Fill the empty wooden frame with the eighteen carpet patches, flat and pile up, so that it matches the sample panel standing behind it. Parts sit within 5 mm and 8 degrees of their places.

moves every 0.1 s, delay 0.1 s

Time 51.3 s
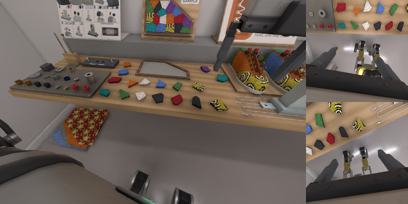C546 R555533304500600500593500464110e603491252 L470504318500600500593500464110e412474283 E521546

hold
R500498500 L500498500
R500494500e500494500 L500494500e500494500
R500488500e500487500 L500488500e500487500
R500482500e500482500 L500482500e500482500
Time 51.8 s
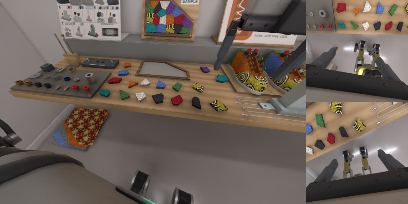C546 R555533304500600500593500464110e603492252 L470503318500600500593500464110e412475283 E521546

R500478500e500480500 L500477500e501480500
R500474500e499478500 L500475500e502478500
R500477500e499478500 L500477500e501478500
R500478500e500479500 L500478500e500479500
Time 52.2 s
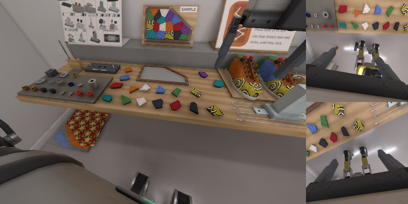C546 R555531304500600500593500464110e603492252 L470502318500600500593500464110e413475283 E521546

R500479500e500479500 L500479500e500479500
R500479500e500479500 L500479500e500479500
R500481500e500480500 L500481500e499479500
R500481500e500480500 L500481500e499479500
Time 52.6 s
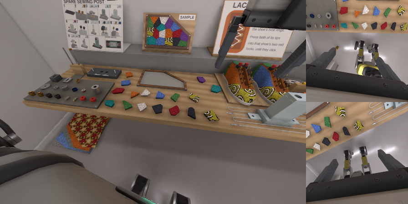C546 R555531304500600500593500464110e603492252 L470502318500600500593500464110e413475283 E521546

R500479500e500479500 L500479500e500479500
R500478500e500479500 L500478500e500479500
R500480500e500479500 L500480500e500479500
R500479500e500479500 L500479500e500479500
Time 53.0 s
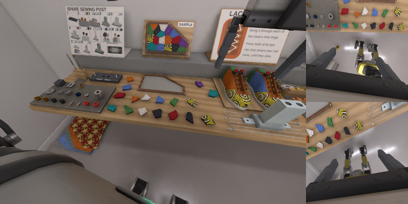C546 R555531304500600500593500464110e603492252 L470502318500600500593500464110e413475283 E521546

R500480500e500479500 L500479500e500479500
R500479500e500479500 L500479500e500479500
R500481500e500480500 L500481500e499480500
R500485500e501481500 L500485500e498481501
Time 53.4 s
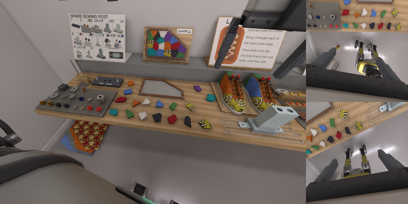C546 R555531304500600500593500464110e603492252 L470502318500600500593500464110e413475283 E521546

R500491500e501487500 L500491500e498487501
hold
hold
hold
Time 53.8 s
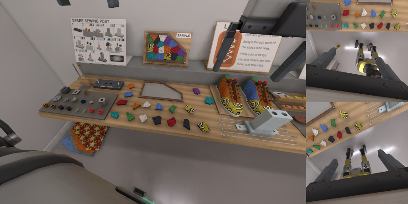C546 R555533304500600500593500464110e603491252 L470504318500600500593500464110e412474283 E521546

hold
hold
L498499498500496500500
L495499496501491500500
L490500493501482500500
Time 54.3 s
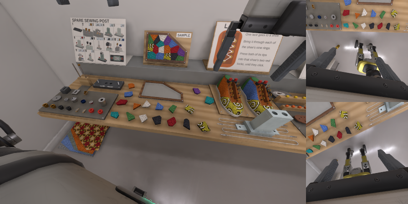C546 R555533304500600500593500464110e603491252 L470504318500600500594500466110e412474283 E521546

L486500489501474499500
L482499486502468498500
L479498484502463497500
L478498483501461495500
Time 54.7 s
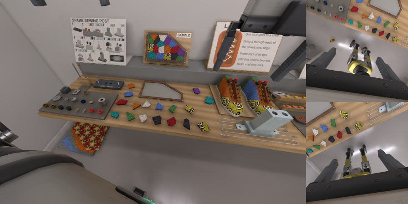C546 R555533304500600500593500464110e603491252 L464504314501600503600499502110e406475276 E521546

L477498483502461493500
L477498483502462490500
L477497483502463488500
L477496482503464485500
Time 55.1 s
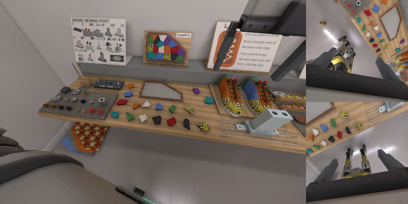C546 R555533304500600500593500464110e603491252 L454503306509599508581488557110e396481265 E521546

L478495482503466482500e472536475
L480495483504469479500
L482494483505473478500
L484492483507478479500
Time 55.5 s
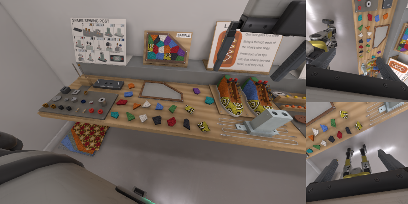C546 R555533304500600500593500464110e603491252 L444501299529593523537467587110e383497255 E521546

L486490484509483480500e486543496
L488489483510488482500e490538488
L489489482512491484500e494533476
L489491482514494486500e498530472
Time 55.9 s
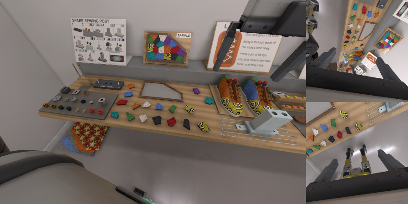C546 R555533304500600500593500464110e603491252 L438497291547577543500451587110e377516252 E521546

L490495482515497489500e499532482
Re500500500 L493501485515502494500e499534497
L497507491515508498500e500534508
L504513501512516503500e500530514
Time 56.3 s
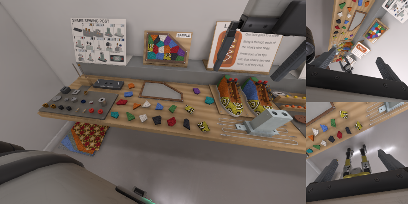C546 R555533304500600500593500464110e603491252 L434495284557556560487434574110e376531245 E521546

L510518511509521506500
L516526521504524508500
L521534527500526509500
L525545530497527511500
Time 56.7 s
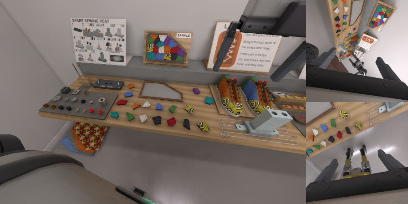C546 R555533304500600500593500464110e603491252 L438504288569553549512424564110e376542251 E521546

L529554531495527512500
L532561529493526515500
L534564526493525519500
L535565523496524523500
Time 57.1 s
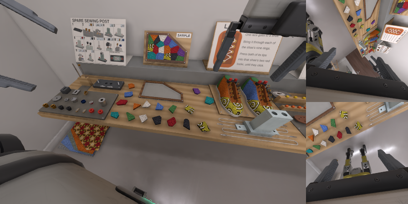C546 R555533304500600500593500464110e603491252 L450526301572568515550434556110e376540256 E521546

L535565521499525527500
L532563519502525530500
L530558519506523531500
L525549517509519528500e546488569
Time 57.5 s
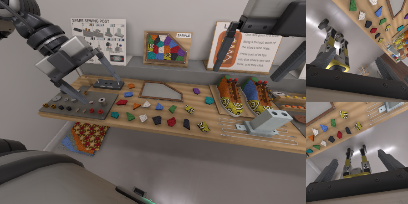C546 R555533304500600500593500464110e603491252 L465554310541591491588464531110e383528284 E521546

L521539514510516524500e545488554
L514526510509511517500
L508515507507507511500
L503507504
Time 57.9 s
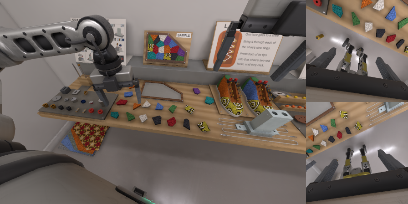C546 R555533304500600500593500464110e603491252 L474571316504600497600496504110e401523308 E521546

L501502501
hold
hold
hold
B500500506
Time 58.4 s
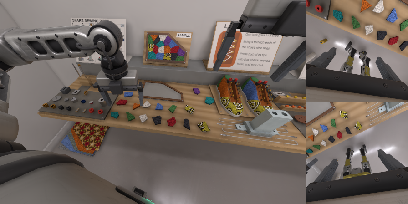C546 R555533304500600500593500464110e603491252 L475573317500600500600500502110e403523311 E521546

B501500515
B501500526
B502500537
L499500500 B502500547
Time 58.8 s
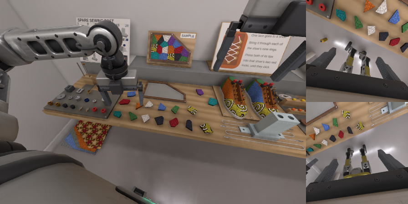C546 R555533304500600500593500464110e603491252 L475573317500600500600500502110e403523311 E521546

R499500501 B502500555
L499500500 B503500562
B503500568
B503500573
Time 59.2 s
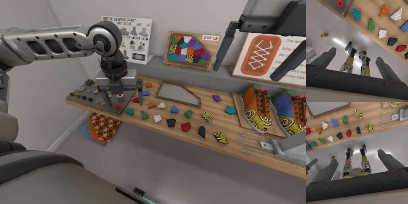C546 R555533305500600500593500464110e603491253 L475573317500600500600500502110e403523310 E521546

B503501577
B504501579
R499500500 B504500578
B503500577
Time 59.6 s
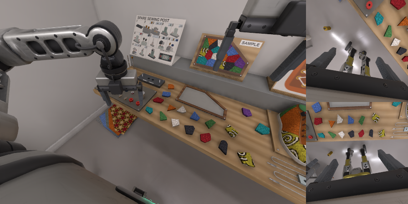C546 R555533305500600500593500464110e603491253 L475573317501600500600499502110e403523310 E521546

B503500574
B503500570
B503500564
R501500500 L500500500500500501500 B503500557
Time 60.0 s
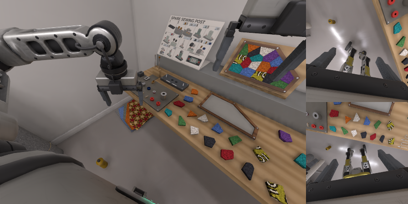C546 R555533304500600500593500464110e603491253 L475573317501600500600499502110e403523310 E521546

B502500549
L501500500 B501500539
B501500529
R501500499 B501500519
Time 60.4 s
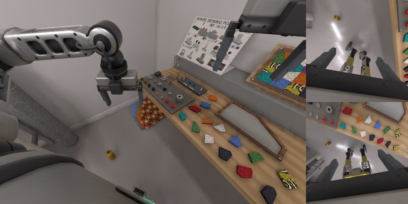C546 R555533304500600500593500464110e603491253 L475573317500600500600500502110e404523310 E521546

hold
L501500500 B507500501
B520500499
B535500500
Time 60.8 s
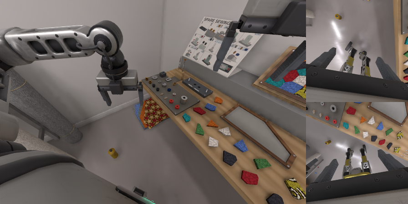C546 R555533304500600500593500464110e604491253 L475573317500600500600500502110e404523311 E521546

B547500500
R501501502 B555500500
B558500499
B557500499
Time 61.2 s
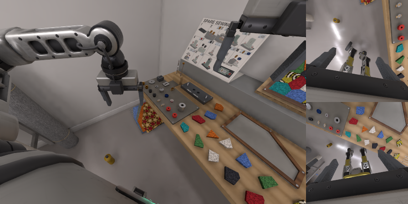C546 R555533304500600500593500464110e603491252 L475573317500600500600500502110e404523311 E521546

B551500499
B540500500
B527500500
B512500500
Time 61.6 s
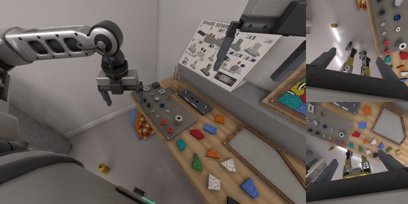C547 R555533304500600500593500464110e603491252 L475573317500600500600500502110e404523310 E521546

B502500496
B499500487
B501500476
R502501501 B504500465
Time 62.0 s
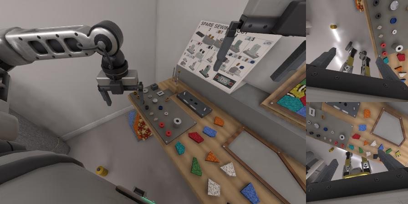C546 R555533304500600500593500464110e604491253 L475573317500600500600500502110e404523311 E521546

L501500501 B506500456
B506500447
L501500500 B507500439
L501500500 B507500433
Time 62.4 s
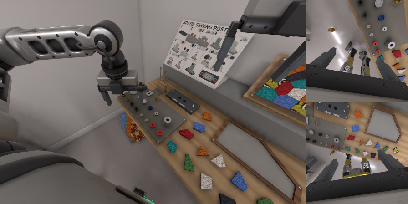C546 R555533304500600500593500464110e604491252 L475573317500600500600500502110e404523311 E521546

R501500500 L501500500500501500500 B508499428
L500500500 B508499424
B508499422
B508500422
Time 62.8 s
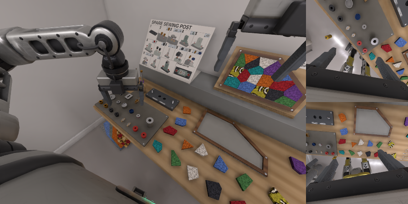C546 R555533304500600500593500464110e604491252 L476573317500600500600500501110e404523311 E521546

L500500500 B508500422
B507500424
B507499429
B507499434
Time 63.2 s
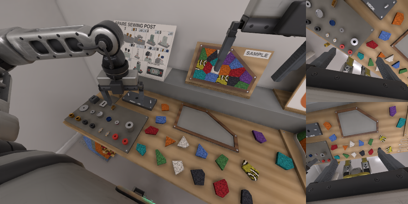C546 R555533304500600500593500464110e604491252 L476573317500600500600500501110e404523311 E521546

B506500440
B505500448
B505500457
L499500499 B504500467
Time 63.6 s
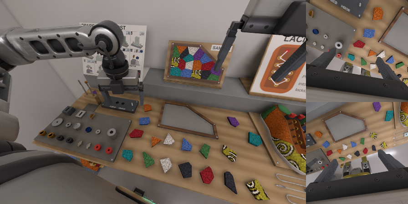C546 R555533304500600500593500464110e604491252 L476573317500600500600500501110e404523311 E521546

R499500501 L499500500 B502500477
B501500488
L499500500500499500500
L499500500
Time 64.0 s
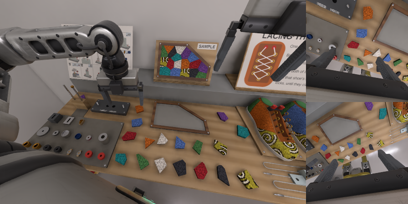C546 R555533304500600500593500464110e603491252 L475573317500600500600500501110e404523311 E521546

hold
hold
hold
hold
E492501
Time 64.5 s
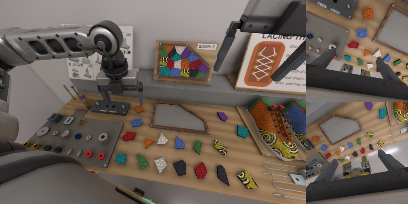C546 R555533304500600500593500464110e603491252 L475573317500600500600500502110e404523311 E521546

E469503
E443506
E428508
E435507
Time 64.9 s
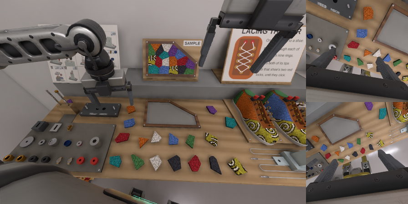C547 R544533312500600500598500478110e599491267 L463572313500600500599500516110e393523296 E512547

hold
hold
hold
hold
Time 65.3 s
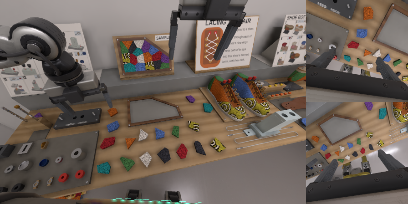C548 R528532318500600500600500496110e591490285 L449572305500600500594500534110e383523276 E502548

hold
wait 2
R498509499 L500509502500499500500
R496521497500499500460 L501520504500498500464
R491536495500499500460 L503533508500495500500
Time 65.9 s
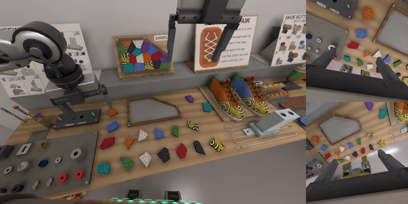C548 R527535318500600500600500497110e591491285 L448575305500600500594500535110e383523275 E502548

R487548492500498500460 L504544512500492499500
R484554490500497500488e495515512 L504551514500491499500
R482554489500497500500e491515513 L503552513501492500500
R482554488500498501500e488517515 L502551510501494500500
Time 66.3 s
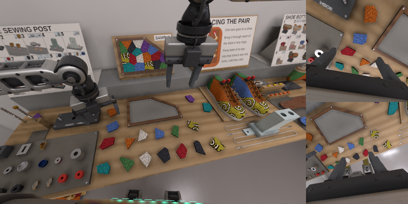C548 R522556314501600500600499500062e590497290 L450594310500600499589500545107e385530279 E502548

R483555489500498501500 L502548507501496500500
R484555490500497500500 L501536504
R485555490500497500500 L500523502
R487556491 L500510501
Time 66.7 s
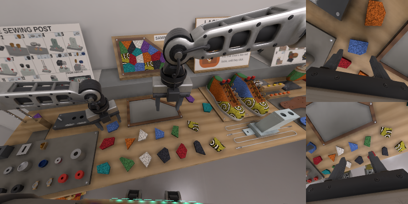C548 R514580309500600500600500504062e584506297 L451613312500600500587500550074e388538282 E502548

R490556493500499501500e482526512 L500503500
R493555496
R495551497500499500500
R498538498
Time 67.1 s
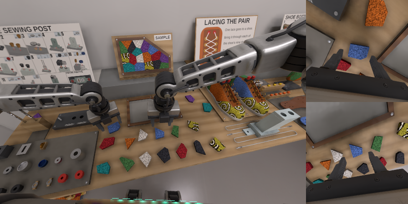C548 R510605307500600499600500506062e576518303 L451614313500600500587500550074e388539282 E502548

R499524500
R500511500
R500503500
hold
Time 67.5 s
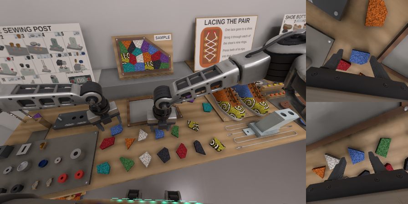C548 R510614307500600500600500506062e573525304 L451614313500600500587500550074e388539282 E502548

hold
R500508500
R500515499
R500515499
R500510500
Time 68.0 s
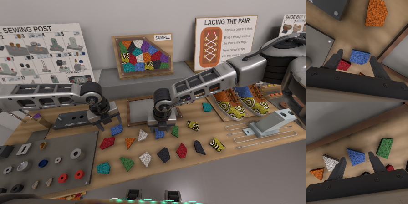C548 R510617306500600499600500506062e573527304 L451614313500600500587500550074e388539282 E502548

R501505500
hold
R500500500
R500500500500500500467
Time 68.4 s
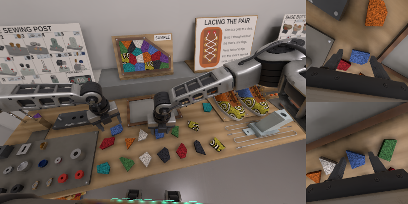C548 R510620306500600499600500506062e572529304 L451614313500600500587500550074e388539282 E502548

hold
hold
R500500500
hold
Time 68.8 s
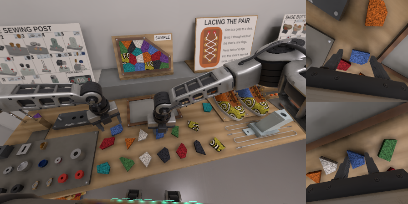C548 R510620306500600499600500506038e572529304 L451614313500600500587500550074e388539282 E502548

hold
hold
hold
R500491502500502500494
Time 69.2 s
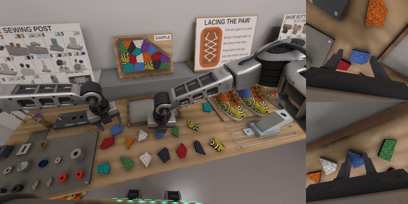C548 R510620306500600499600500506033e572529304 L451614313500600500587500550074e388539282 E502548

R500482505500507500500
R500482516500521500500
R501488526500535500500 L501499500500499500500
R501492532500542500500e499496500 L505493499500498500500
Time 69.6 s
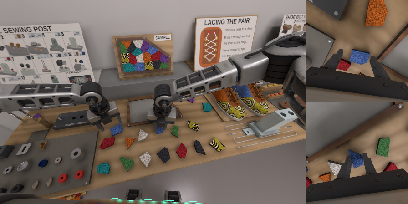C548 R510614311500600500599500484032e574526304 L451614313500600500587500550074e388539282 E502548

R501496533500544500500 L511487496500496500489
R501498534501544500500 L526488492500491500500e513495516
R501499533501544500500 L542492488500486500500
R501498533500544500500 L550497485499484500500
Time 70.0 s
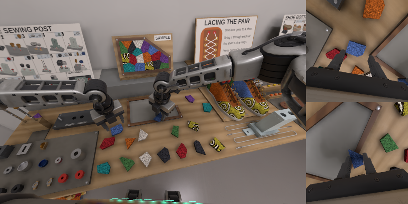C548 R511612326500600500568500426031e573526304 L459610310500600500581500559063e391538286 E502548

R501499533500544500500 L551501484500483500500
R501499533500544500500 L549504484500484500500
R501499533501544500500 L545507486500485499500
R501500532501543500500 L532510490500489499500
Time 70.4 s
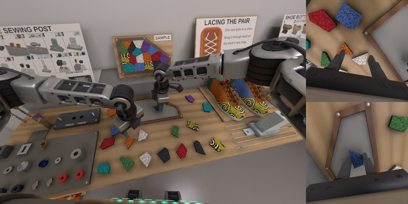C548 R511612340500600499507499400031e569529305 L481610303500600500565500576063e408542298 E502548

R500502529500539500500 L517511494500494500500
R500506521500527500500 L506507498
R500510511501515500500 L502502500
R501507504 L501500500500500499500
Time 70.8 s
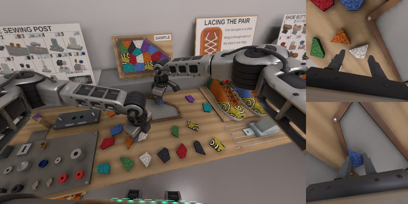C548 R511613351500600499458499409031e562533306 L488614301499600500558500581063e417547302 E502548

R500502501
R500500500500500500500
hold
R500501500 L499501500
R500503500 L499508500500499500500
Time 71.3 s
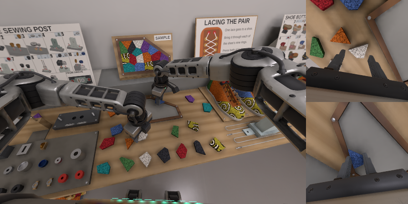C548 R511615351500600500456500410031e561534306 L488614301500600500558500581063e417547302 E502548

R499505499 L499515500
R499509499 L499515500
R500510500 L500510500
R500507500 L500505500
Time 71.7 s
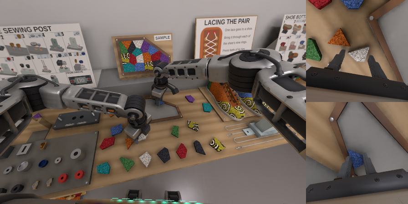C548 R511617351500600500456500410031e561535306 L487619301500600500557500582063e417549301 E502548

L500502500
hold
R500500500500500500518 L500500500500500500471
hold
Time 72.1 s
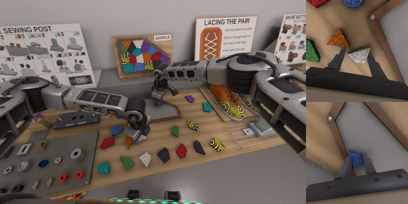C548 R511619351500600500456500410031e560536306 L487620301500600500557500582063e417550301 E502548

hold
hold
hold
hold
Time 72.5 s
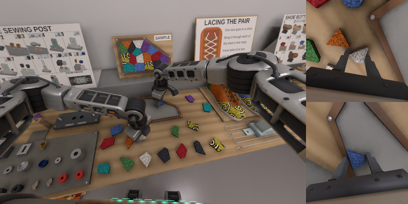C548 R511619351500600500456500410049e560536306 L487620301500600500557500582042e417550301 E502548

hold
hold
R504492501500499500500 L500490502500500500492
R511485503500496500528 L500481506500503500500
R527483507500489500500e520485499 L500480523500515500500
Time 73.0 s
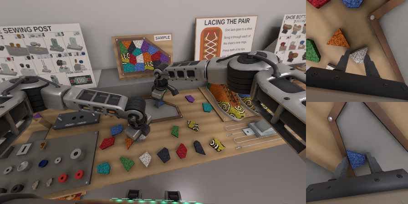C548 R512617351500600500456500410049e561535306 L488619301500600500557500582040e417549301 E502548

R543486510499482500500 L501485541500527500500
R553490513500479500500 L502491551500532500500
R555495513500478500500 L501496552500533500500
R555497513500478500500 L500497549501533500504
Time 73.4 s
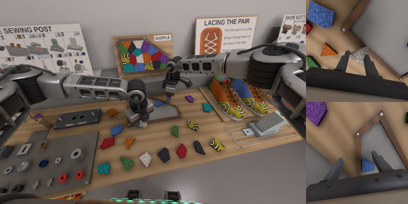C548 R528612355500600500478500402077e573531304 L488612316500600500581500558039e418543303 E502548

R555499513500478500500 L500498547501531500500
R553502513500478499500 L501499545501529500500
R549505512500480499500 L501499542501528500500
R534508508500486500500 L500500539501526500500
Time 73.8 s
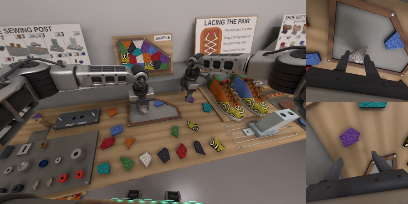C548 R552611361500600500511500401077e584532301 L488611337500600500599500516039e425541306 E502548

R519509505500492500500 L500500537500525500500
R507507502 L500502535500523500500
L500505531501520500500
L500508519501513500500
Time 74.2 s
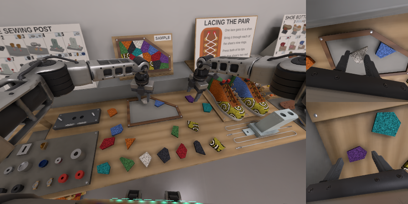C548 R562614363500600500525500403077e587535300 L488611354500600499598500478039e435541308 E502548

L500510508501506500500
L500507502
hold
hold
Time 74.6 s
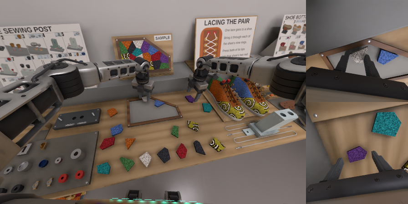C548 R562614363500600500525500403077e587535300 L488615359500600500594500467039e439543308 E502548

hold
R500508500500501500500 L499503500
R500516499500502500500 L499506500
R500516499500502500500 L500509500
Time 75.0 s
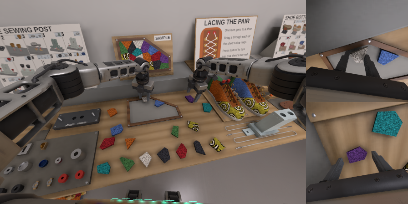C548 R562617363500600500524500403077e586536300 L488615359500600500594500467039e439544308 E502548

R500510500 L500510500
L500507500
hold
hold
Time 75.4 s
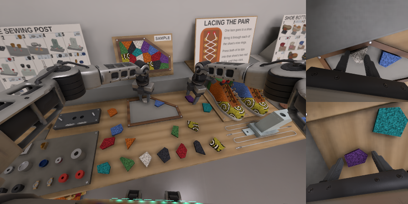C548 R562620363500600500523500403077e585539300 L488618359501600501594500467039e440545308 E502548

R501501501500500500461 L500504500499500501518
hold
hold
hold
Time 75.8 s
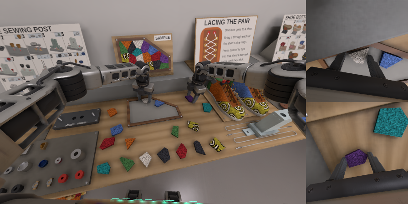C548 R562620363500600500523500403054e585539300 L488619359500600500594500467057e441546308 E502548

hold
hold
hold
hold
R499490500 L499493499
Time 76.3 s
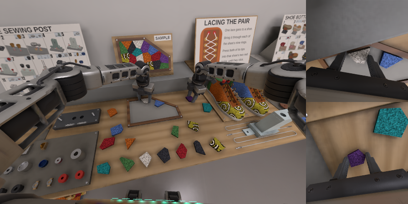C548 R562620363500600500523500403045e585539300 L488619359500600500594500467057e441546308 E502548

R494481499500502500490 L497487495500498500510
R477480497500507500500 L490484484500493500500
R457484494499513500500 L483485473500488500500
R446489493499516500500 L478489466500484500500
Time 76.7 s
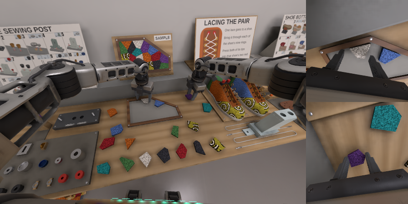C548 R558614363500600500518500402044e585535300 L486614356500600500596500471067e435543308 E502548

R443494492500517500504e473493509 L476493462500482500500
R443498491500518500500e468495509 L474496458499481500500e457493485
R443498492500518500500 L472497456499480500500
R443498492500518500500 L471498453500479500500
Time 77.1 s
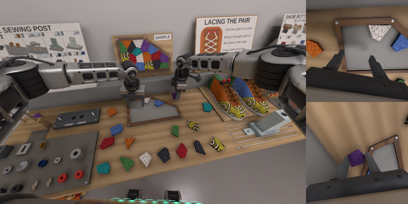C548 R534611359500600500493500400044e574532304 L476610340500600500600500496067e416539303 E502548

R443500492500518500500 L469500449499477500500
R445501493501517501500 L469502449499477500500
R450503493501515501500 L470506452499478500500
R467508495500510500500 L479509465499484500500
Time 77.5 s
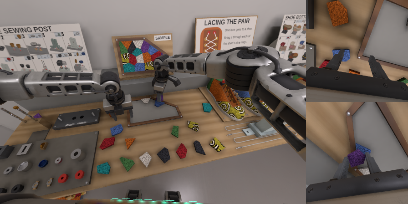C548 R509611356500600500467500406044e556534306 L463610319500600501596500529067e398538292 E502548

R484512498500505500500 L488511479499491500500
R496509500 L496508492
L499503498500499500500
R500500500500500500500
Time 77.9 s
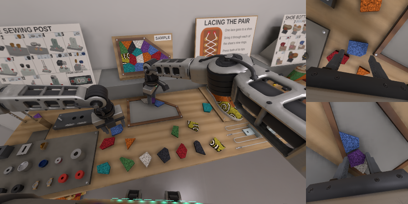C548 R500615355500600500457500410044e547537305 L457614308500600500590500544067e391540285 E502548

hold
hold
R500502500500501500500 L500509500
R500505499500502500500 L500516500
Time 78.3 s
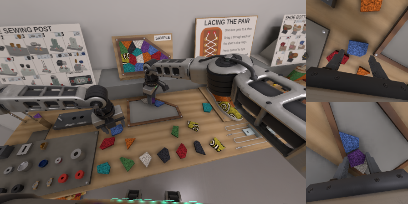C548 R500615355500600500457500410044e547537305 L457614308500600500590500544067e391540285 E502548

R500509499 L499515500
R500511500 L500510500
R500510500 L500505500
R500508499499500500490
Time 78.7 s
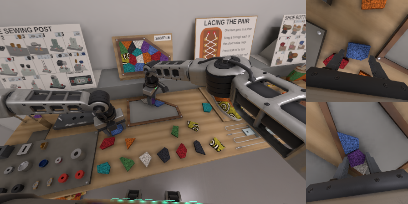C548 R500617355500600501455501410045e547539305 L457620308500600500590500544067e392543286 E502548

hold
R501501500500500500521 L500500500500500500469
hold
hold
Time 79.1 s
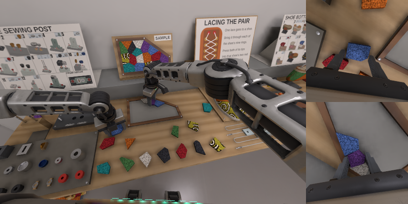C548 R500619354500600500456500410058e546540305 L457620308500600500590500544057e392543285 E502548

hold
hold
hold
R503491498 L501491501500497500500
R509483494500501500495 L503483502500492500500
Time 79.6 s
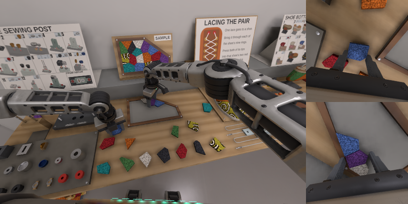C548 R500619354500600500456500410065e546540305 L457620308500600500590500544049e392543285 E502548

R523481484 L509483506500480500500
R537485474500502500500 L515489509499468500500e512497513
R546489469500503500500e558472495 L519493512499460500500
R550493466499503500500 L520495513500456500500
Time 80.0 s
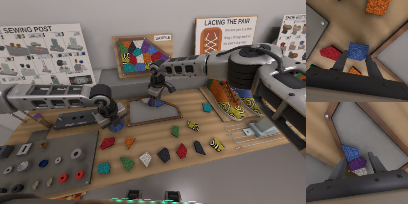C548 R509612348500600500454500411060e562531306 L460614311500600500573500568049e394541288 E502548

R551495463499503500500 L520497512500455500500
R551497463499503500500 L520498512501455500500
R551500464499503500500 L520499513501455500500
R551502464499503500500 L520499513500455500500
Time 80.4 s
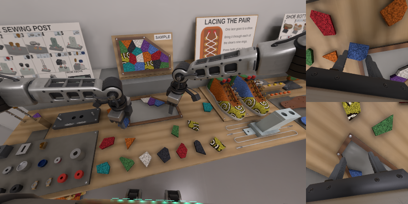C548 R531608332500600501450500413060e587521299 L469611316500600500515500599049e402543294 E502548

R550504465499503500500 L520499513500455500500
R547506467499503499500e544507466 L521499513500455500500
R535509476 L520499513500455500500
R521512486500501500500 L520499513500454500500
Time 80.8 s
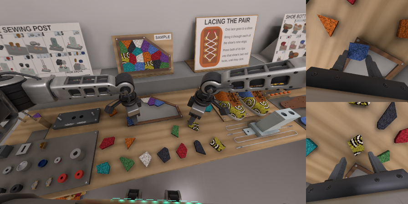C548 R552610317500600500446500416060e608521285 L478612322500600500449500586049e410547299 E502548

R509510494500501500500e508511492 L519500513500454500500
Re502506498 L520500513501455500500
L520500512501456500500
R500500500 L518501512500459500500
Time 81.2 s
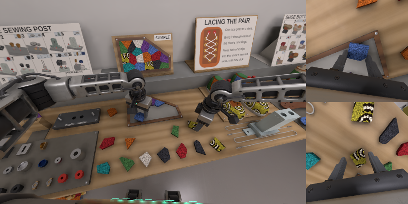C548 R558614313500600500445500417060e613525280 L487611327500600500406500534049e419550302 E502548

L513505509500469500500
L508509505500482500500
L504507502501492499500
hold
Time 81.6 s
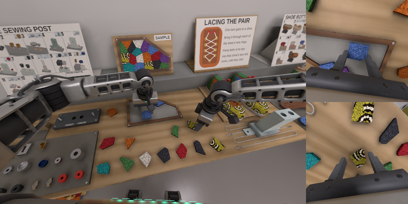C548 R558614313500600500445500417060e613525281 L493614331500600500401500488049e426553304 E502548

L500501500500500500500
hold
hold
R499508500500499500500 L499502500
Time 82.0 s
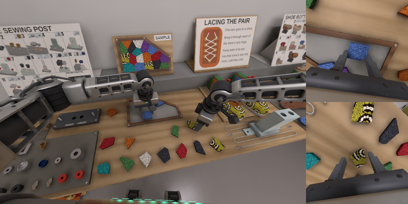C548 R558614313500600500445500417060e613525281 L493614331500600500401500486049e427554303 E502548

R499516501500498500500 L499505500
R500515501 L499510500
R500510500 L500511500
L500507500
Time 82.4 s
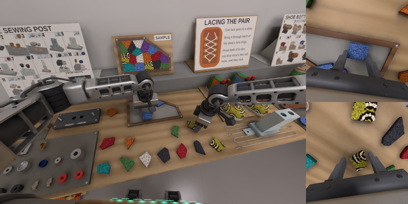C548 R558619314500600500446500416060e611527282 L493617331500600500401500486049e427555303 E502548

R500501500
hold
R500500501500500500468 L500501500500500500513
hold
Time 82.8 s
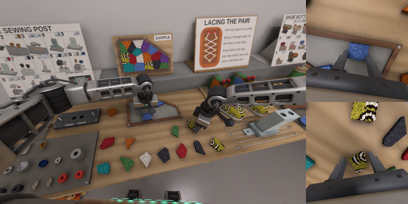C548 R558620314500600500446500416060e611528282 L493618331500600500401500486049e427555303 E502548

hold
hold
hold
hold
R500490500 L496490499
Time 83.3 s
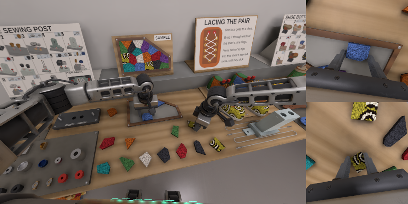C548 R558620314500600500446500416036e611528282 L493619331500600500401500486062e427555303 E502548

R496480501500497500490 L488481499500499500494
R481475506500486500500 L470477498500497500500e471485495
R465477511500475499500 L451478497500497500500e456484487
R455483516500468499500 L440483499499497500500e450485480
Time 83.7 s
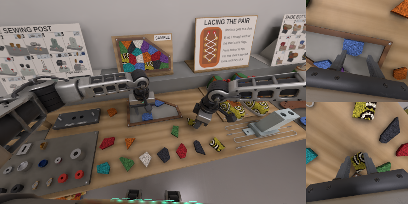C548 R554613315499600500454500411035e610525283 L486612331500600501401500484056e420552302 E502548

R451490516500465500500 L437487502499496500500
R450495516500464501500 L437490506500496500500
R450496517500464501500 L437492508500496500500
R449497517500464500500 L437494510500496501500
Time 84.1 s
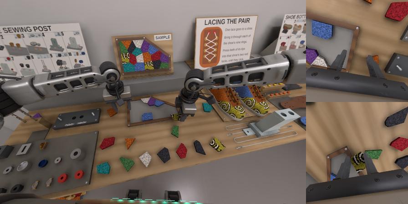C548 R534608322500600500504500400035e594523296 L460606332501600500402501479056e399546292 E502548

R450498517500464500500e454503518 L437495511499496501500
R450498517501464501500 L437496512499496500500
R450498517501463501500 L437496512500496500500
R450499517500463500500 L436497511500496501500
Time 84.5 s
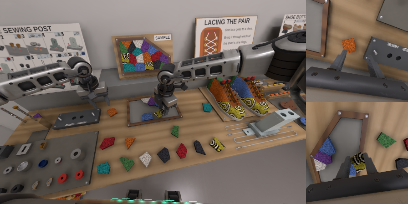C548 R512606329500600500555500417035e574525304 L432603336500600500404500473056e387542280 E502548

R450499518500464500500 L436498510500496501500
R449500517501464501500 L436498508500496500500
R451502517501464501500 L437498505500496500500
R455507516501467500500 L438499501501496501500
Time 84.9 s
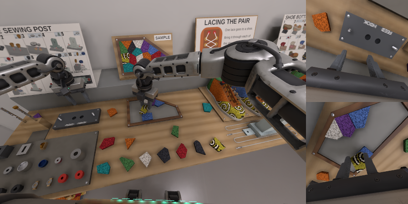C548 R490606337500600499591500458035e551531306 L404602341500600500405500467056e382540273 E502548

R461512514501471500500 L440501499501496501500
R475516509501481500500 L440502495500496500500
R491519504501492500500 L439502490500496500500
R500514502 L439504484500496501500
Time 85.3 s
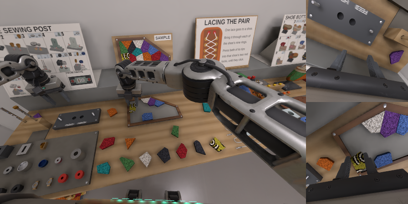C548 R473611342500600499600500498035e529539300 L377602340501600500408501462056e380539269 E502548

L441506479500496501500
L445513476500496500500
L452519474500497500500
L469522481500498501500
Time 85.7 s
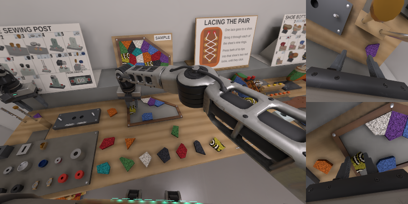C548 R473614343500600500600500500035e528541299 L351606332501600500410501456056e378539266 E502548

L485520491
L496513498
L500505500
R500500500 L501501500
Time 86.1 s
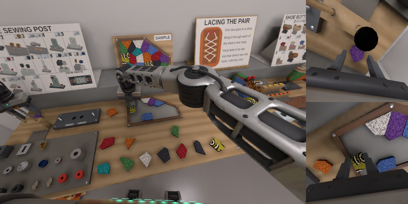C548 R473614343500600500600500499035e528541299 L342614326500600500411500455056e379542266 E502548

L500500500
hold
hold
R500502500 L500507501500499500500
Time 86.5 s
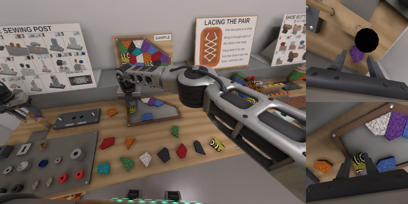C548 R473614343500600500600500499035e528541299 L342614326500600500411500454056e379542266 E502548

R501505499 L500515501500498500500
R501509499 L500516500500498500500
R501511500 L500511499
R500508500 L500506500
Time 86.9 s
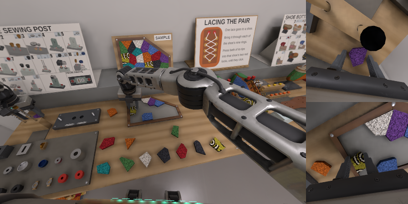C548 R473617342500600500600500499035e528542299 L342619326500600500412500452056e380545268 E502548

hold
hold
R500500500500500500514 L500500500500500500474
hold
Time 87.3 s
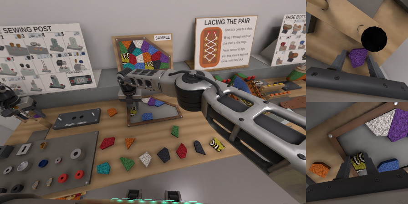C548 R473618342500600500600500499035e527544299 L342620326500600500412500452053e381545269 E502548

hold
hold
hold
hold
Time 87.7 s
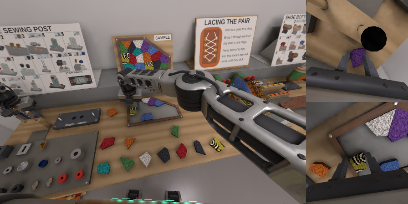C548 R473618342500600500600500499049e527544299 L342620326500600500412500452036e381545269 E502548

hold
R503491499500499500500 L500493500500500500491
R509483496500498500515 L500485500
R521482491500497500500 L500477500
R532484485500496500500 L501471500500500500504
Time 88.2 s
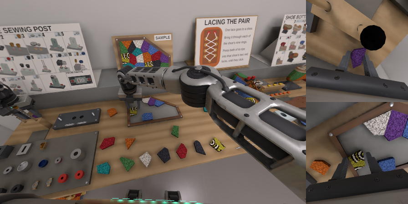C548 R475615342500600500600500501055e531541301 L342617326500600500412500452034e380544267 E502548

R542486481500494500500 L503466500500501500500
R549490477500493500500 L508461501500503500500
R554493474499492500500e561481501 L518463502500507500500e493483485
R556495474499492500500 L533471503500513500500
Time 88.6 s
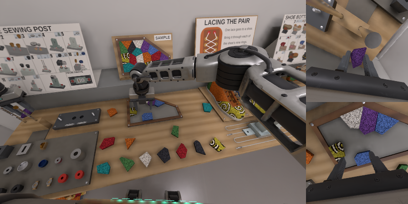C548 R492609334500600501600500509064e555532306 L344603327500600500411500454034e377538263 E502548

R556497474499492500500 L545481504500517499500
R556499474499492500500 L552489505500520499500
R556499474499491500500 L556493506500522499500
R556500473499491499500 L558496505500523499500
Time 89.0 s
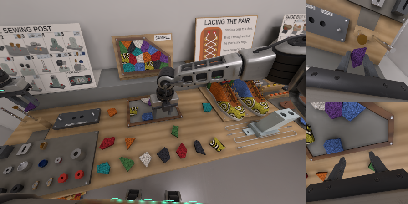C548 R516607322499600500598501521064e581526302 L362593328500600500403500477035e374534257 E502548

R556500474500492499500e549492472 L560498506500523500500
R556502474500492499500e548492467 L562500506500524500500
R556503474499492500500 L563500506499524499500
R556503474499492500500 L563500506499524499500
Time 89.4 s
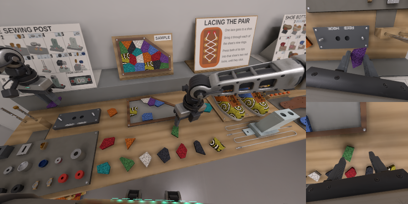C548 R540607311500600501594500534064e603523290 L388592331499600501401499512035e375535260 E502548

R554505474500492499500 L563500507500525500500
R551508475500492499500e537512446 L563501506500525500500e515504530
R543511480499493499500e528514452 L563502506500524499500e518503532
R528514487499496499500 L563502506500524499500
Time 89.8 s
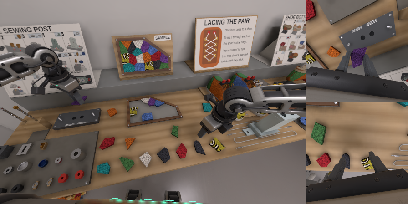C548 R563609299499600501589500545064e622526267 L416592333499600500412500548035e380537271 E502548

R513512494 L563502506500525500500
R504506499 L563503506500525500500
R501501500500500500500 L563503506500524499500
L563502506500524499500
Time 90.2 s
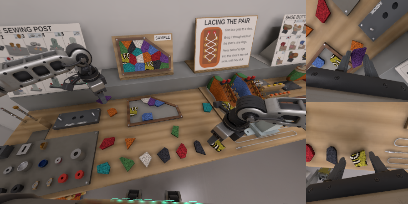C548 R571614296500600500588500548064e626529259 L444593336499600500436500577035e392539286 E502548

L563503506500525500500
L563504506501525500500
L563504507501524499500
L563504507500524499500
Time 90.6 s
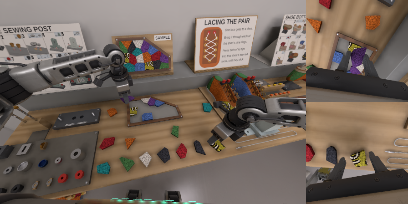C548 R571614296500600500587500548064e626529259 L471595338499600500469500595035e410542300 E502548

L563505506500524500500
L563506506501524500500
L562509506501524499500
L561512506500524499500
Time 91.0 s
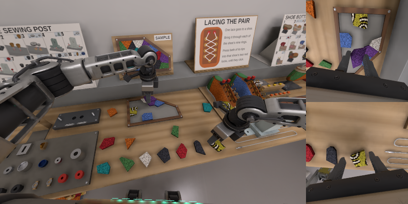C548 R571614296500600500588500548064e626529259 L499597341499600500505500600035e435542308 E502548

L557519505500523499500
L548530504501519500500
L533535504501513500500
L515529503
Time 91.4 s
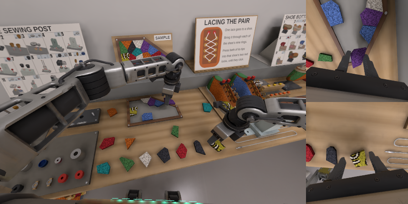C548 R571614296500600500588500548064e626529259 L523605343499600499538501593035e462545307 E502548

L503520502501501499500
L499510501
hold
hold
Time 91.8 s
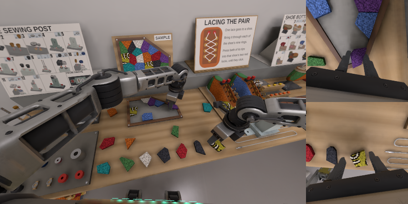C548 R571614296500600500588500548064e626529259 L528614343500600500543500590035e468548304 E502548

R500509500500499500500 L498503500
R500516499500497500500 L498506501
R500515499e498508502 L499509501
R500510499e499510500 L500510500
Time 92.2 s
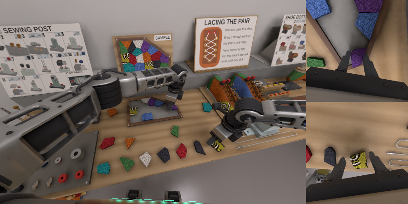C548 R571617296500600500587500550064e625530261 L527616344500600500542500591035e468549304 E502548

R500505500e500505500 L500507499
hold
hold
R500500500500500500467 L500500500500500500516
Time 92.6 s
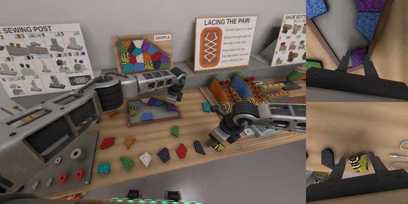C548 R571620295500600500586500551064e625532261 L527619344500600500542500591035e469550303 E502548

hold
hold
hold
hold
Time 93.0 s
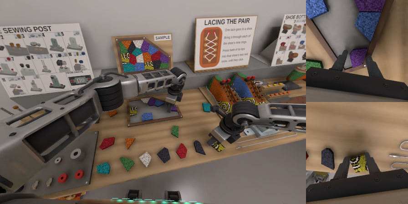C548 R571620295500600500586500551040e625532261 L527619344500600500542500591051e469550303 E502548

hold
L498491496
L495482490500502500505
L488482477500504500500
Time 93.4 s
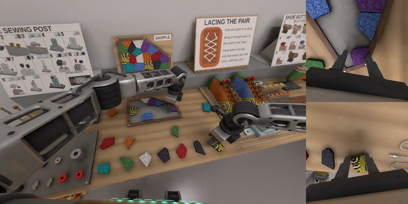C548 R571620295500600499586501551039e625532261 L526616342500600500543500590051e467550304 E502548

L483487464499506500500
R500496500 L478490456499507500500
R499487501500501500500 L475492449500508500500
R490480507500509500500 L472495443500509501500
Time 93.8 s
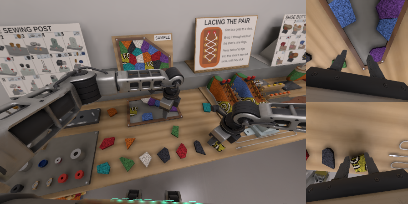C548 R571619295500600500586500550039e625532260 L519610326501600501551499586056e451548307 E502548

R474481516500524500500 L471497440499509501500
R462486524500535500500 L471500440498510500500
R457492527500540500500 L471501441499510500500
R456496528500541500500e466499546 L471503442499509501500
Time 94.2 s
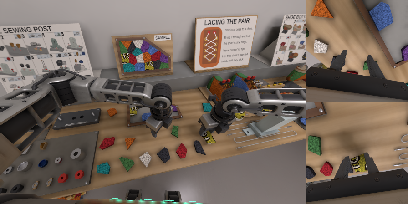C548 R559611303500600500599500514039e621530270 L506609301501600501563499577056e436549307 E502548

R456498528500541500500e464502541 L473506443499509501500
R456498529501542500500e463504536 L478509453499508501500
R455499528500542501500 L486512470499505500500
R456499528500542501500 L493511485499502500500
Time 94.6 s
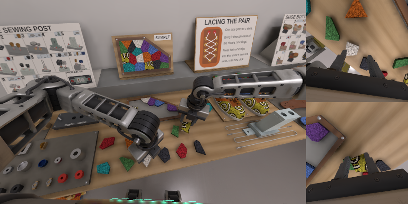C548 R540610316501600500588499453039e605531289 L496611279500600501572499569056e429552305 E502548

R456499527500542500500 L497506494
R457500527501541500500
R458502527501539500500
R466505522501532500500
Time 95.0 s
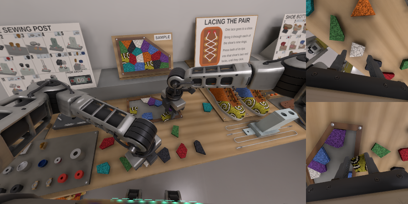C548 R521610328500600499544499410039e587534300 L494613277500600500573500569056e428554304 E502548

R480511513501520500500
R492512506501509501500
R498507502
hold
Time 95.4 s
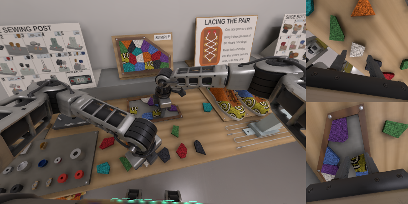C548 R512614333500600500519500402039e575538303 L495613277500600500573500569056e428554304 E502548

hold
R501502500 L500508500
R502505500500501500500 L500516501500501500500
R501509500 L499516500
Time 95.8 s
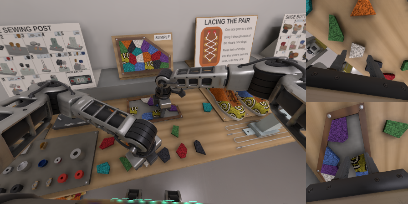C548 R513615333500600500519500402039e575539303 L495616277500600500573500568056e428555303 E502548

R500511500 L500510500
R500508499 L500505500
hold
R500500500
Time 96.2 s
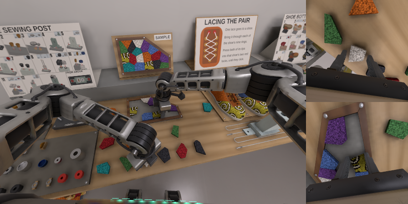C548 R513618333499600500519500402039e575541303 L494620277500600500573500568056e427557302 E502548

R500500500500500499513 L500500500500500500470
hold
hold
hold
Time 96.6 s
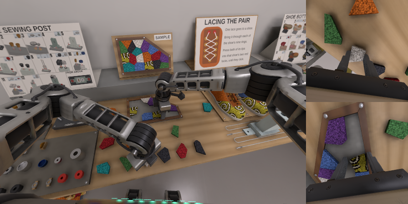C548 R513618333500600500519500402052e575540303 L494620277500600500573500568033e427557302 E502548

hold
hold
R503492496500504500500 L500489501500498500500
R508484489500510500519 L499480505500494500490
R519483475500522500500 L493481518500479500500
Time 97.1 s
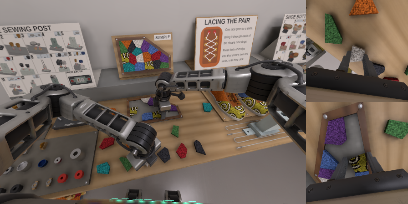C548 R513617332500600500516500401052e576540303 L495618277500600500573500569032e427556303 E502548

R528488462499534500500 L487486530500464500500
R532494457499539500500e541492483 L479492536500457500500
R531499459500538500500 L472496537500455501500
R522504470500528500500 L467498536500456500500
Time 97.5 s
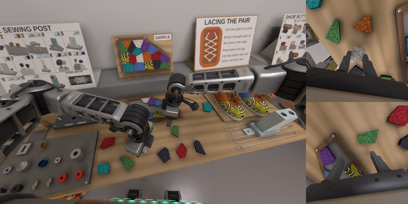C548 R524611318500600500472500404071e590536298 L489612288500600500534500594031e418553300 E502548

R513509481499517500500 L466498536500457500500
R506507492 L466499536500456500500
L469499536500456501500
L476499537500455501500
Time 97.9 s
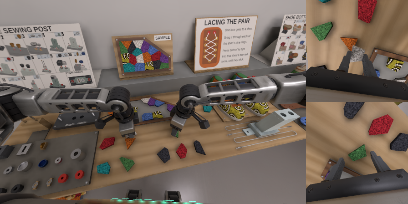C548 R530614309500600500446500416071e598537293 L475611304501600500468500595031e403551293 E502548

L484499538500454500500
L496500539501454500500
L510500539501455500500e521502515
L526500537500457501500
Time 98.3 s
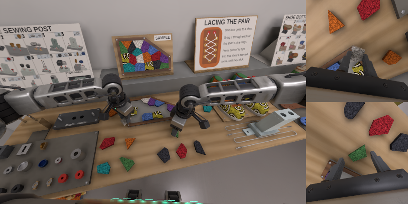C548 R531614309500600500446500416071e598537293 L468611321500600500415501552031e402552292 E502548

R500500500500501500500 L539500534500460500500
L547502530501466500500
R500500500500500500500 L548504525501472500500
L536508516501482500500
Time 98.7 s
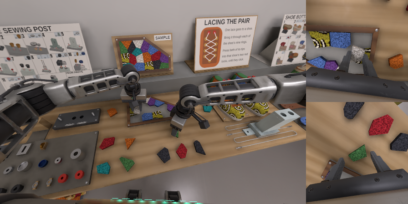C548 R530614309500600500446500416071e598537293 L482611336500600499400500495031e419554301 E502548

L520510507501491500500
L508508502
hold
hold
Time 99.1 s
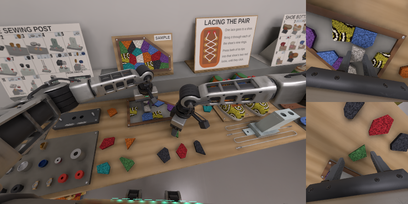C548 R530614309500600500446500416071e598537293 L493614340500600500403500476031e431556304 E502548

hold
R501508499 L500502500
R501516499 L500506500500501500500
R500515500 L500510500
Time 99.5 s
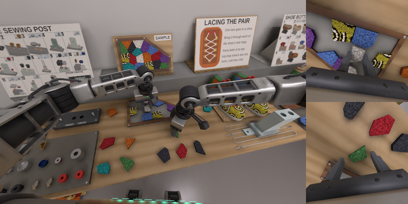C548 R531616308500600500446500416071e598538293 L493615340500600500403500477031e431556304 E502548

R500510500 L500511500
R500505500 L500507500
hold
hold
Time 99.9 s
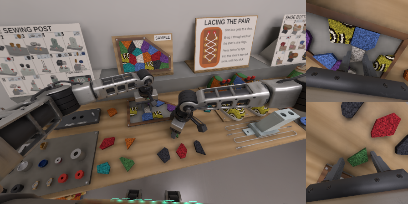C548 R531620308500600500446500416071e597541293 L493619340500600500403500478031e431558303 E502548

R500500500500500500464 L500501500500500500513
hold
hold
hold
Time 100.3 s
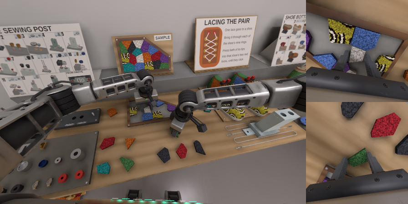C548 R531620308500600500446500416050e597541293 L493619340500600500403500478044e431558303 E502548

hold
hold
hold
R500491503500504500500 L497492497500501500500
R500483508500511500500 L493484492500502500519
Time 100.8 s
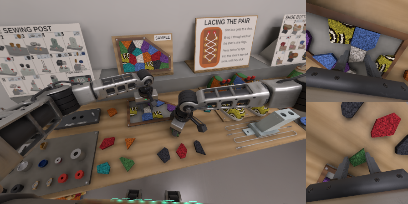C548 R531620308500600500446500416044e597541293 L493619340500600500403500478044e431558303 E502548

R500480518500525500500 L481482481500505500500
R500482528500538500500e495492504 L470484469500509500500
R500486533500545500500 L464489462500512500500
R500491534500547500500 L462494459499513500500
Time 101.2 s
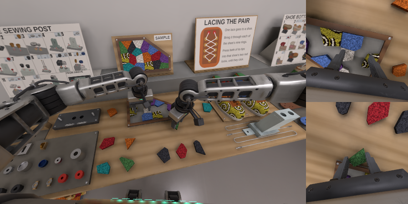C548 R531613316500600500420500440044e597538294 L485612332500600501401500485063e420555301 E502548

R500497532500546500500 L462497459499512500500
R500502530500542499500 L462498459499512500500
R500510520500528499500 L462500458499513501500
R500515510501514500500 L462502458499513501500
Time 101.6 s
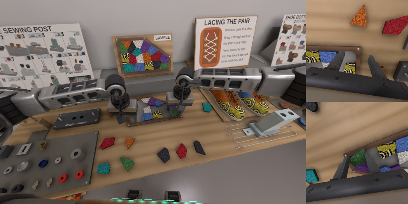C548 R531611330500600499400500504044e592539296 L469610315501600501400501504063e400553290 E502548

R500510503501505500500 L463504460499512500500
R500503501 L466506464499511500500
R500500500500500500500 L476509475500507500500
L487510486500504500500
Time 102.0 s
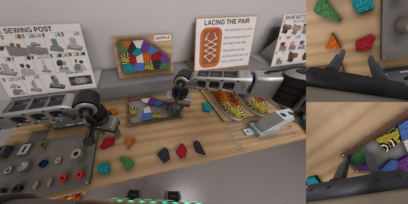C548 R531615333500600500402500517044e591541297 L453611298500600500402500522063e385549274 E502548

L495507494
hold
hold
hold
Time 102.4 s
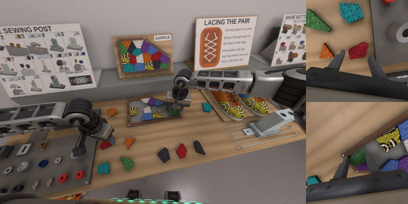C548 R531615333500600500402500517044e591541297 L449614294500600500403500526063e382549269 E502548

R500503500 L500508501
R500506500 L500516501
R500509500 L500515500
R500510500 L500510500
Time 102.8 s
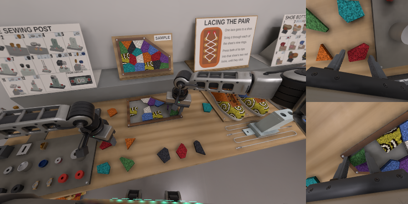C548 R531616333500600500402500517044e591542297 L449618294500600500403500525063e382550270 E502548

R500507499 L500505500
R500503499
hold
R501501499500500500516 L500500500500499500471
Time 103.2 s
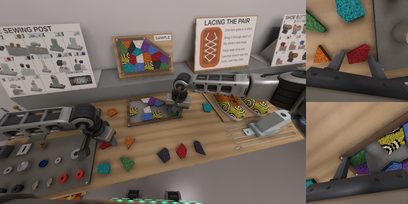C548 R531619333500600500402500518044e590543297 L449620294500600500403500525063e383551270 E502548

hold
hold
hold
hold
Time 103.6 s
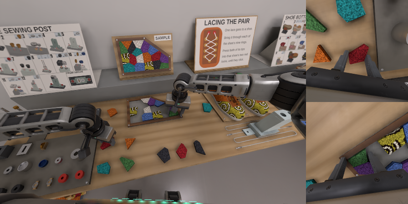C548 R531619333500600500402500518060e590543297 L449620294500600500403500525044e383551270 E502548

hold
hold
R503492496500499500500 L503491502500504500500
R507483488500498500479 L507483505500510500490
R515481470500494500500e526485487 L517482513500522500500e512496522
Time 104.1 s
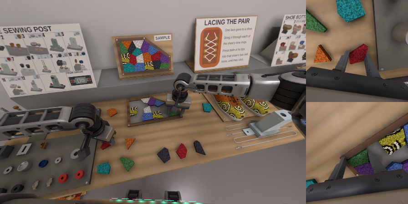C548 R532618332500600500401500517060e591542296 L450619295500600500404500527041e383551270 E502548

R523486452500491500500e537486478 L526485521500534500500
R528491444500489500500 L531488524500540501500
R530495441499489500500 L532492525500542501500
R529499442499489500500 L533495525500542500500
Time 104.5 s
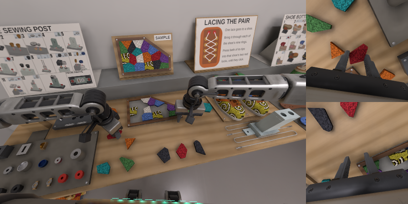C548 R540611314500600501400500505039e605537288 L460612302500600500425500566041e391550282 E502548

R526504446499490500500 L533496525500542499500
R518508462499493500500 L532496525501543499500
R511510478499496500500 L532497525501543499500
R505507491 L532499526500543500500
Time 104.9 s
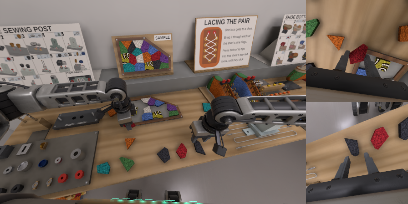C548 R551612292500600500400500491039e618538273 L474610313500600500480500598041e404550295 E502548

L532499526500543500500
L533499525501543500500
L533499525501543499500
L532500525500543500500
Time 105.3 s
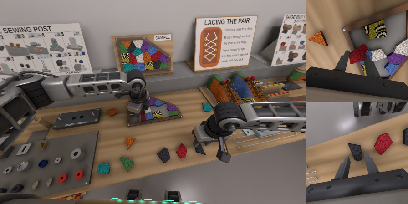C548 R552614290500600500401500490039e619538271 L488609324500600500543500590041e420548303 E502548

L532500525500543500500
L533501525501543499500
L532502525501543499500
L531505524501541500500
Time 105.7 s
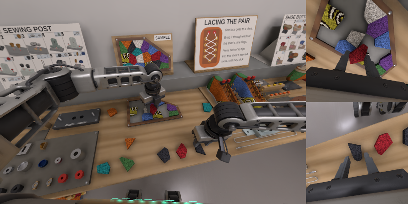C548 R552614290500600500401500490039e619538271 L503610335500600499589500546041e437546308 E502548

L529507522501538500500
L520510516501527500500
L511511509501516500500
L504507504
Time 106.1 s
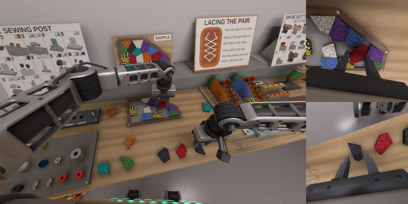C548 R552614290500600500401500490039e619538271 L514612344500600500600500494041e453546308 E502548

L501502501500502500500
hold
hold
R500508500500499500500 L499502500
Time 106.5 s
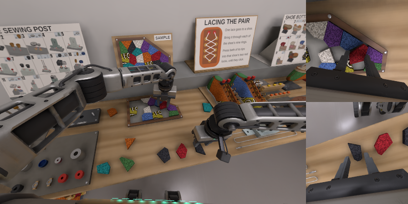C548 R552614290500600500401500490039e619538271 L516614345500600500599500488041e456547307 E502548

R500516500500498500500e498504503 L499504500
R500515500e497503504 L500507500
R500510500 L500508499
R500505499 L500506499
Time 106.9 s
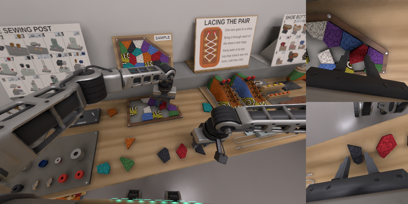C548 R552619290500600500401500488039e618539272 L516616345500600500599500488041e456547307 E502548

hold
hold
R500500501500500500480 L499503500499500500517
hold
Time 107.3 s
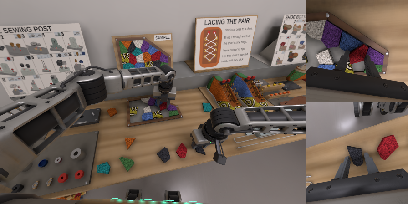C548 R552620290500600500401500488039e618540273 L516616345500600501599500488041e456548307 E502548

hold
hold
hold
hold
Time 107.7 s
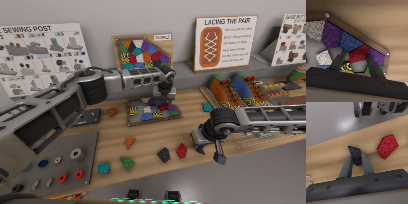C548 R552620290500600500401500488024e618540273 L516617345500600500599500488058e456548307 E502548

hold
R500500500500500500495
R500498500 L500499500
R500490500 L498492497500501500500
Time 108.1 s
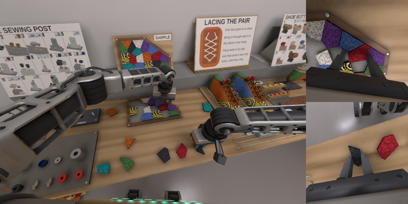C548 R552620290500600500401500488023e618540273 L516617345500600500599500488058e456548307 E502548

R498481501500498500500 L493485492500502500500
R489474509500489500500 L481483479500505500500
R478472519500478500500 L469485466500508500500
R469480527500469500500 L463490458500509500500
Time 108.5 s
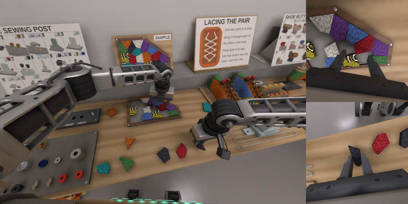C548 R549611292500600500403500477022e617537274 L510611339500600500598500482058e448546308 E502548

R464490531500464500500 L462494456500510500500
R462496532500463500500e462495536 L461497455499511500500
R462498532501462500500e461493532 L461499455499511500500
R462499532501462500500 L461501455499510501500
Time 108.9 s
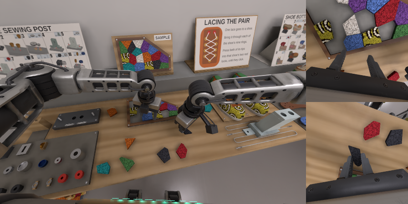C548 R534607306500600499428500430022e604534289 L493608320501600501594500467058e425544306 E502548

R462499532500462501500 L462503455499510501500
R463500533500462501500 L463505457499510500500
R463500533501462501500 L466508460499509500500
R462500532501461501500 L476510472499507500500
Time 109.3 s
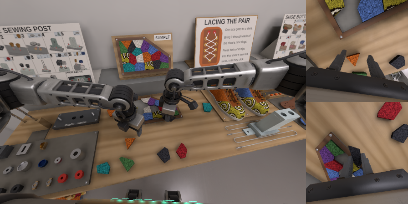C548 R517606320500600499478499402022e586533300 L477610301501600501588500453058e407543298 E502548

R462500532501461500500 L487511485
R463501532501462500500 L495508494499501501500
R463502532500462500500 L499503498
R463503533500462501500
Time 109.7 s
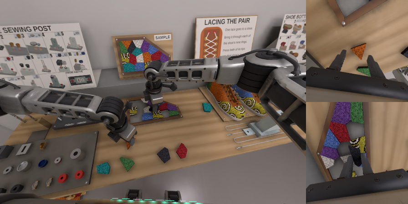C548 R501606334500600499535499406022e567535305 L472613295500600500586500449058e401545293 E502548

R464504532501463501500 L500500500500500500500
R469505528502467500500
R475507523501473500500
R480510519501478500500
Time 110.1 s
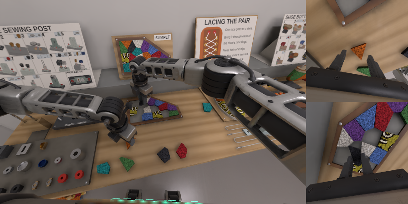C548 R486608347500600499577499436022e545539305 L472613295500600500586500449058e401545293 E502548

R487514512501486500500
R495516506501494500500
R500511502
hold
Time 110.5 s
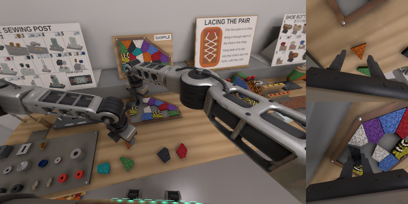C548 R481614351500600500587500451022e529543300 L472613295500600500586500449058e401545293 E502548

hold
hold
R501503501500499500500 L500509500
R501506501 L500517500
R500509500 L500516500
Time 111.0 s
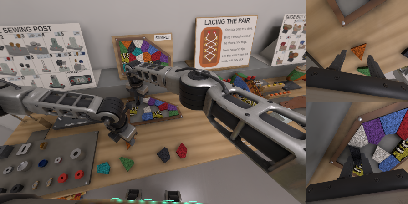C548 R481615351500600500587500451022e529544299 L472615295500600500586500449058e401545293 E502548

R500510499 L500510501
R501508500
hold
R500501500 L500500500
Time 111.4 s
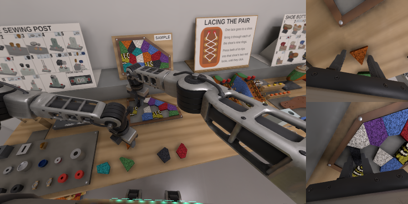C548 R481618351500600500587500451023e528546298 L472620295500600500586500449058e402548293 E502548

R500501500500500500512 L500500500500500500468
hold
R500500500
hold
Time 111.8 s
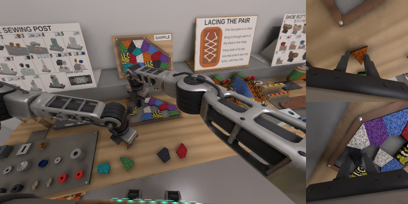C548 R481618351500600500587500451034e527546298 L472620295500600500586500449036e402548293 E502548

hold
hold
R503491499 L499500500500500500494
R508483496
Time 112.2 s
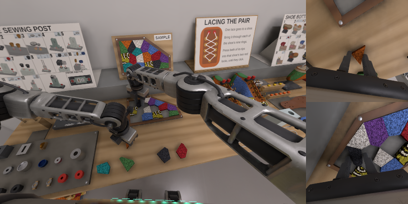C548 R481618351500600500587500451034e527546298 L472620295500600500586500449030e402548293 E502548

R518483492
R526487487
R531489484
R538491480 L501495503500497500500
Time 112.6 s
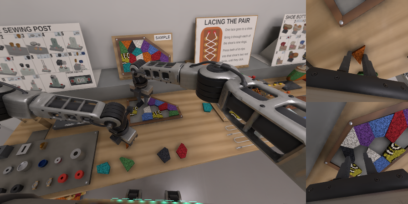C548 R488612348500600501587500451034e544541304 L472620295500600500586500449029e401548293 E502548

R548492476 L501487507500492500500
R554494473 L501483518500481500500
R556496472 L502485530500468500500
R555497472 L502489537500460500500
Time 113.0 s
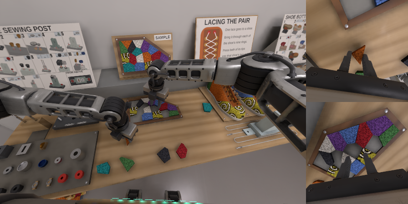C548 R508608338500600501587501451034e570536305 L472615299500600500593500462029e401546293 E502548

R556498472e555491479 L503492539500458500500
R556499472e552489475 L503495539500459500500
R556499473e550493470 L503497538501460501500e511500508
R555500472 L502497536501461500500e512499508
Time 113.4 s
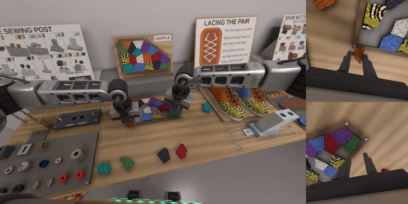C548 R532607326499600501587501451034e595532296 L473612315500600499597500523029e404546296 E502548

R556499472 L502497535501462500500
R556500472 L502499533500464500500
R555500472 L502500532500466500500
R554501473 L502500531501467500500
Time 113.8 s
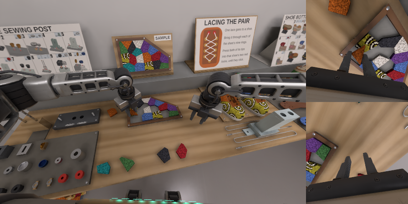C548 R556607313499600500587501451034e616531277 L474611331500600500569500572029e410546299 E502548

R551501474 L502500529501468500500
R541501480 L502501528500470500500
R528501487 L502502527500471500500
R514501493 L501503526501472500500
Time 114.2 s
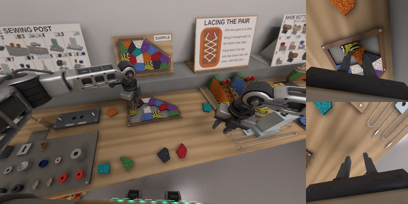C548 R577607303499600500587501451034e627531255 L475611344500600499527501596029e417547302 E502548

R505500497 L501504525501474500500
L501506518501481500500
L501508510500489500500
L500507505500495500500
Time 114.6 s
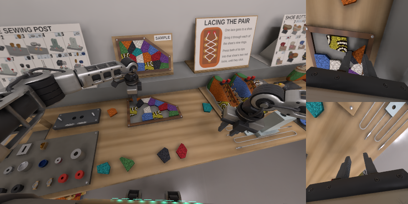C548 R581607300500600500587500451034e629531250 L476613354500600500490500599029e424548304 E502548

hold
hold
hold
L500502500
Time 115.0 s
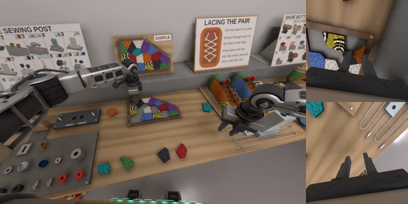C548 R581607301500600500587500451034e629531251 L476615355500600500485500599029e425549305 E502548

L499504500
L499506500
L500507500500501500516
hold
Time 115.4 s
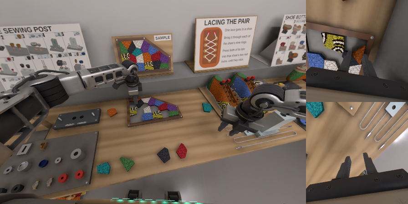C548 R581607301500600500587500451034e629531251 L475616355500600500485500599032e425550305 E502548

L500503500500500500500
hold
hold
hold
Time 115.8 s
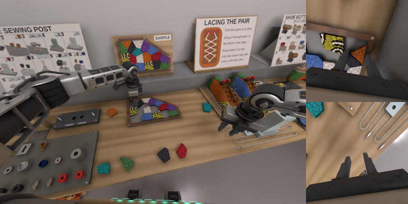C548 R581607301500600500587500451034e629531251 L475617355500600500486500599045e426550304 E502548

L500497500
L500493500
L500488500
L500486500
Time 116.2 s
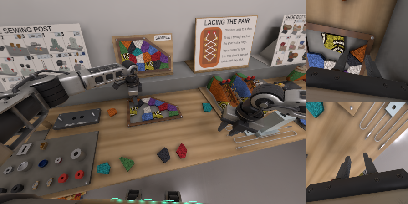C548 R581607301500600500587500451034e629531251 L475615355500600500486500599045e425550304 E502548

L500489500
L500493500
L500496500
hold
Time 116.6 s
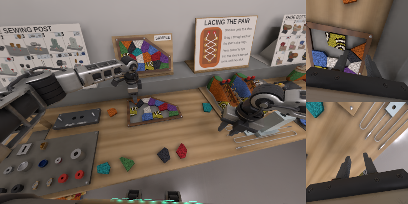C548 R581607301500600500587500451034e629531251 L475611355500600500486500599045e424548305 E502548

hold
hold
B497500505
B489500520
R499500500 B479499536
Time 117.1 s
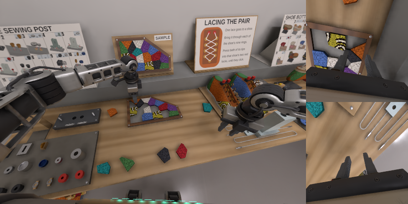C548 R581607301500600500587500451034e629531250 L475611355500600500486500599045e424547304 E502548

B474499545
L499499499 B476499541
B485500527
L501501501
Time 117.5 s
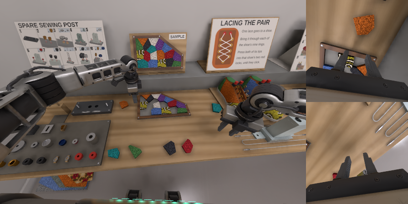C548 R581607301500600500587500451034e629531251 L475611355500600500486500599045e424547305 E502548

R501501501 L502501501
hold
L500500500
hold
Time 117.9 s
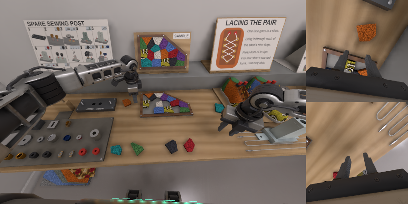C548 R581607301500600500587500451034e629531251 L475611355500600500486500599045e424547304 E502548

hold
hold
R492496498500502500500 L492495499500494500500
R482493496500505500531 L481492499500487500523
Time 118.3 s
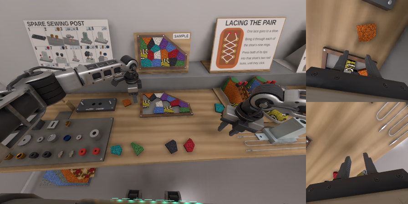C548 R581607301500600500587500451034e629531251 L475611355500600500485500599045e424547305 E502548

R465494494500509500500 L465497499500477500500
R450498492500513500500 L455506498500470500500
R443501490500515499500 L463513498500475500500
R441503489500516500500e471504552 L479514498500485500500
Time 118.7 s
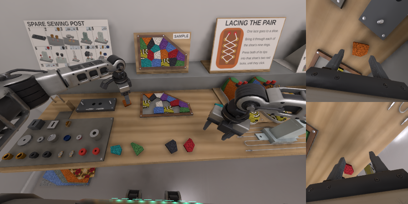C548 R563605298500600500578500438065e625532261 L460611354500600500451500587068e414547301 E502548

R442505488500517501500 L492509499
R443507489500517500500
R444510489500515500500 L500500500500500500500
R449513490500514501500
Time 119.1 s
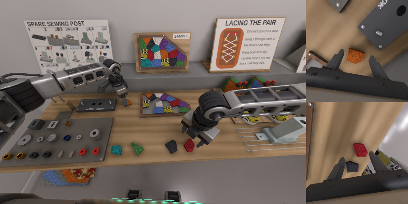C548 R538608293501600500561499421065e610536283 L456614354500600500444500583068e411549299 E502548

R466514493500510501500
R483514497500505501500
R494509499
R499503500
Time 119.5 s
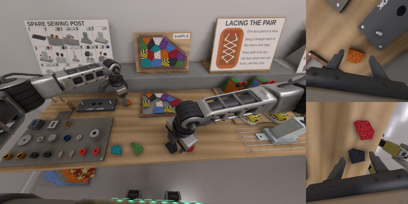C548 R525614290500600500551500414065e596543294 L456614354500600500444500583068e411549299 E502548

hold
hold
R500509500 L500509501
R500516500 L500516501
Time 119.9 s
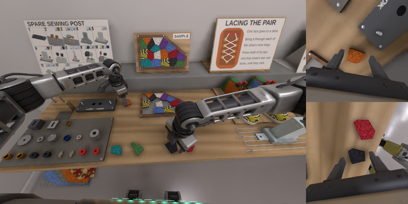C548 R525614290500600500551500414065e596543294 L456614354500600500444500583068e411549299 E502548

R500515500 L500516501
R500510501 L500510500
R500505500 L500505500500501500500
L500501500
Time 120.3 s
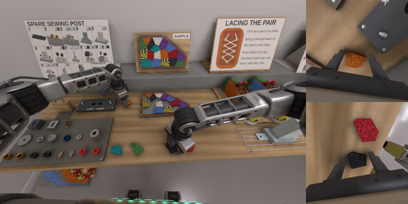C548 R525620290500600500551500414065e595547293 L456620354500600500444500583068e412551299 E502548

hold
R500500500500500500466 L500500500500500500465
L500500500
hold
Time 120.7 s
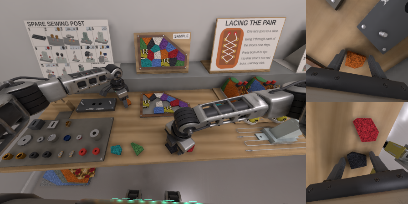C548 R525620290500600500551500414051e595547293 L456620354500600500444500583052e412551299 E502548

hold
hold
hold
hold
R501492504500501500500
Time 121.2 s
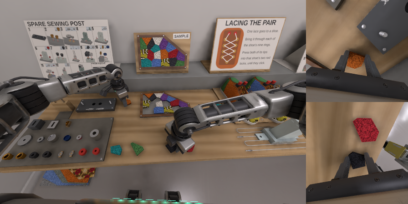C548 R525620290500600500551500414039e595547293 L456620354500600500444500583043e412551299 E502548

R503484511500503500490
R507482527500506500500
R511485543500509499500e508484499
R513489553500511500500e504485500
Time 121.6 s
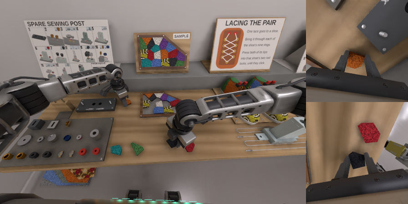C548 R527615296500600500547500412039e597543293 L457620354500600500444500583043e413551299 E502548

R513493556501511500500
R513496556501511500500
R513498555500512500500
R513500553500512500500
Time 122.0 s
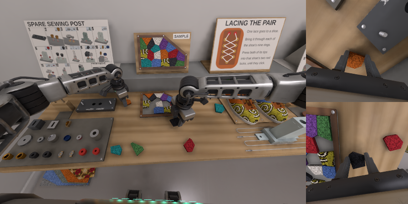C548 R532612320500600500532500405039e597539294 L456620354500600500444500583043e412551299 E502548

R512504548501510500500
R509508535501507500500
R505509519501504500500
R501507508
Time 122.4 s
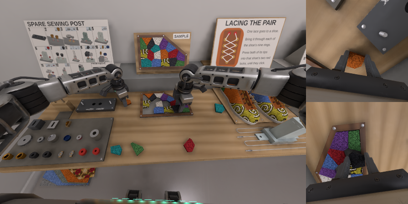C548 R538613340500600499517499401039e592540296 L457620354500600500444500583043e412551299 E502548

R500503502
hold
hold
R501502499
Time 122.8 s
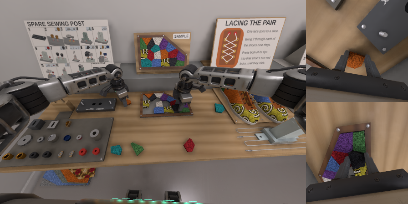C548 R538615342500600500516500401039e591541297 L456620354500600500444500583043e412551299 E502548

R501504499
R500506499
R500507500500500500515
R500505500
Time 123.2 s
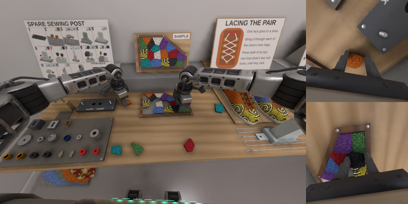C548 R538616342500600500516500401039e591542297 L456620354500600500444500583043e412551299 E502548

hold
hold
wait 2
R500492495500504500500 L501491500
R501484487500511500510 L505482500
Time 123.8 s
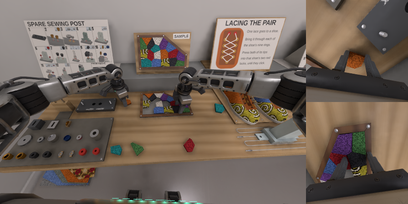C548 R538618342500600500516500401054e591543297 L456620354500600500444500583043e413551299 E502548

R503483473500523500500 L522480499500504500500
R504488458500535500500 L541484498500507500500
R504493451500541500500 L552489498500509501500
R504496449499543500500e522498484 L554494498500510500500
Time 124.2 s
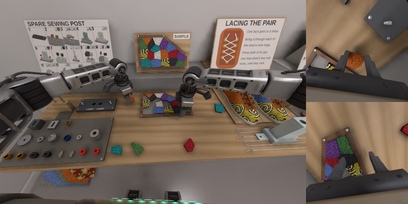C548 R539611330500600501483501401064e599540292 L466613354501600500449500586043e417549302 E502548

R504499448499543500500 L555497498500510500500
R505501449499543500500 L555499498500510500500
R505503450499542500500 L555499498501510500500
R504505454499539500500 L555499498501510500500
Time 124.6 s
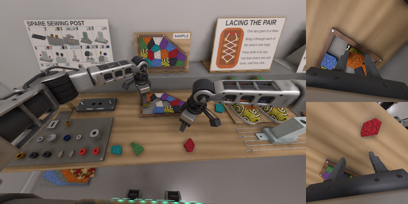C548 R541610308500600501427500431064e608540285 L490611353500600499462500593043e435548307 E502548

R502508467499528500500 L553500498500509499500
R501510482500516500500 L548503498500508499500
R501507492500507500500 L532508499501506500500
L515511500501503500500
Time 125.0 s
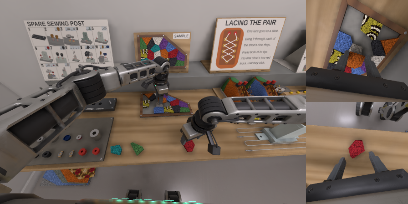C548 R542613293500600501405500468064e611544280 L513611352500600499476501597043e457548307 E502548

L505508500
L501503500
hold
hold
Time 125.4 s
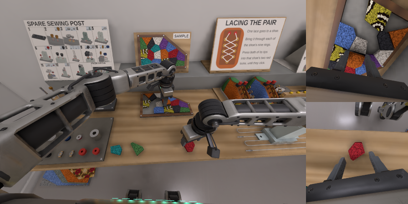C548 R542614293500600500405500469064e612545279 L517614352500600500478500598043e462549306 E502548

R499509501500501500500 L500502500
R499517501 L499504501500501500500
R500516500 L500506501
R501510500 L500507500
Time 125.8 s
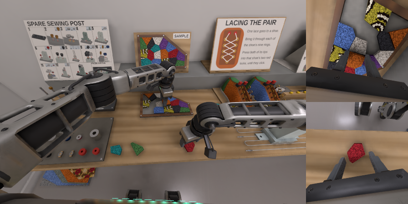C548 R542618293500600500405500470064e611547280 L516616352500600500479500598043e462549305 E502548

Re499499501 L500505499
R500501500
hold
R500500500500500500467 L500500500500500500514
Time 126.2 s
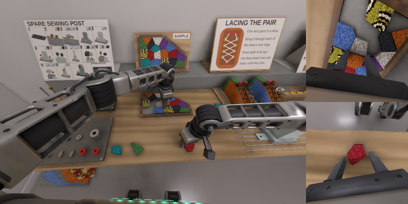C548 R542620293500600500405500470064e611547280 L517617352500600500479500598043e463550305 E502548

hold
hold
hold
hold
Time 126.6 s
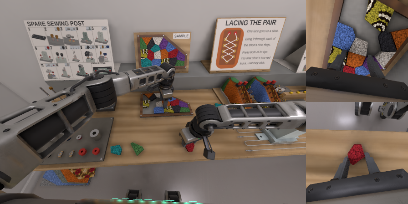C548 R542620293500600500405500470040e611547280 L517617352500600500479500598057e463550305 E502548

hold
hold
L498491496500499500500
L494483490500498500520
R499500500500500500490 L487483479500495500500
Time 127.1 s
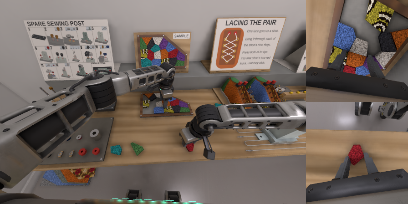C548 R542620293500600500405500470038e611547280 L516616351500600500479500598057e461550305 E502548

L481488467499492500500
L477490458499490500500
L472493450499488500500
R500497501 L469496445499487500500
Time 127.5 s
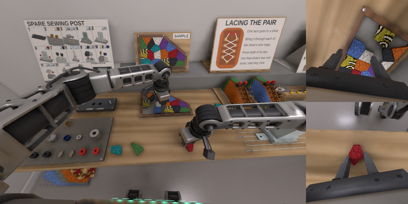C548 R542620293500600500405500470037e611547280 L509610338500600501468500595077e444549307 E502548

R497488504500499500500 L468499443499487500500
R490482513500496500500 L468500442499487500500
R478482529500491499500 L468501442499487501500
R468485543500487499500 L468504443499487501500
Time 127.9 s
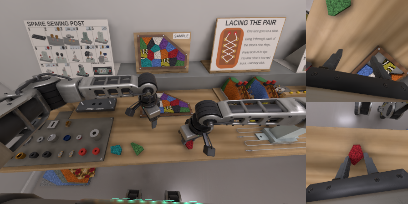C548 R540616296499600500405500468037e609545282 L495608314501600501451499587077e423551303 E502548

R463489550500485500500 L469507446499487500500
R462493550500485500500 L475510454499489500500
R462495550500485501500 L484512469499493501500
R463497551501484501500 L492512484499496501500
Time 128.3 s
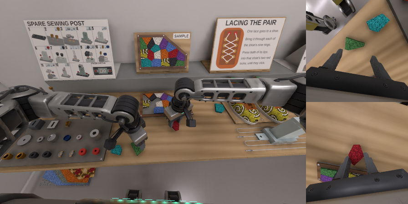C548 R525611316501600499414500448037e593544295 L483611291501600501436500577077e410556296 E502548

R463500552501484501500 L497507494499499500500
R463502550501485500500
R465504548501486500500
R470507542502488500500
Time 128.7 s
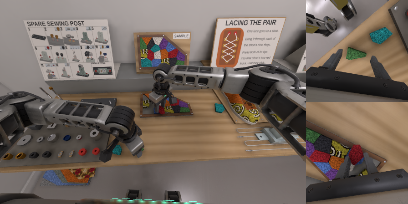C548 R509610338500600499429499430037e571544304 L480614287500600500433500575077e408558294 E502548

R480511528502492501500 L500500500
R490511515501496500500
R497507506501498500500
hold
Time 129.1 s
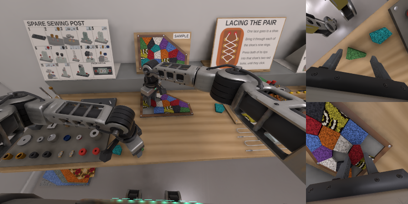C548 R499614350500600500438500421037e553545304 L480614287500600500433500575077e408558294 E502548

hold
hold
hold
R501502501500501500500 L500508501
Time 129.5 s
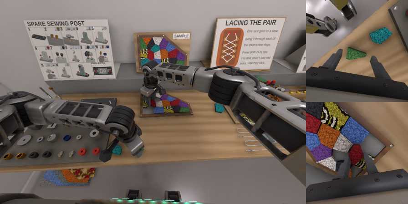C548 R499614351500600500439500421037e553546304 L480614287500600500433500575077e408558294 E502548

R501505501500502500500 L500516501
R500507500 L500515500
R500508500 L500510500
L500505500
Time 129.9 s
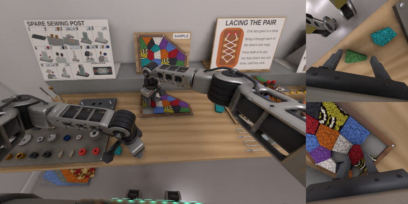C548 R499617351500600500438500422037e552547304 L480619287500600500433500575077e409560293 E502548

hold
hold
R500500500500500500515 L500500500500500500461
hold
hold
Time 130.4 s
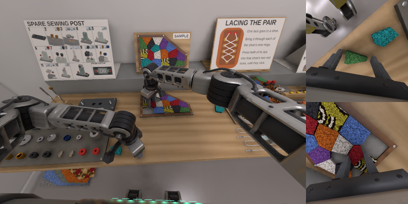C548 R499617351500600500438500422046e552547304 L480620287500600500433500575075e408560292 E502548

hold
hold
hold
hold
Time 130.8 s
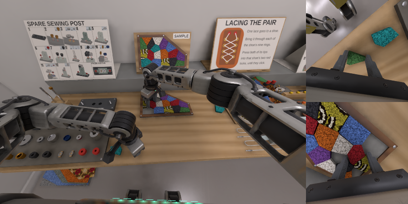C548 R499618351500600500438500422052e552547304 L480620287500600500433500575046e408560292 E502548

R504491500 L500490500
R511482499500499500520 L500480503
R531479499500497500500 L501477521500504500500
R550482497499494500500 L503481541500509500500
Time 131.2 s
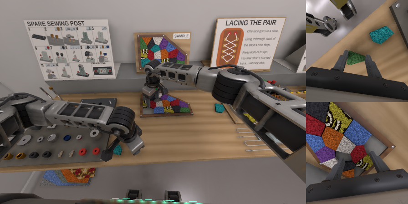C548 R503613351500600501439500421072e555545305 L480615289500600500434500575046e408558293 E502548

R561487497499493500500 L505488554500511500500
R563493496500493500500 L505495560500512500500
R564496496500493500500 L504498562501513500500
R564497496499493500500 L504499562501513500500
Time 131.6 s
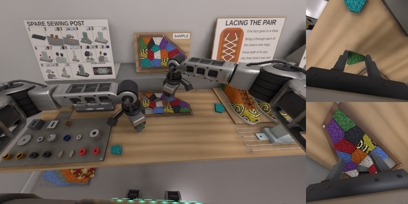C548 R529608349500600501447501415072e579541302 L482610313500600499448501585046e411552298 E502548

R564499496499493500500 L505499562501513500500
R564500496500494500500e539494478 L505499562501513500500
R564501496500494499500e535493477 L505500562501513500500
R563501496500493499500 L504500561501513500500
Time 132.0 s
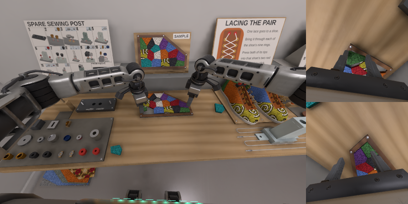C548 R557607347500600501456500410072e599540292 L484610340500600499465501594046e421549303 E502548

R558502496499493500500 L504501556501512500500
R553503497499494500500 L504502550501510500500
R552505497500495500500 L503507536502508500500
R555508497500495500500 L501513518
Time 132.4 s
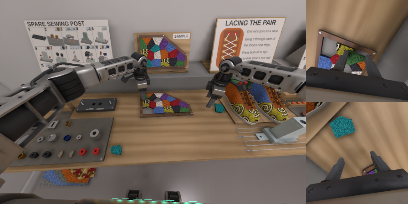C548 R582608346500600500465500406072e610538283 L486610363500600499481501598046e438546308 E502548

R547511497500495500500 L500514506
R529514498500497499500 L500509501
R513512500
R504505500
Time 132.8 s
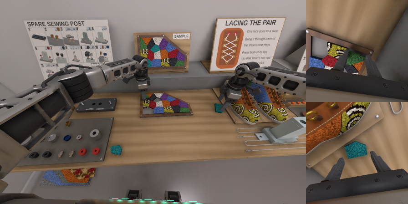C548 R599614345500600500470500405072e615540277 L486615365500600500483500599046e444548308 E502548

R501501500500499500500
R500500500
hold
R499504500 L500501500
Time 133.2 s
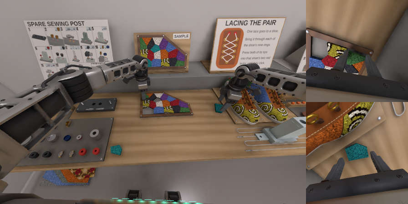C548 R599614345500600500471500404072e615540277 L486615365500600501483500599046e444548308 E502548

R500512500 L500502500
R500516499 L500505500
R500513500 L500507500
R500507500 L500506500
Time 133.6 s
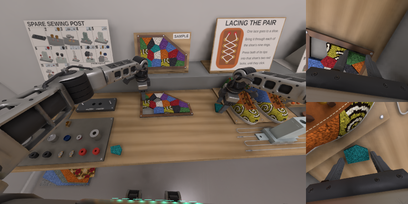C548 R599619344500600500471500404072e614542277 L486616365500600500483500599046e444548308 E502548

R500503500
hold
L500500500
R500500500500500500468 L500500500500500500518
hold
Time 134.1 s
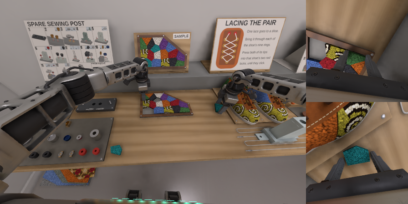C548 R599620345500600500471500404072e614543278 L486617365500600500483500599046e445549307 E502548

hold
hold
hold
hold
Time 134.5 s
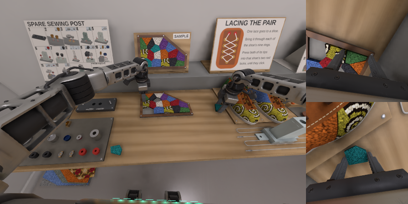C548 R599620345500600500471500404053e614543278 L486618365500600500483500599064e445549307 E502548

R499493500500499500500 L498491496500502500500
R496487500500498500500 L496483490500505500489
R487484499500494500500 L492482477500509500500
R479485498500489500500 L488486463499514500500
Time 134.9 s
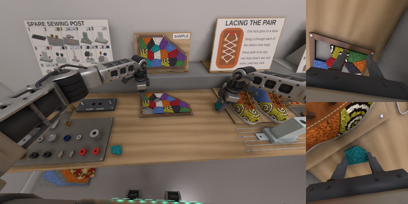C548 R598617345500600500473500404053e614542277 L485613362500600501489499599053e440548308 E502548

R471486498500485500500 L484490454499518500500
R464489497500481500500 L482493447499522500500
R459491498500479500500e491494512 L481496442499523500500
R456493497500477500500 L481498441499523500500
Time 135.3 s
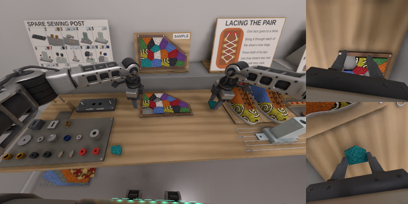C548 R584611344500600500498500400053e613540279 L478609341500600501517499598053e420546304 E502548

R452495497500475500500 L481499440499524500500
R450497496500473500500 L481500440499524500500
R447497496500472500500 L481502441499524501500
R444497496500471501500 L481504441499524501500
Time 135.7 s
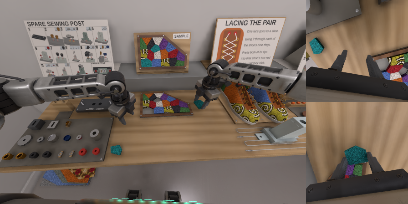C548 R563609342500600500536500407053e607539285 L470608316500600501550499586053e403545294 E502548

R442498496500470501500 L481505442499523500500
R441499496500469500500 L482508444499522500500
R441500496500469500500 L486510456499518500500
R441500496500469500500 L491513473499511500500
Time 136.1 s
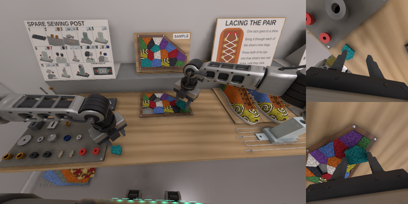C548 R537608341500600500574500433053e595540295 L462611292500600501576499565053e392546284 E502548

R441501496500469500500 L496511487499505500500
R441503496500469500500
R442505496500470501500 L499501499
R444507496500471501500
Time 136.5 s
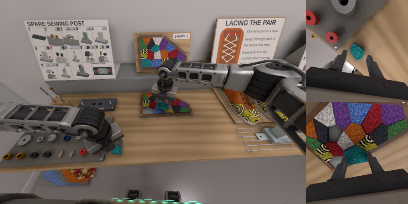C548 R512609339500600500597500474053e576541303 L460614286500600500581500559053e389547281 E502548

R455510497501476500500 L500500500
R472513498501485500500
R488511500500493501500
R497505500
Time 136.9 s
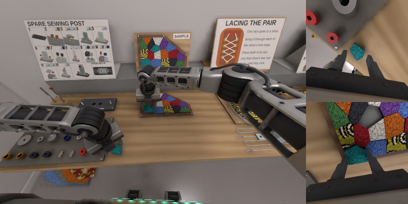C548 R495614338500600500600500504053e558544305 L460614286500600500581500559053e389547280 E502548

R500501500
hold
R500500500
R500501500 L500505500
R500503499 L500513500
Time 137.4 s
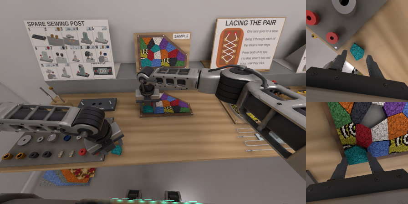C548 R495615338500600500600500505053e557545305 L460614286500600500581500559053e389547280 E502548

R500505499500499500500 L500516500
R500507500 L500512501e502502502
R500507500 L500507500
hold
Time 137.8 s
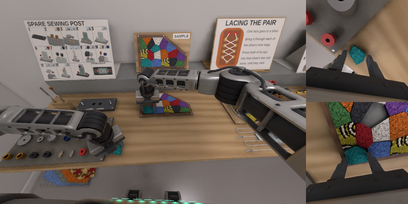C548 R495617338500600500600500506053e557546304 L460619286500600500581500559053e390549281 E502548

hold
R500500500500500499514 L500500500500500500475
hold
hold
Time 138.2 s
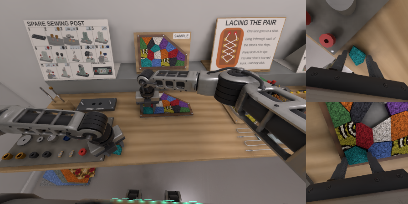C548 R495617337500600500600500506055e557546304 L460620287500600500581500559043e390549281 E502548

hold
hold
hold
hold
R503491499 L500501500500500501492
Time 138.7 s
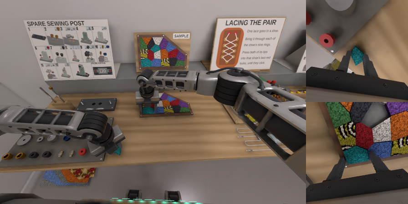C548 R495617338500600500600500506067e556546304 L460620287501600500581500559033e390549281 E502548

R509483496 L500499500
R526481490 L502492503500499500500
R542483483500500500500 L506483510500497499504
R551487479 L517480526500494500500
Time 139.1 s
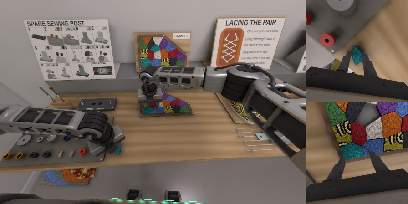C548 R500612335500600500600500506067e564543305 L460619287500600500580500560032e390549281 E502548

R554493477e556488486 L527482542500490501500
R555496477 L533487551500488500500
R555497477 L535491553500487500500
R555498476 L535494553501486500500
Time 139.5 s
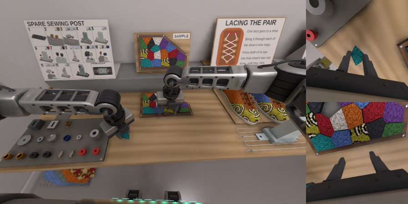C548 R522608326500600501600500506067e588538299 L470611303500600500572500570032e400547292 E502548

R555498477 L535496554501486500500
R555499477 L535498554501487499500
R555500477 L535499554501487499500
R554500477 L534501554501487500500
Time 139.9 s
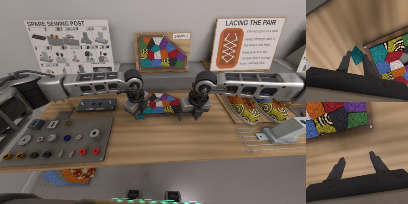C548 R546607316500600500600500506067e609536284 L486609326500600499556501583032e419547303 E502548

R553500477 L533502554501487500500
R547501480 L530504548501488500500
R540501483 L526506541502490500500
R534501486 L520508534502492500500
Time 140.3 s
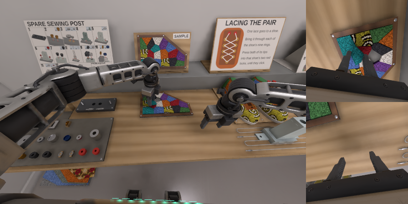C548 R569607306500600500600500506067e624534263 L500610349500600498538502592032e442547308 E502548

R526501489 L513511524502495500500
R517501492 L507511514501497500500
R508500496 L502508506501499500500
L500503502
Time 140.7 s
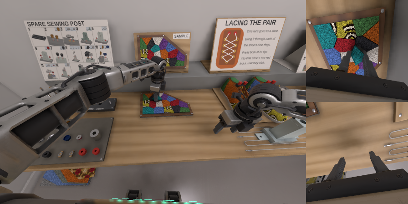C548 R580607301500600500600500506067e629533251 L507614359500600499530501595032e459547307 E502548

hold
hold
L499502500
L499504500
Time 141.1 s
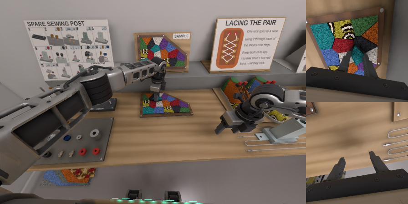C548 R581607301500600500600500506067e629533250 L507614359500600500530500595032e460548306 E502548

L499507500500499500500
L500508500500499500516
L500507500
hold
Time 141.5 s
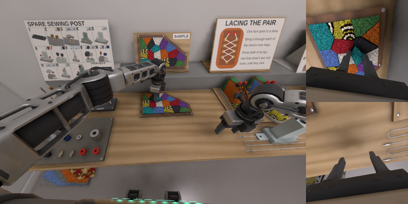C548 R581607301500600500600500506067e629533250 L507616360500600500529500596038e460549306 E502548

hold
R500500500
hold
hold
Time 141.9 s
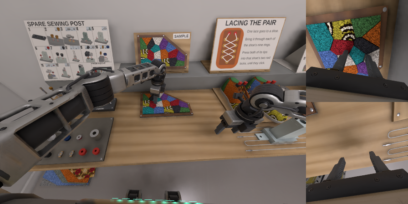C548 R581607301500600500600500506067e629533250 L507617359500600500529500596048e461549306 E502548

hold
L496490498500499500500
L491481495500497500532
L479477488500492500500
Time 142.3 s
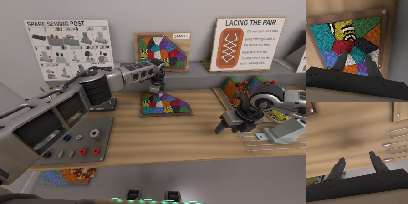C548 R581607301500600500600500506067e629533250 L506615359500600500528500596051e458548306 E502548

L467478480499487500500
L458479474499484500500
L452480470500481500500
L448482468500480500500
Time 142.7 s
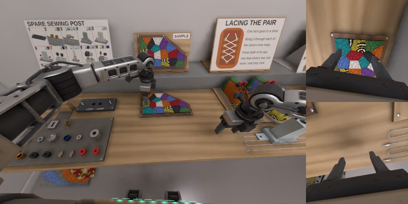C548 R581607301500600500600500506067e629533250 L491605350500600501508499600080e436545308 E502548

L448484468499480500500
L458486473498483500500
L471490481498488500500
L484494490499493501500
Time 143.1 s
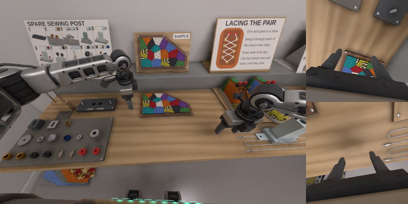C548 R581607301500600500600500506067e629533250 L472598338501600501482500598080e411543300 E502548

hold
L499500499
L500500500
hold
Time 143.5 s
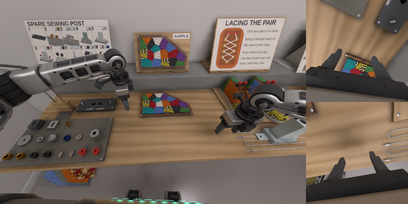C548 R581607301500600500600500506067e629533250 L469597336500600500478500597080e407542298 E502548

hold
hold
hold
hold
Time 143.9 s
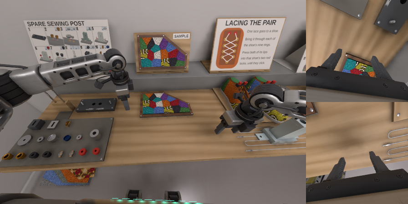C548 R581607301500600500600500506067e629533250 L469597336500600500478500597080e407542298 E502548

hold
hold
hold
hold
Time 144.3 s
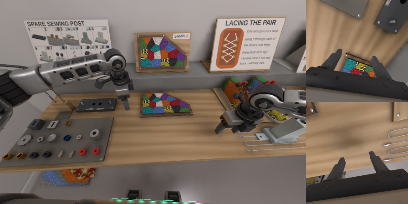C548 R581607301500600500600500506067e629533250 L469597336500600500478500597080e407542298 E502548

done
